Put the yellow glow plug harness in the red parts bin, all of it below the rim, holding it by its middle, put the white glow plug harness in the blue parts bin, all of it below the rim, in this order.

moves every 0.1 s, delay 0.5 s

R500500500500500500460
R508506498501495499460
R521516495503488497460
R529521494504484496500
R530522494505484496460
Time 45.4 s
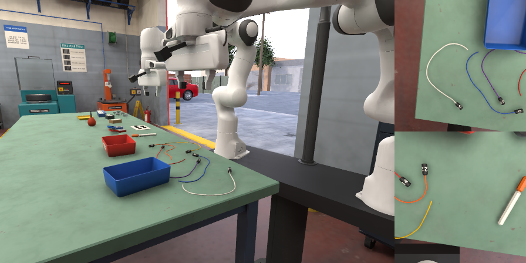C513 R448516517500600500433500575080e556438562 L498504397500600500433500574080e617452414

R530522494505484497464
R530523493505483497500
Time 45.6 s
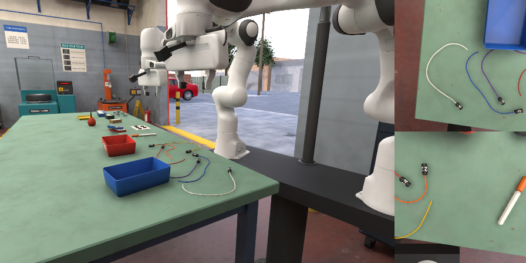C513 R449517517500600500433500574080e556438562 L498504397500600500433500575080e617452414

R530522494505483497500
R530522494505484497500
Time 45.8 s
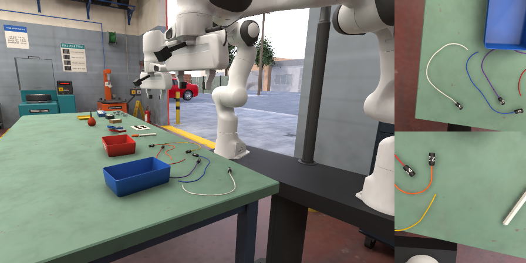C513 R454521516503600503425500566063e558438563 L498504397500600500433500574080e617452414

R530522494505484498500
R529522493505483498500
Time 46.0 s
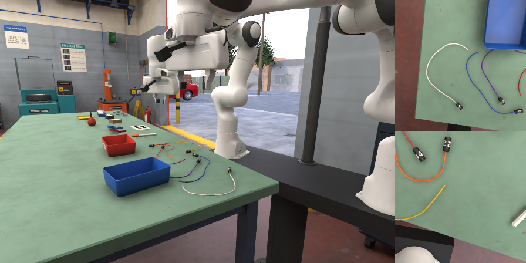C513 R459525515504600506419500558034e559438564 L498504397500600500433500574080e617452414

R529522494506483498500
R529522494506484499500
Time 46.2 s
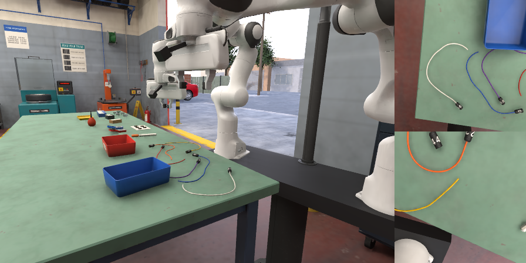C513 R468531513505599512410500544016e561439565 L498504397500600500433500574080e617452414

R530522494505484499500
R529522493505483499500
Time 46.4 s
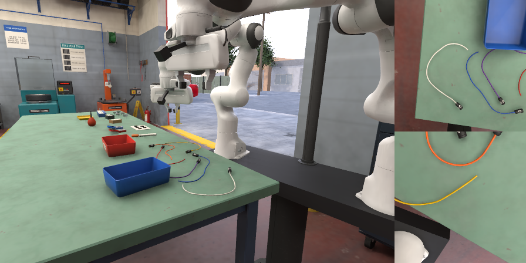C513 R474536511505598517405500532016e562439566 L498504397500600500433500574080e617452414

R529522493505483500500
R529522494505484501500
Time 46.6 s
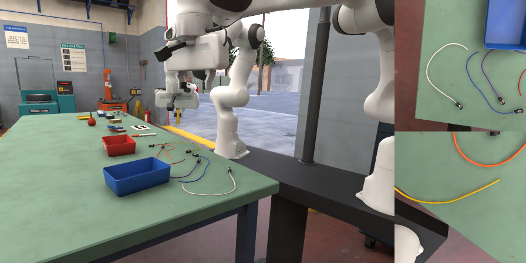C513 R479540510504598520403500523016e563439567 L498504397500600500433500574080e617452414

R522516496504488500500
R509507498
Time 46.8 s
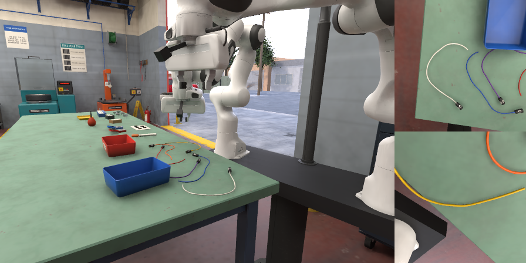C513 R486545509502597526400500510016e564440567 L498505397500600500433500574080e617452414

hold
hold
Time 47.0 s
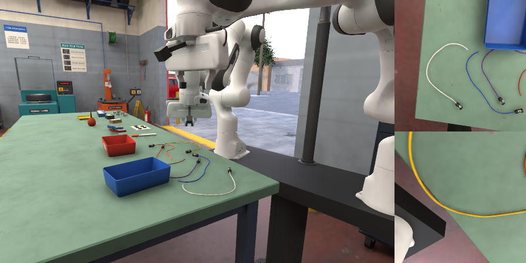C513 R494551507498595531400500493016e563439568 L498504397500600500433500574080e617452414

R499502501500500500500 L500500500
R496516504502499501500
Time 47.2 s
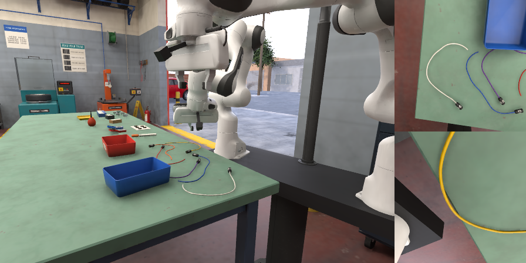C513 R500555506493594534402500481016e563439568 L498504397500600500433500574080e617452414

R494530507504499501500
R495531506
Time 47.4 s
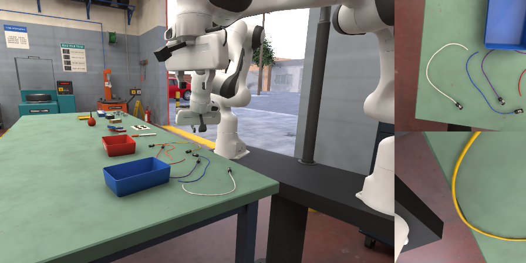C513 R501556505492593535402500479016e562439567 L498505397500600500433500574080e617452414

R499523503
R500514500
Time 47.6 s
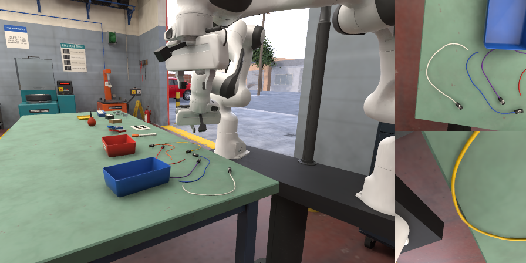C513 R501556506493594534402500479016e562439567 L498505397500600500433500574080e617452414

R500509500
R500505500
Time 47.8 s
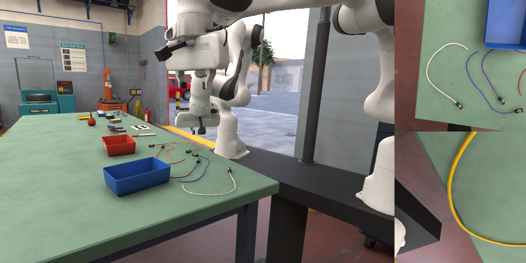C513 R500561507492593537402500478016e560438565 L498504397500600500433500574080e617452414

hold
hold
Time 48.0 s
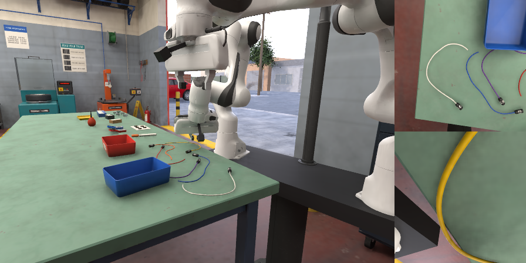C513 R499566508492592538402500478016e555437558 L498505397500600500433500574080e617452414

R500500500
R500500500500500500484
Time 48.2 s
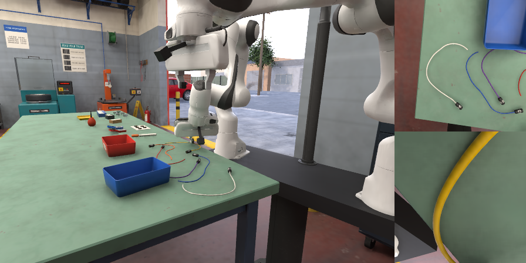C513 R499570508492592538402500478016e552437555 L498504397500600500433500574080e617452414

hold
hold
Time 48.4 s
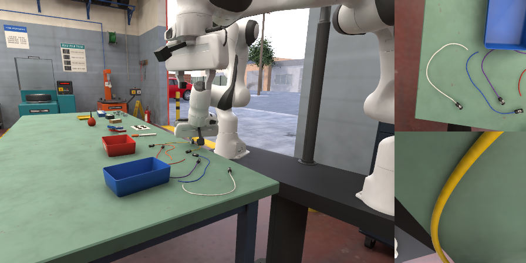C513 R499570508491592538402500478016e551437555 L498504397500600500433500574080e617452414

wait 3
R500497500
R500484500
R500469500499500499500
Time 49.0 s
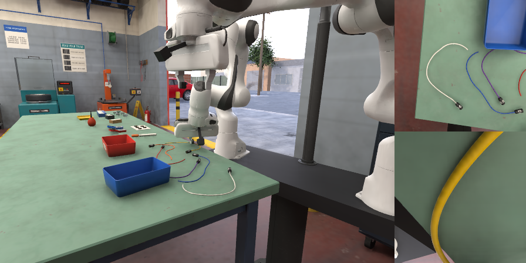C513 R499570508491592538402500478016e551437555 L498504397500600500433500574080e617452414

R500456499496500499500
R499449498494500499500
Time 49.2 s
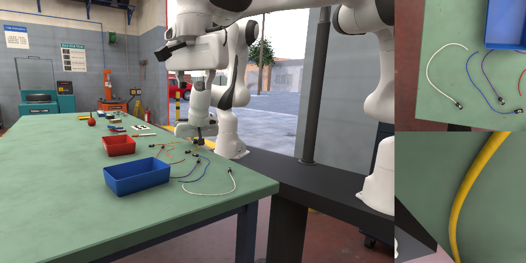C513 R499570508491592538402500478000e551437555 L498504397500600500433500574080e617452414

R496447497493499498500
R492448496493498498500e524515529
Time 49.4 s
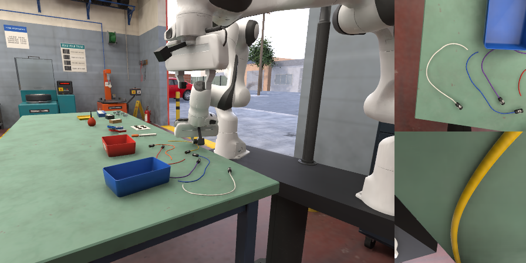C513 R499570508491592538402500478000e552437555 L498504397500600500433500574080e617452414

R487449494493497498500
R483449492493496498500
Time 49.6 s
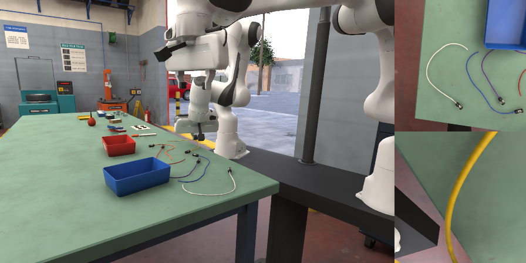C513 R499566508492592538402500478000e557438561 L498505397500600500433500574080e617452414

R477454490494496498500
R472460488494496498500
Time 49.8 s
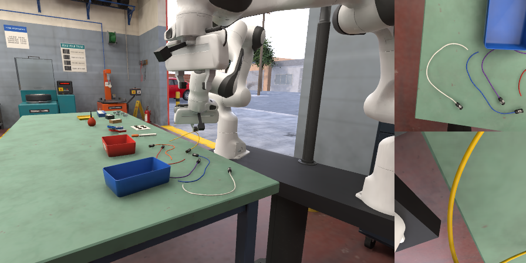C513 R499552508492594532402499478000e566441571 L498504397500600500433500574080e617452414

R464475484495496498500
R457489482497496499500
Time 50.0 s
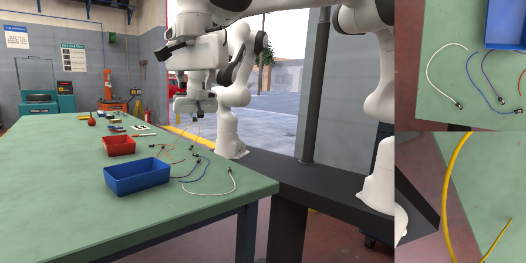C513 R497541507493596527403500476000e571444579 L498504397500600500433500574080e617452414

R454498481498496499500
R454500481497496499500
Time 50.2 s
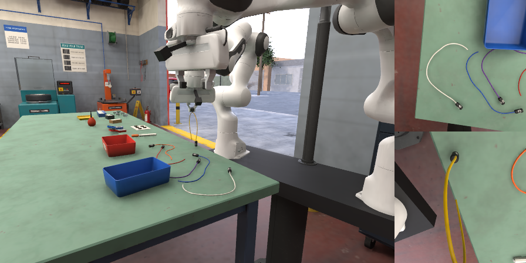C513 R494530505494598521404500473000e573446582 L498504397500600500433500574080e617452414

R454500481497497499500
R454500481497497500500
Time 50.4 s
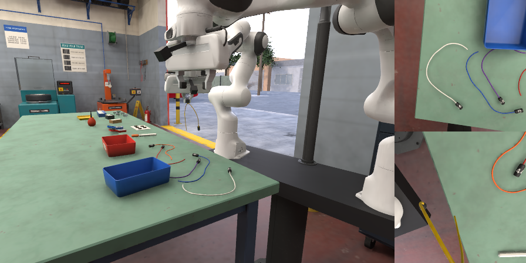C513 R488521502495599516405500470000e571445581 L498504397500600500433500574080e617452414

R454500481497496500500
R454500481497496500500
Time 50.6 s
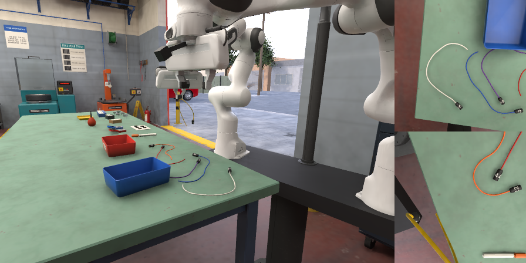C513 R479518498496599513406500467000e564441575 L498504397500600500433500575080e617452414

R454500480498496500500
R455500480497497499500
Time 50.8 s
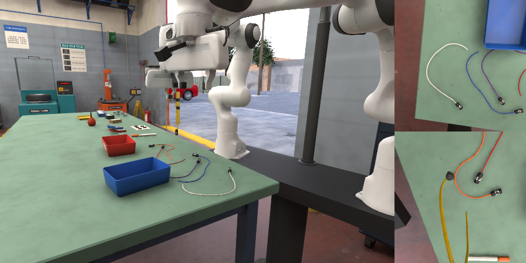C513 R471518495496599511406501465000e556438569 L498505397500600500433500574080e617452414

R455500480497497499500
R454500481497496500500
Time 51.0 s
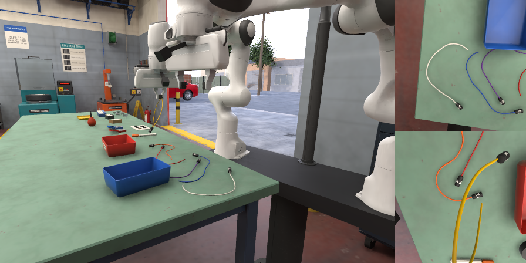C513 R459517490497600509408501462000e548437562 L498505397500600500433500574080e617452414

R454500481497496500500
R457500483497497499500
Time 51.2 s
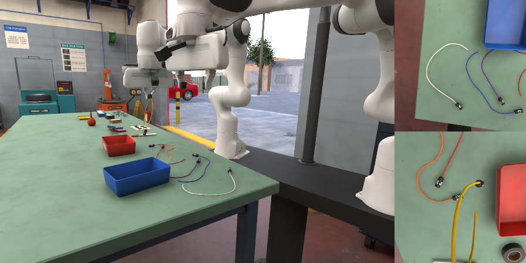C513 R449517486498600506409501459000e541436556 L498504397500600500433500574080e617452414

R474501490
R491501496
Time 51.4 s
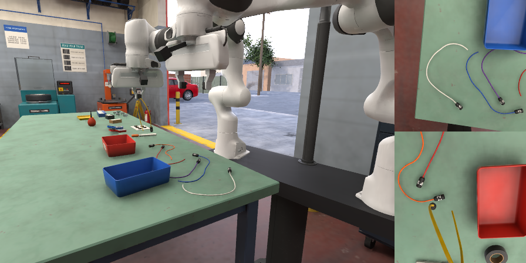C513 R439517481499600505410501456000e533437550 L498504397500600500433500574080e617452414

hold
R500501500
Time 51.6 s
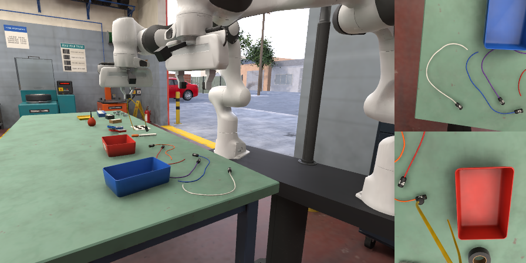C513 R431517478499600503411501454000e525440544 L498504397500600500433500574080e617452414

hold
hold
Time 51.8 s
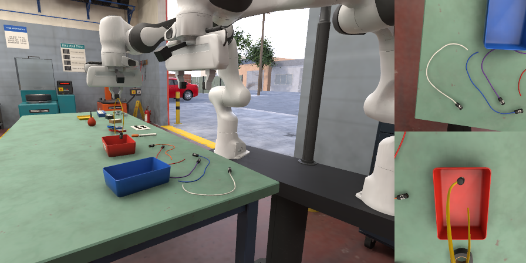C513 R419517473501600501413501451000e518443538 L498505397500600500433500574080e617452414

hold
R500500500
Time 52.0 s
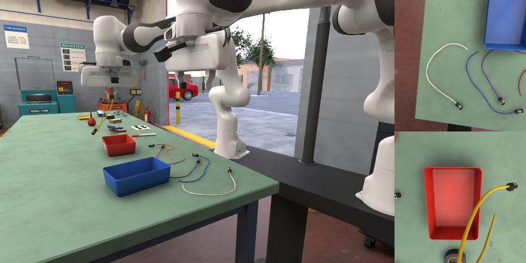C513 R417517473501600500413501451000e516444537 L498505397500600500433500574080e617452414

hold
hold
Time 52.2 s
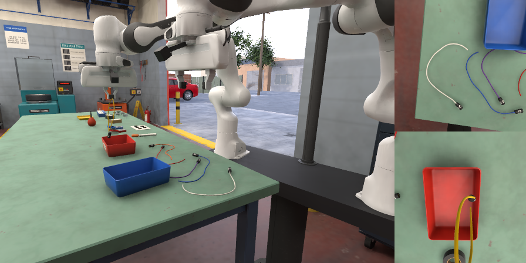C513 R417517472500600500413500451000e516444537 L498505397500600500433500574080e617452414

hold
hold
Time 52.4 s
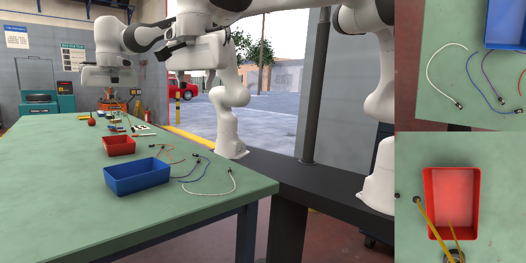C513 R417517472500600500413500451000e516444537 L498504397500600500433500574080e617452414

hold
hold
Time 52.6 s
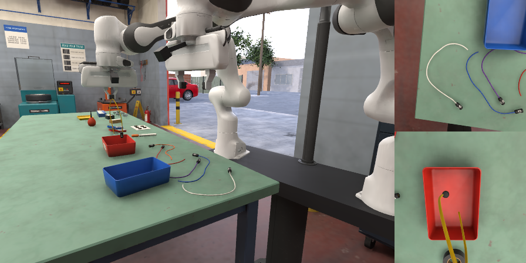C513 R417517473500600500413500451000e516444537 L498504397500600500433500574080e617452414

hold
hold
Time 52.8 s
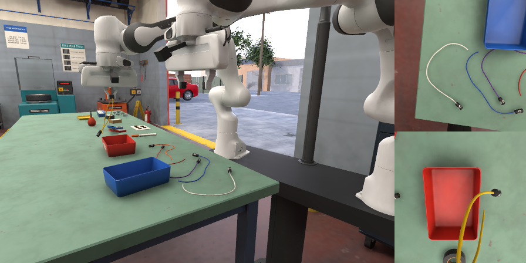C513 R417517473500600500413500451000e517444537 L498504397500600500433500574080e617452414

hold
hold
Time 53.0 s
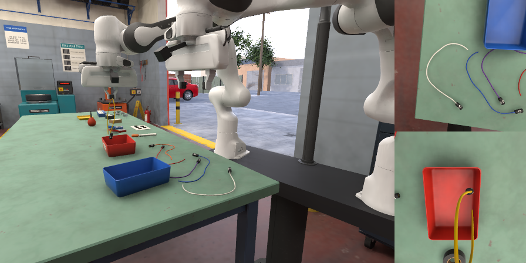C513 R417517472500600500413500451000e517444537 L498504397500600500433500574080e617452414

hold
hold
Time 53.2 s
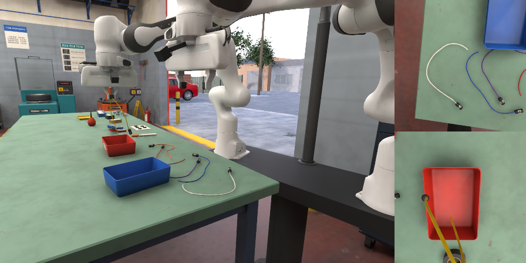C513 R417517472500600500413500451000e517444537 L498504397500600500433500574080e617452414

hold
hold
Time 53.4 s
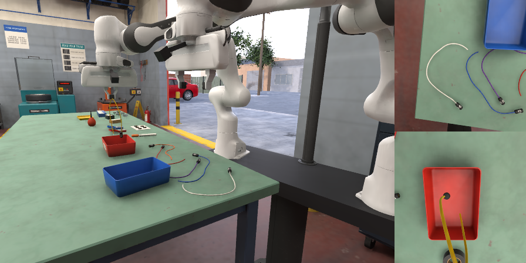C513 R417517472500600500413500451000e517444537 L498504397500600500433500574080e617452414

hold
hold
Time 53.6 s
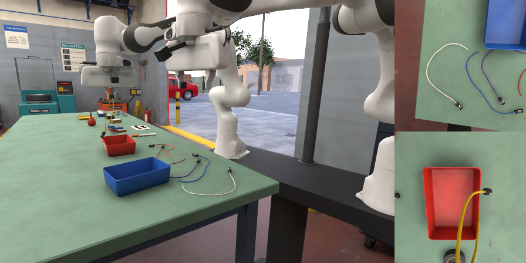C513 R417517472500600500413500451000e517444537 L498504397500600500433500574080e617452414

hold
hold
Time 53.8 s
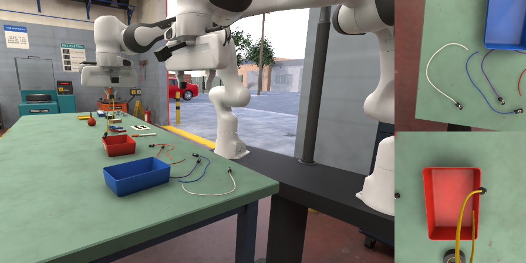C513 R417517473500600500413500451000e517444537 L498504397500600500433500574080e617452414

hold
hold
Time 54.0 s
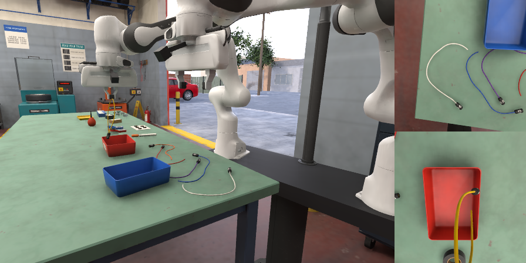C513 R417517472500600500413500451000e517444537 L498504397500600500433500574080e617452414

hold
hold
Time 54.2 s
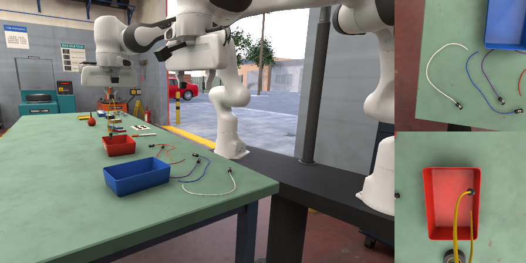C513 R417517473500600500413500451000e517444537 L498504397500600500433500574080e617452414

hold
hold
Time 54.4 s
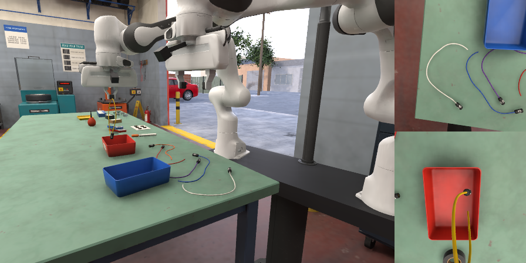C513 R417517472500600500413500451000e517444537 L498504397500600500433500574080e617452414

hold
hold
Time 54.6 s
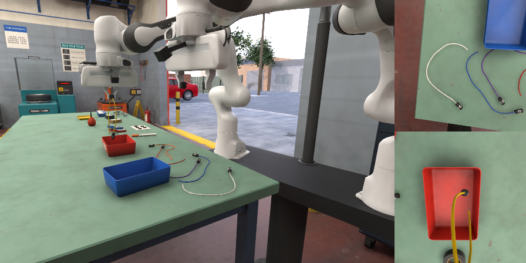C513 R417517472500600500413500451000e517444537 L498504397500600500433500574080e617452414

hold
hold
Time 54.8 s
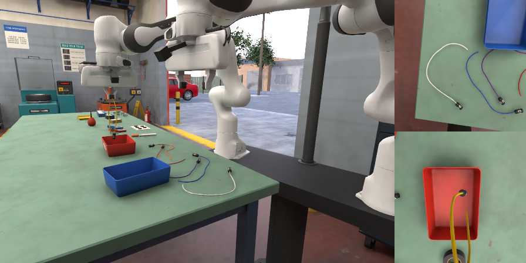C513 R417517473500600500413500451000e517444537 L498504397500600500433500574080e617452414

hold
hold
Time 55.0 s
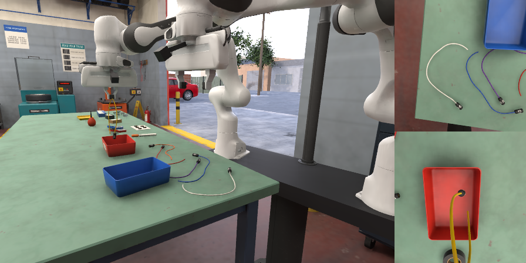C513 R417517472500600500413500451000e517444537 L498504397500600500433500574080e617452414

hold
R493509508
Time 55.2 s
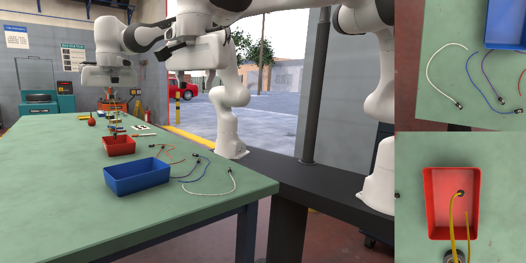C513 R417517473500600500413500451000e517444537 L498504397500600500433500574080e617452414

R487520515
R490530512
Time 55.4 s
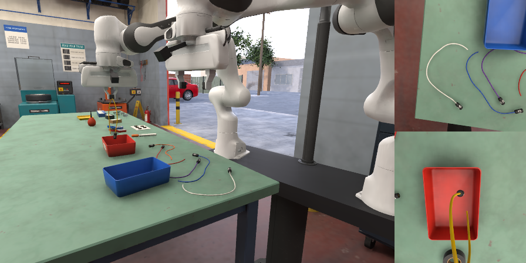C513 R417517472500600500413500451000e517444537 L498504397500600500433500574080e617452414

R498532501
R505531490
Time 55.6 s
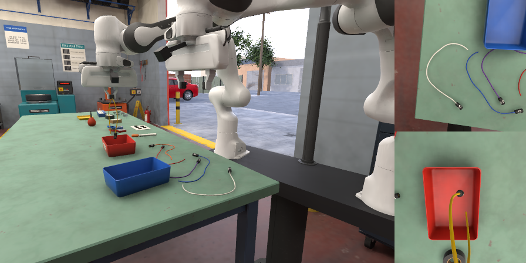C513 R417517473500600500413500451000e517444537 L498504397500600500433500574080e617452414

R508529485
R514526484
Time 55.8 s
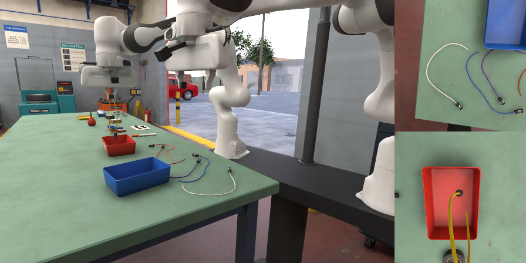C513 R417517473500600500413500451000e516444537 L498504397500600500433500574080e617452414

R518524486
R521524491
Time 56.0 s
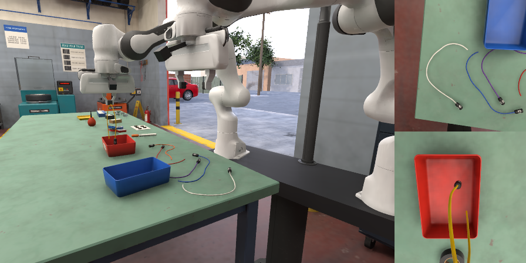C513 R414523477500600500413500451000e514445536 L498504397500600500433500574080e617452414

R522525494500499500500
R518526504
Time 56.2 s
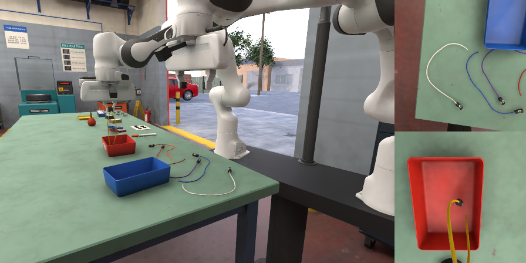C513 R414532475500600500413500451000e513446535 L498504397500600500433500574080e617452414

R510527513
R501528518
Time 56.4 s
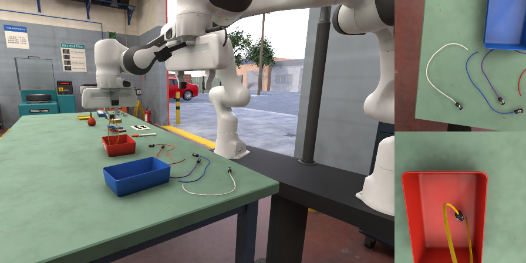C513 R416536472500600500413500451000e512447533 L498505397500600500433500574080e617452414

R494529517
R491527515
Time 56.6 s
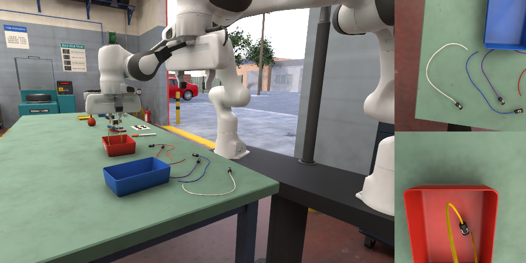C513 R422543469500600500413500451000e513447532 L498504397500600500433500574080e617452414

R491524512
R492521510
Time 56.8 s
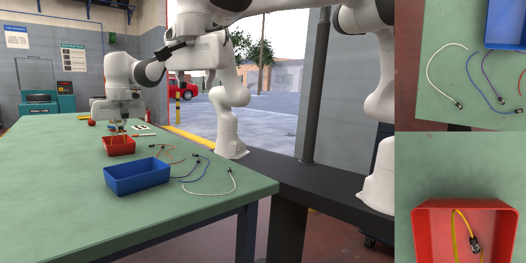C513 R426549469500600500413500450000e514446532 L498504397500600500433500574080e617452414

R493518509
R495511505
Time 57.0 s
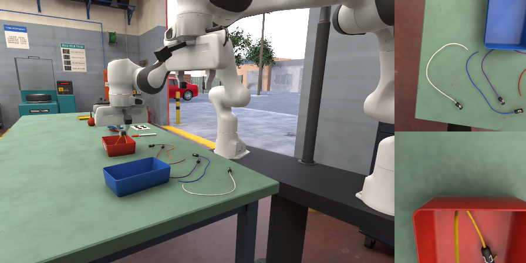C513 R426555473500600500413500450000e513447532 L498504397500600500433500574080e617452414

hold
hold
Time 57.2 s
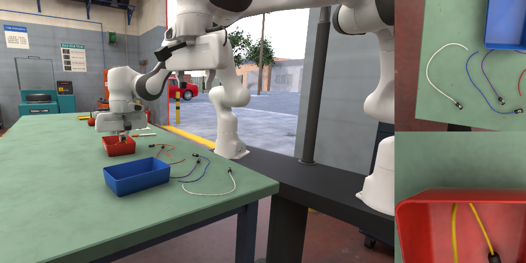C513 R425560476500600500413500450000e510449531 L498504397500600500433500574080e617452414

hold
hold
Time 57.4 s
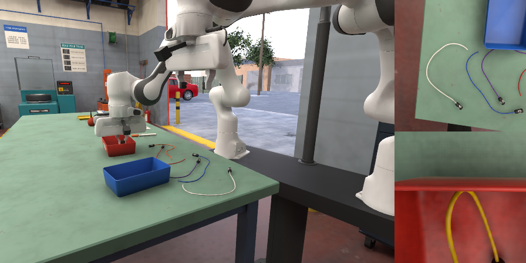C513 R423566479500600500413500450000e507450530 L498504397500600500433500574080e617452414

hold
hold
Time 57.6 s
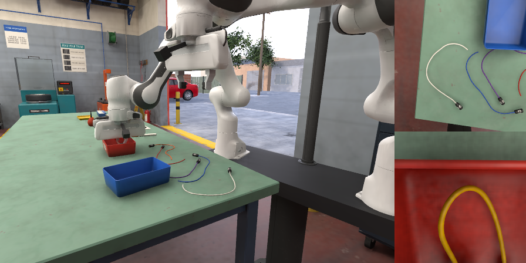C513 R421569480500600500413500450000e506451530 L498504397500600500433500574080e617452414

hold
hold
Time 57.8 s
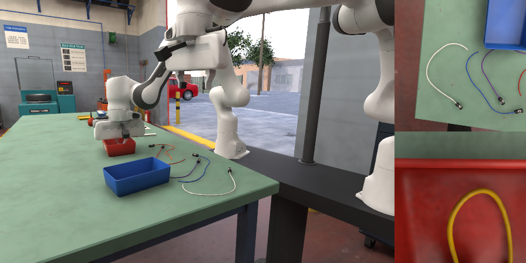C513 R421569480500600500413500450000e506451530 L498504397500600500433500574080e617452414

R500500501500500500516
hold
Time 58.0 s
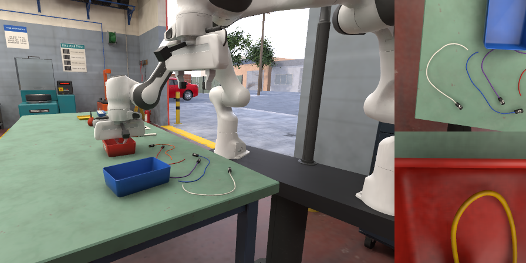C513 R421569480500600500413500450000e506451530 L498504397500600500433500574080e617452414

R500500500
hold
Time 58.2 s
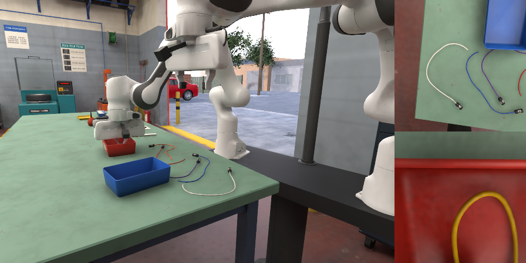C513 R421569480500600500413500450000e506451530 L498504397500600500433500574080e617452414

hold
hold
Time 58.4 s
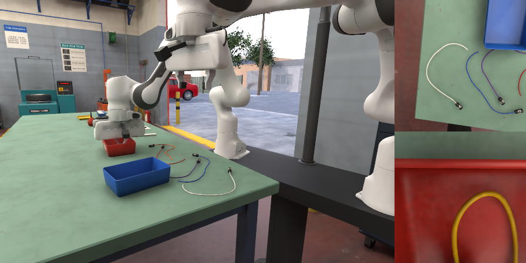C513 R421569480500600500413500450000e506451530 L498504397500600500433500574080e617452414

R500496500
R500483500
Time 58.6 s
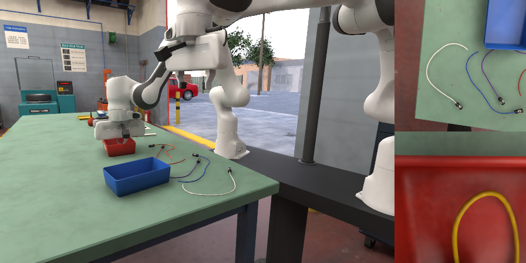C513 R421569480500600500413500450000e506451530 L498504397500600500433500574080e617452414

R500470501
R499460502
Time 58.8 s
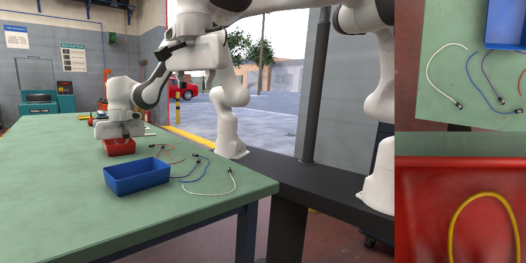C513 R421569480500600500413500450014e506451530 L498505397500600500433500574080e617452414

R496459507
R489463518
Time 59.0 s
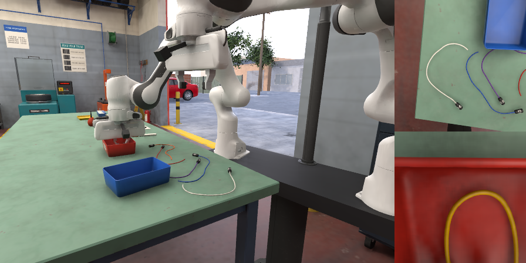C513 R421569480500600500413500450016e506451530 L498504397500600500433500574080e617452414

R486472523
R491486515
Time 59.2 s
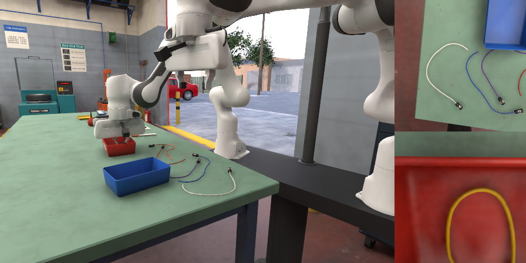C513 R421566480500600500413500450016e507450531 L498505397500600500433500574080e617452414

hold
hold
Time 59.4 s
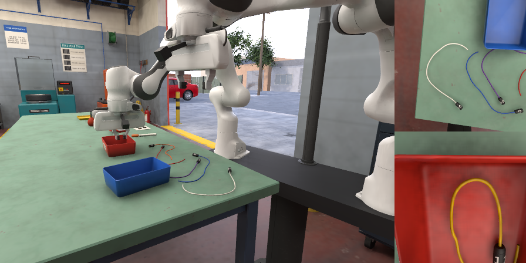C513 R421557481500600500413500450016e510447533 L498504397500600500433500574080e617452414

R500500500
R505499495500502500500 L504500495
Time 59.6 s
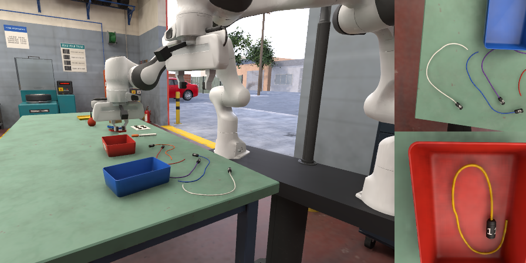C513 R419549484500600500413500450016e513445537 L498504397500600500433500574080e617452414

R519500482500507500500 L517500481
R533500469500512500500 L530499467
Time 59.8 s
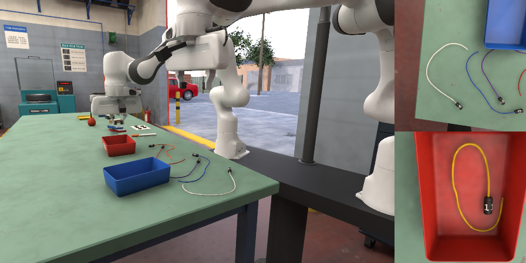C513 R417545488500600500413500450016e514445538 L498504397500600500433500574080e617452414

R538500464500514500500 L535499461
R537501465500514500500 L534500462
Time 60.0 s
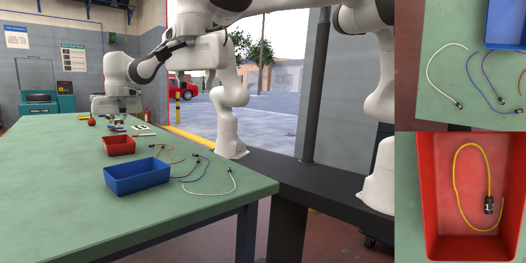C513 R417545488500600500413500450016e514445538 L498504397500600500433500574080e617452414

R536501465500513500500 L533500462
R537499464500513500500 L534499461
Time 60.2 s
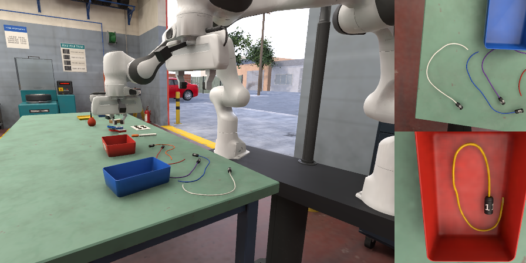C513 R417545488500600500413500451016e514444538 L498505397500600500433500575080e618451414

R537500464500513500500 L534499462
R537501465500513500500 L534500463
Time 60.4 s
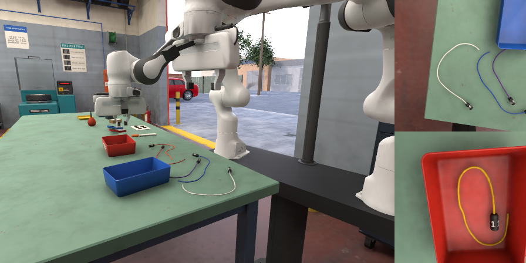C513 R425545480500600500409500460016e517444538 L505504389500600500433500574080e623448413

R537500465500513500500 L534500462
R537500465500513499500 L533500463
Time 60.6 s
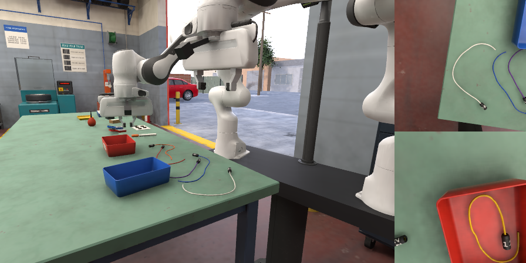C513 R433545473500600500404500471016e519443537 L512505381500600500434500575080e629445412

R537501465500513499500 L533500463
R537501464500513500500 L534500462
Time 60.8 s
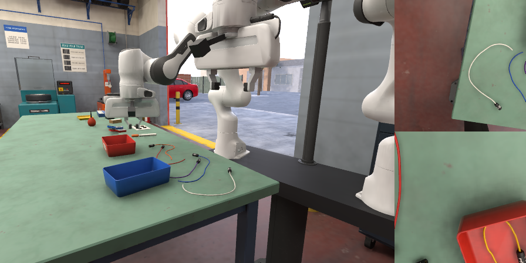C513 R441545465500600500402500481016e522442536 L520504372500600500433500575080e633443412

R537500464499513500500 L534500462
R537500465499513500500 L533499462
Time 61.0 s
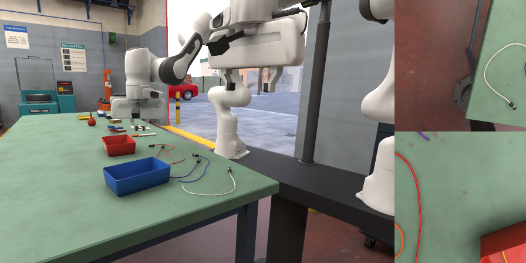C513 R449545457500600500400500491016e523442535 L528504364500600500433500575080e638441412

R536500465500513500500 L533500463
R537501464500513500500 L530500467
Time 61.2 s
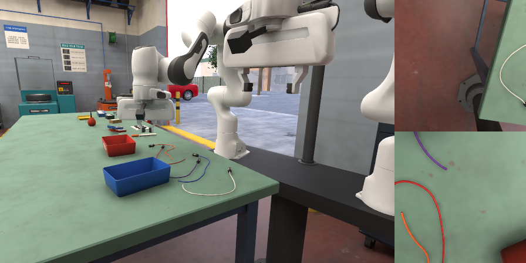C513 R458545449500600500400500502016e525442533 L535505356500600500433500575080e641440411

R537501465500513500500 L517500482
R537500465500513499500 L504500496
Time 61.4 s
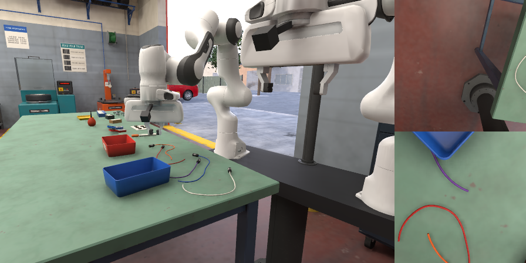C513 R466545441500600500401500513016e526443531 L543505347500600500433500575080e644440411

R537501465499514499500
R537504465499514500500
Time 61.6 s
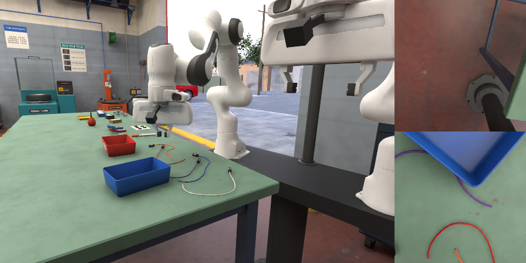C513 R474545433500600500403500523016e527444528 L550504339500600500434500575080e646439410

R537507465500513500500
R535512466500512500500
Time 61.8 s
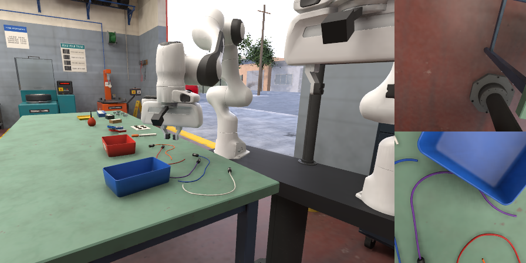C513 R480545427500600500405500531016e527445524 L556505333500600500433500575080e648439409

R535516467499512500500 L500500500
R535518467499512500500
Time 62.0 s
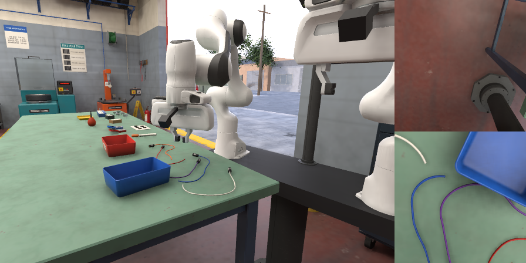C513 R490545417500600501410500543016e528447520 L558505330500600500433499575080e648439409

R534519467500512500500
R530517471500511500500
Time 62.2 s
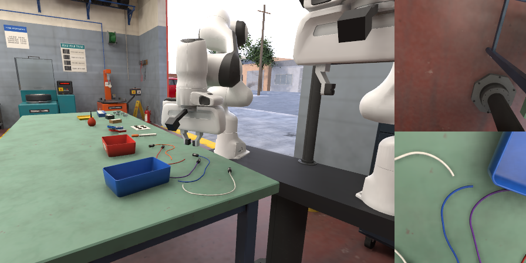C513 R499546410500600500416500554016e529449516 L558505330500600500433500574080e648439409

R517509484
hold
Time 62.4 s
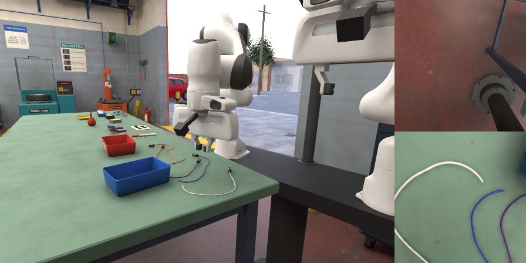C513 R507549402500600501421500562016e530453510 L558505330500600500433500574080e648439409

hold
R499500500499500500500 L500500500
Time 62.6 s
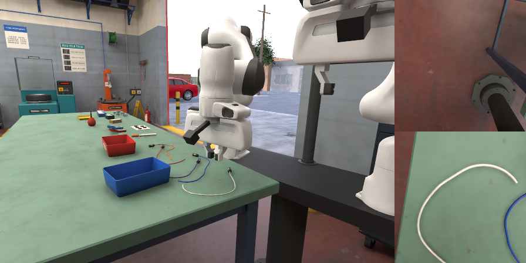C513 R514552395500600500428500569016e531457504 L558505330500600500433500574080e648439409

hold
hold
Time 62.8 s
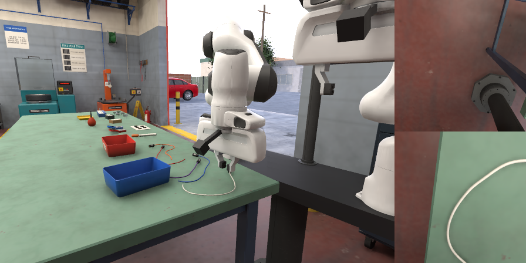C513 R521556388500600501435499576016e533462499 L558505330500600500433500574080e648439409

R500500500
hold
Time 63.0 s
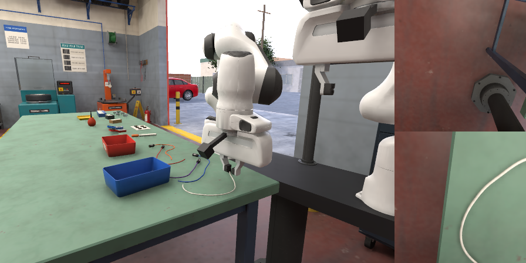C513 R523557387500600501435499576016e534463498 L558505330500600500433500574080e648439409

R500512501
R500528502
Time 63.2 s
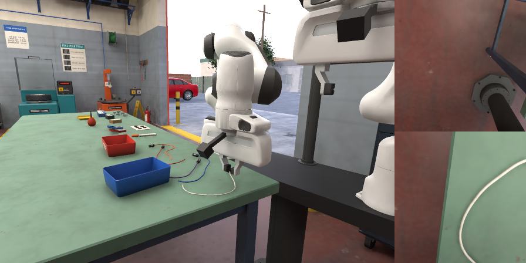C513 R522557387500600500435500576016e533463498 L558505330500600500433500574080e648439409

R500533502
R500525501500499500500
R500515500
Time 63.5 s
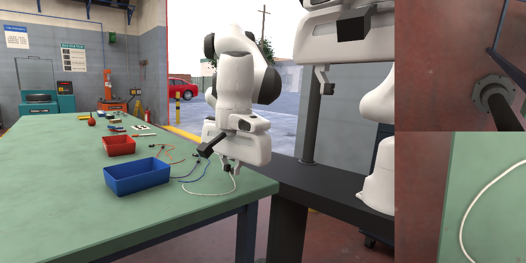C513 R522557387500600500435500576016e533462498 L558505330500600500433500574080e648439409

R500511500
R500506500
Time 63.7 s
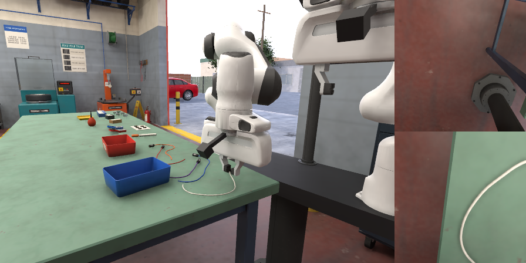C513 R522557387500600500435500576016e533463498 L558505330500600500433500574080e648439409

hold
hold
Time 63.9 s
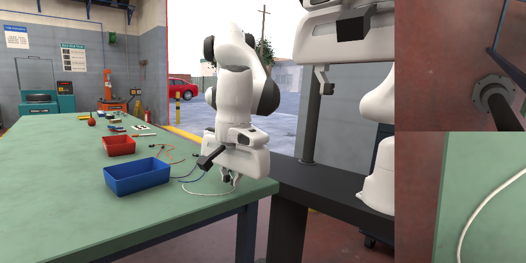C513 R522566387500600500435500576016e533466496 L558505330500600500433500574080e648439409

R500501500
R500501500500500500484
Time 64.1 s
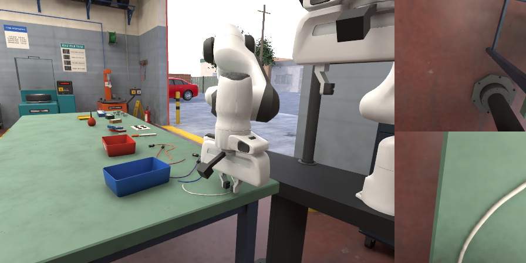C513 R523570387500600500435500576016e533467494 L558505330500600500433500574080e648439409

hold
hold
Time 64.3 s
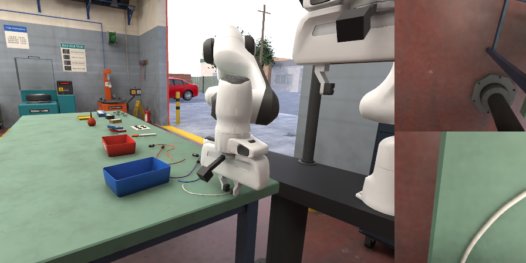C513 R523571387500600500435500576016e533467494 L558505330500600500433500574080e648439409

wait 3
R500499500
R500485500
R500468500
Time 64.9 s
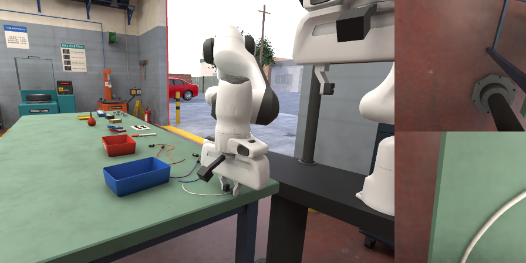C513 R523571387500600500435500576016e533467494 L558505330500600500433500574080e648439409

R500453500
R499449500
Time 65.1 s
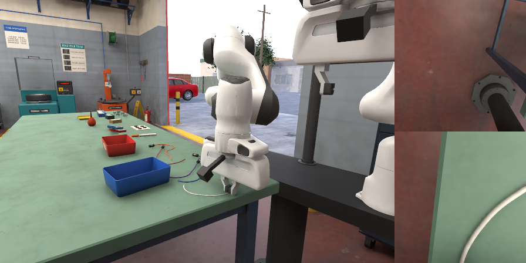C513 R523571387500600500435500576001e533467494 L558505330500600500433500574080e648439409

R497446500
R494446501
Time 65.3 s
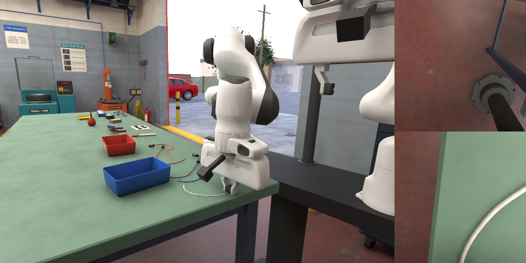C513 R523571387500600500435500576001e533467494 L558505330500600500433500574080e648439409

R490447503
R486448504
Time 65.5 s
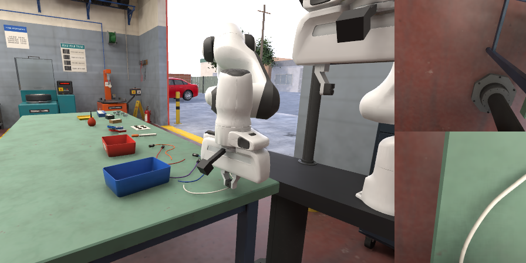C513 R523567387500600500435500576001e533465496 L558505330500600500433500574080e648439409

R480452505501501500500
R473459507
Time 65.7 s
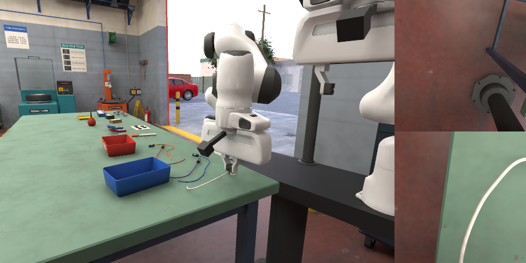C513 R522553387500600500435500576001e534461500 L558505330500600500433500574080e648439409

R463475510
R456489513500501499500
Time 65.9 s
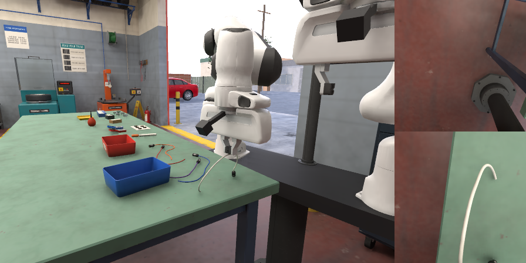C513 R521541388500600499435500576001e534458503 L558505330500600500433500574080e648439409

R452497514
R452499513
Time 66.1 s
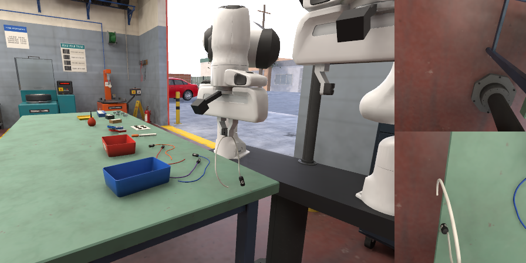C513 R519533388500600500435500576001e534455506 L558505330500600500433500574080e648439409

R453499513
R453500513
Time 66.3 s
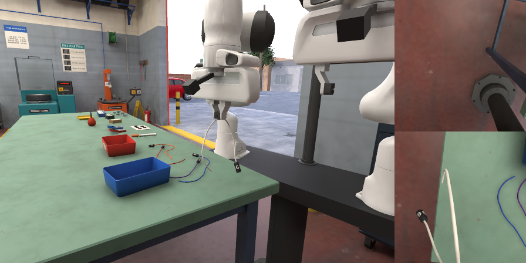C513 R513520390499600500435500576001e533454508 L558505330500600500433500574080e648439409

R452499514500501501500
R453499513
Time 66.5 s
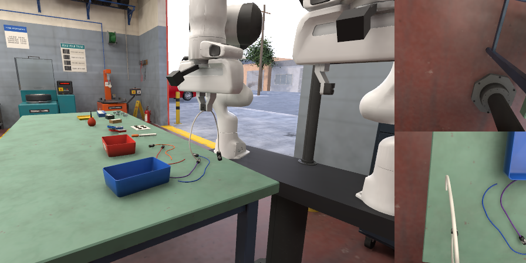C513 R503518393500600500435500576001e530453509 L558505330500600500433500574080e648439409

R453499513500501500500
R455500513
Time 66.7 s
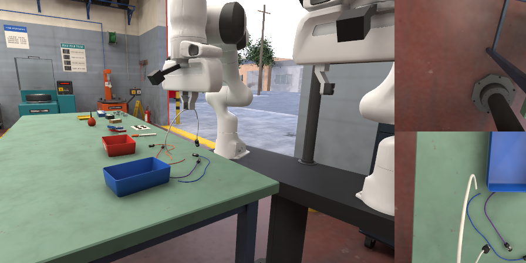C513 R495517395500600500436500577001e528453510 L558505330500600500433500574080e648439409

R472500508
R492499502
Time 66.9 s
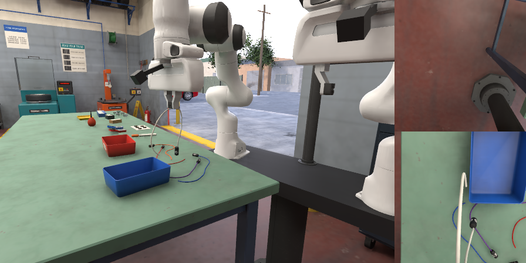C513 R482517399501600500436500577001e525454511 L558505330500600500433500574080e648439409

hold
hold
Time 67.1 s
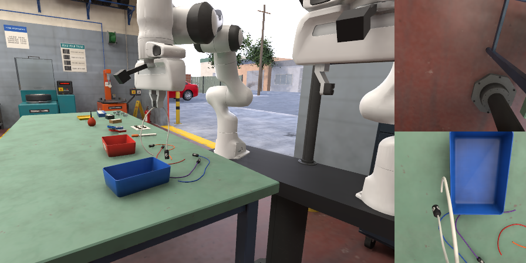C513 R471517402500600500436500577001e522455511 L558505330500600500433500574080e648439409

hold
hold
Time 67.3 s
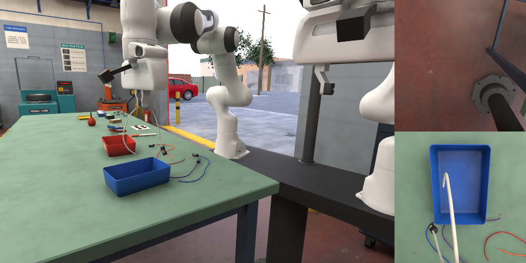C513 R461517405500600500437500577001e518456510 L558505330500600500433500574080e648439409

hold
hold
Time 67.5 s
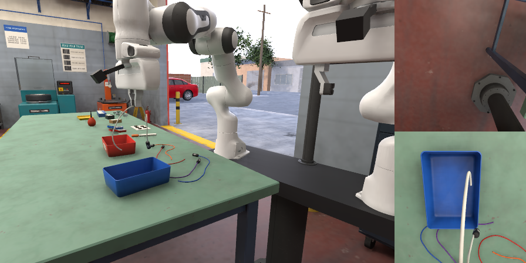C513 R459517405501600500437500577001e517457510 L558505330500600500433500574080e648439409

hold
hold
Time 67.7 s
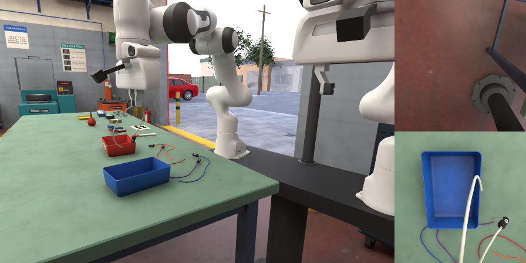C513 R459517406500600500437500577001e517457510 L558505330500600500433500574080e648439409

hold
hold
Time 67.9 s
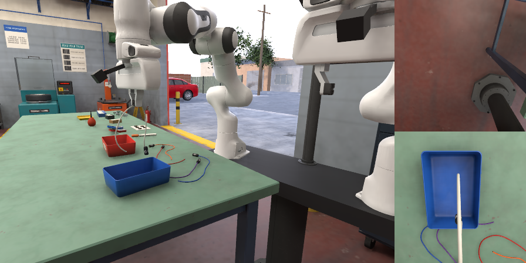C513 R459517405500600500437500577001e518457510 L558505330500600500433500574080e648439409

hold
hold
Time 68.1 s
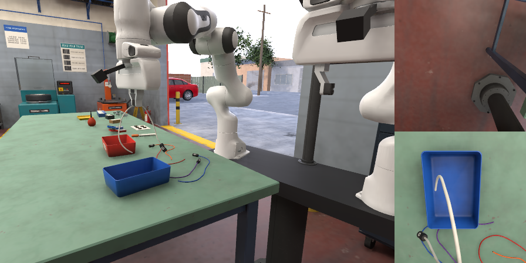C513 R459517405500600500437500577001e518457510 L558505330500600500433500574080e648439409

hold
hold
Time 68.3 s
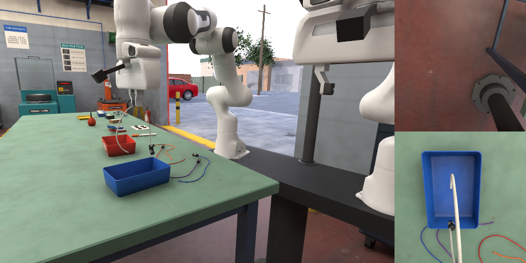C513 R459517405500600500437500577001e518457510 L558505330500600500433500574080e648439409

hold
hold
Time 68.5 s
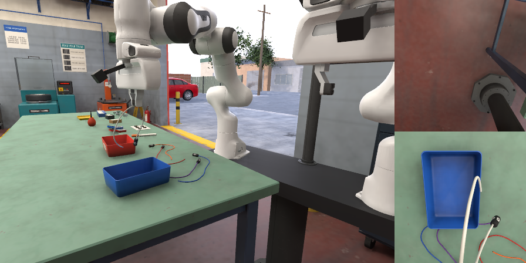C513 R459517405500600500437500577001e518457510 L558505330500600500433500574080e648439409

hold
hold
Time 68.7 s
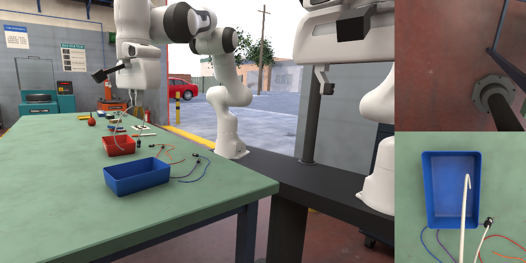C513 R459517405500600500437500577001e518457510 L558505330500600500433500574080e648439409

hold
hold
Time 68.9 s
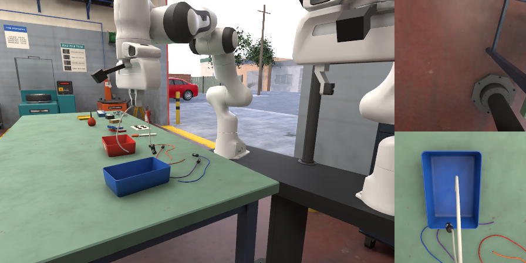C513 R459517405500600500437500577001e518457510 L558505330500600500433500574080e648439409

hold
hold
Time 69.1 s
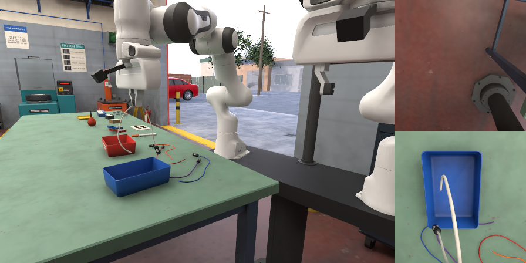C513 R459517405500600500437500577001e518457510 L558505330500600500433500574080e648439409

hold
hold
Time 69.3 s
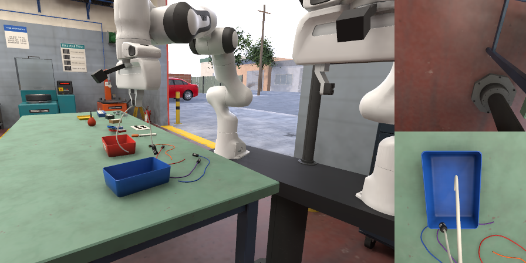C513 R459517405500600500437500577001e518457510 L558505330500600500433500574080e648439409

hold
hold
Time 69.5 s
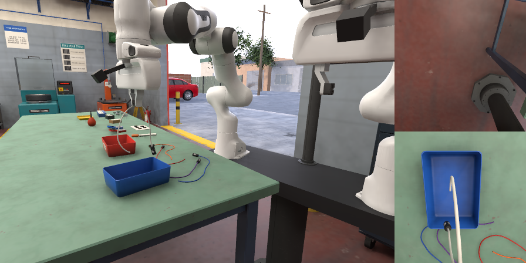C513 R459517405500600500437500577001e518457510 L558505330500600500433500574080e648439409

hold
hold
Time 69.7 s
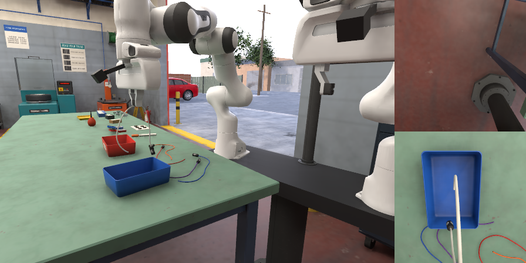C513 R459517405500600500437500577001e518457510 L558505330500600500433500574080e648439409

hold
hold
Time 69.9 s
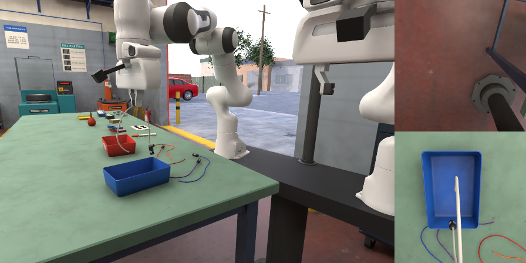C513 R459517405500600500437500577001e518457510 L558505330500600500433500574080e648439409

hold
hold
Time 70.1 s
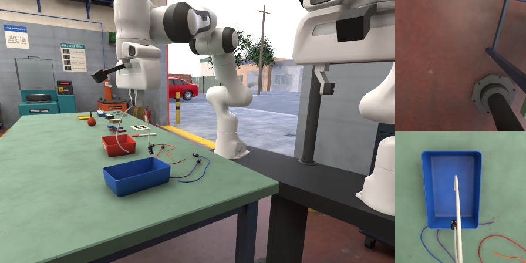C513 R459517405500600500437500577001e518457510 L558505330500600500433500574080e648439409

hold
hold
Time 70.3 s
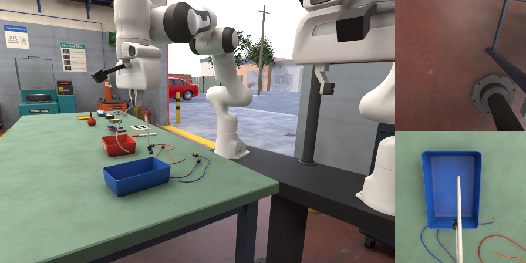C513 R459517405500600500437500577001e518457510 L558505330500600500433500574080e648439409

hold
hold
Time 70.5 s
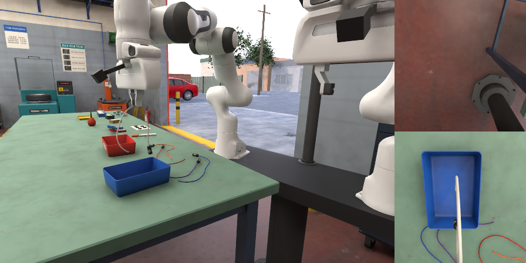C513 R459517405500600500437500577001e518457510 L558505330500600500433500574080e648439409

hold
hold
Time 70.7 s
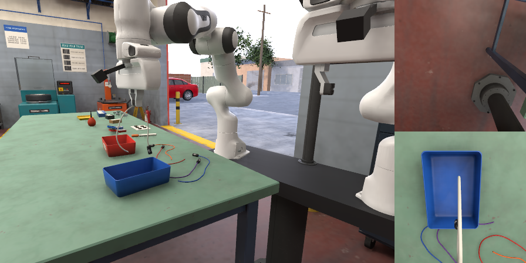C513 R459517405500600500437500577001e518457510 L558505330500600500433500574080e648439409

hold
R490511499
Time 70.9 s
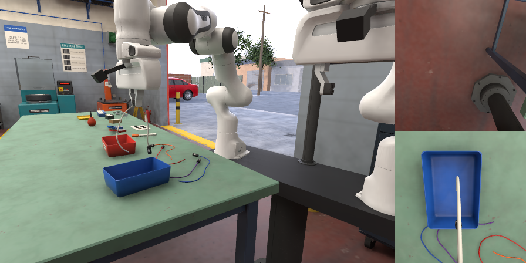C513 R459517405500600500437500577001e518457510 L558505330500600500433500574080e648439409

R481523498
R483533499
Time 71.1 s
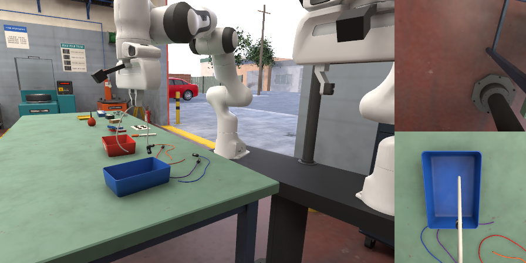C513 R459517405500600500437500577001e518457510 L558505330500600500433500574080e648439409

R494534502
R504532507
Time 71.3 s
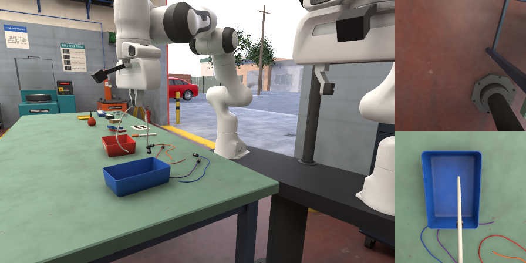C513 R459517405500600500437500577001e518457510 L558505330500600500433500574080e648439409

R509530512
R514527513
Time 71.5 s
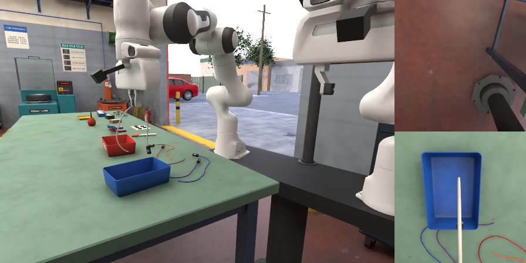C513 R458518405500600500436500577001e517457510 L558504330500600500433500574080e648439409

R518526511
R522526505
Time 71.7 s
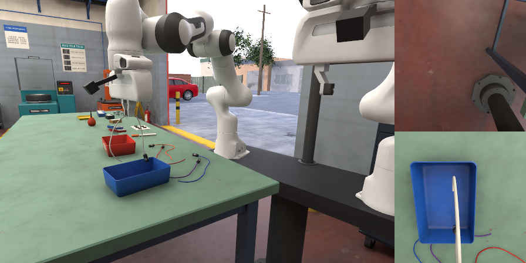C513 R453525405500600500437500577001e515460508 L558505330500600500433500574080e648439409

R523525498
R520523487
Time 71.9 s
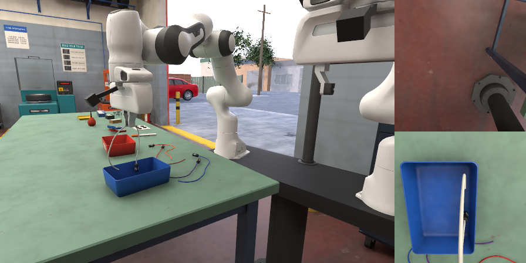C513 R454533406500600500437500577001e515460508 L558505330500600500433500574080e648439409

R513523480
R503525478e498520479
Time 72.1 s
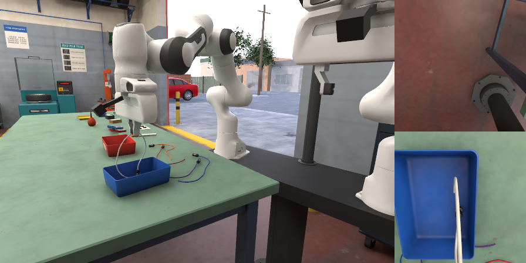C513 R457539409500600500437500577001e516458510 L558505330500600500433500574080e648439409

R495527481
R489525485
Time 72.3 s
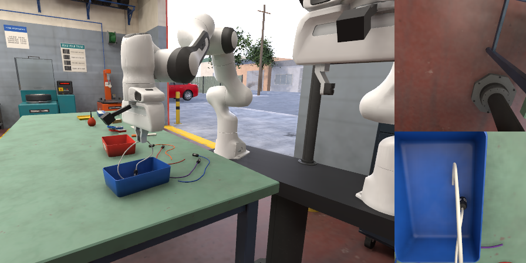C513 R461545411500600500437500577001e517457510 L558505330500600500433500574080e648439409

R486523489
R486521492
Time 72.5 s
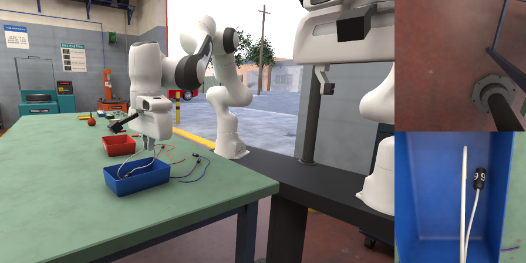C513 R466550408500600500437500577001e518458508 L558504330500600500433500574080e648439409

R488519494
R492511497
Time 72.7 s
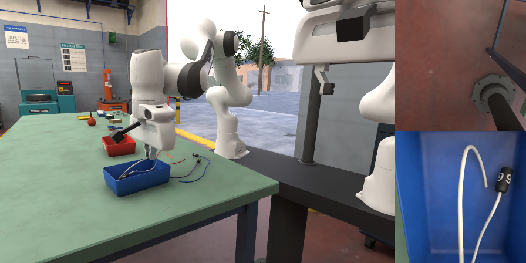C513 R467555403500600500437500577001e517462504 L558505330500600500433500574080e648439409

hold
hold
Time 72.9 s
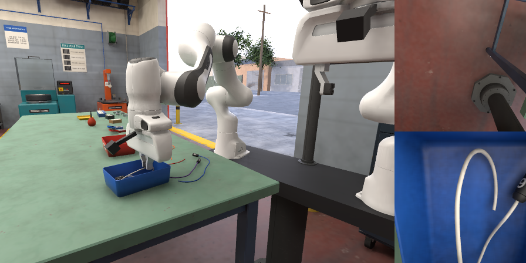C513 R465561400500600501437500577001e516467500 L558505330500600500433500574080e648439409

hold
hold
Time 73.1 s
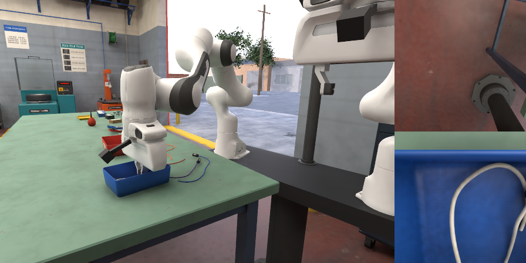C513 R462566398500600501437500577001e514472497 L558505330500600500433500574080e648439409

R500500500500500500515
hold
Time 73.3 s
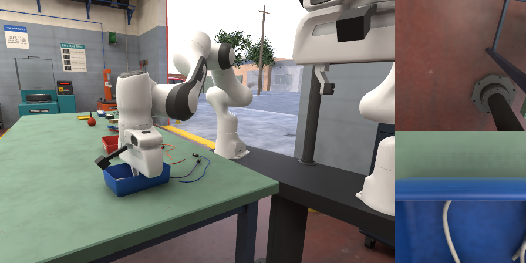C513 R460569397500600500437500577001e512474496 L558505330500600500433500574080e648439409

hold
hold
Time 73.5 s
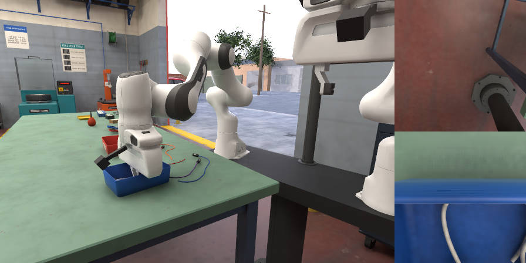C513 R460568397500600500437500577001e512474496 L558505330500600500433500574080e648439409

R500498500
R500486500
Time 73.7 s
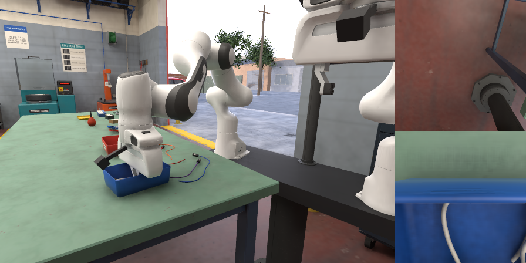C513 R460569397500600500437500577001e512474496 L558505330500600500433500574080e648439409

R500472500
R501461500
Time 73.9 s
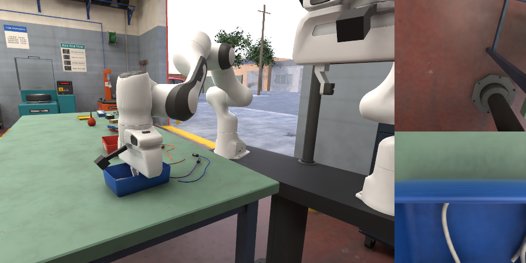C513 R460568397500600500437500577012e512474496 L558505330500600500433500574080e648439409

R503459502
R507458506
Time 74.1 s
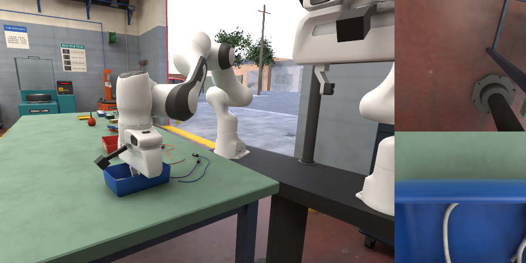C513 R460569397500600500437500577016e512474496 L558505330500600500433500574080e648439409

R512458510500500500540
R515459512500500500540
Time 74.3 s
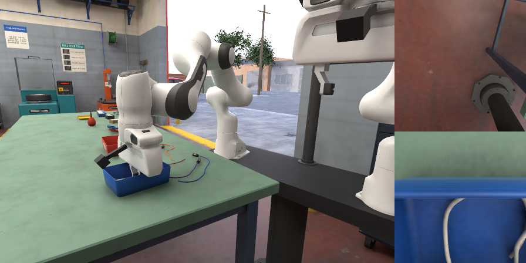C513 R460566397500600500437500577016e513473496 L558505330500600500433500574080e648439409

R514462511501500500540
R508477507501500500540
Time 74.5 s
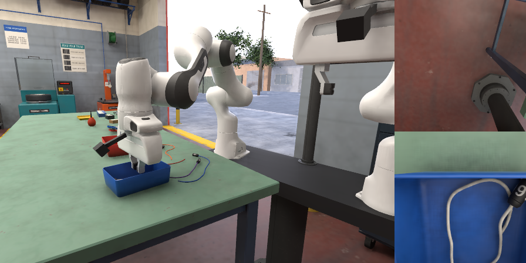C513 R460560397500600500437500577016e514470498 L558505330500600500433500574080e648439409

R502493502500500499538
R499502500501500499500
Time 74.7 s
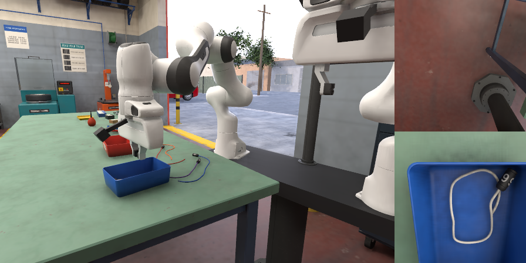C513 R461549398500600500437500577016e515466501 L558505330500600500433500574080e648439409

hold
hold
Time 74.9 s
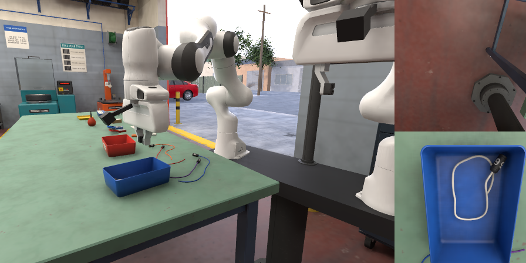C513 R465539401500600499437500577020e518460506 L558505330500600500433500574080e648439409

hold
R500501500
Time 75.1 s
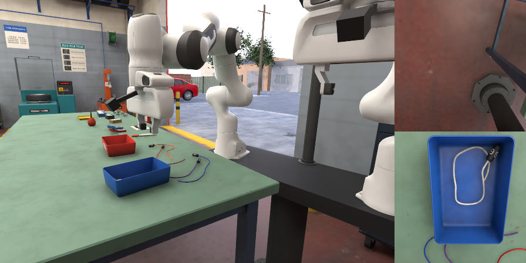C513 R467533402499600499437500577056e520457508 L558504330500600500433500574080e648439409

hold
hold
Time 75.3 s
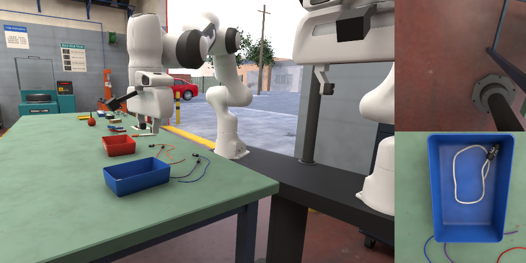C513 R467534403500600500437500577056e520457508 L558505330500600500433500574080e648439409

hold
hold
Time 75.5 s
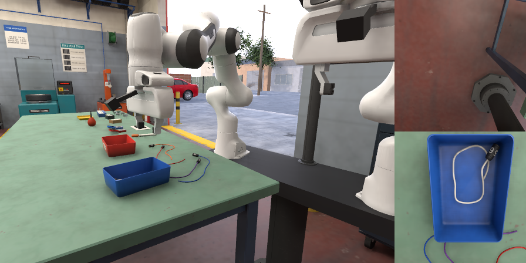C513 R467533403500600500437500577080e520458508 L558505330500600500433500574080e648439409

hold
hold
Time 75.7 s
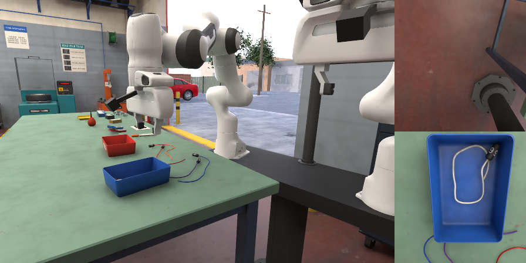C513 R467533403500600500437500577080e520458508 L558505330500600500433500574080e648439409

hold
hold
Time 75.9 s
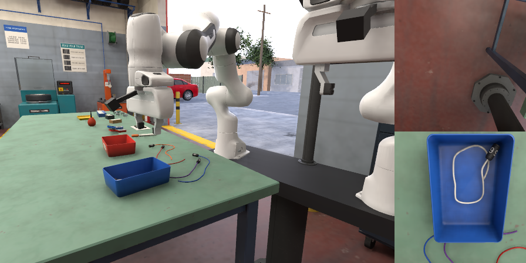C513 R467533403500600500437500577080e520458508 L558505330500600500433500574080e648439409

hold
hold
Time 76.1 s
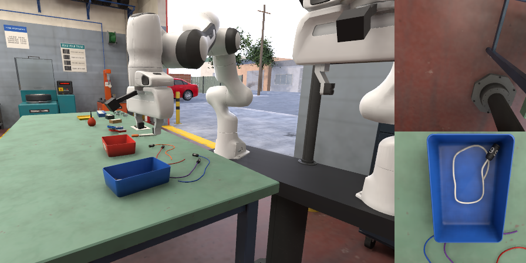C513 R467533402500600500437500577080e520458508 L558505330500600500433500574080e648439409

hold
hold
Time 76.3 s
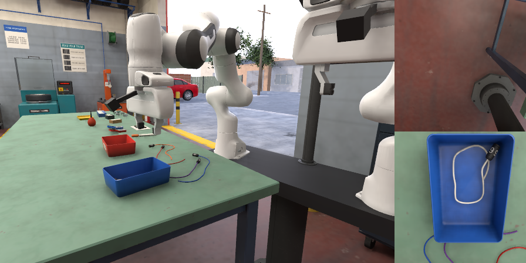C513 R467533402500600500437500577080e520458508 L558505330500600500433500574080e648439409

done
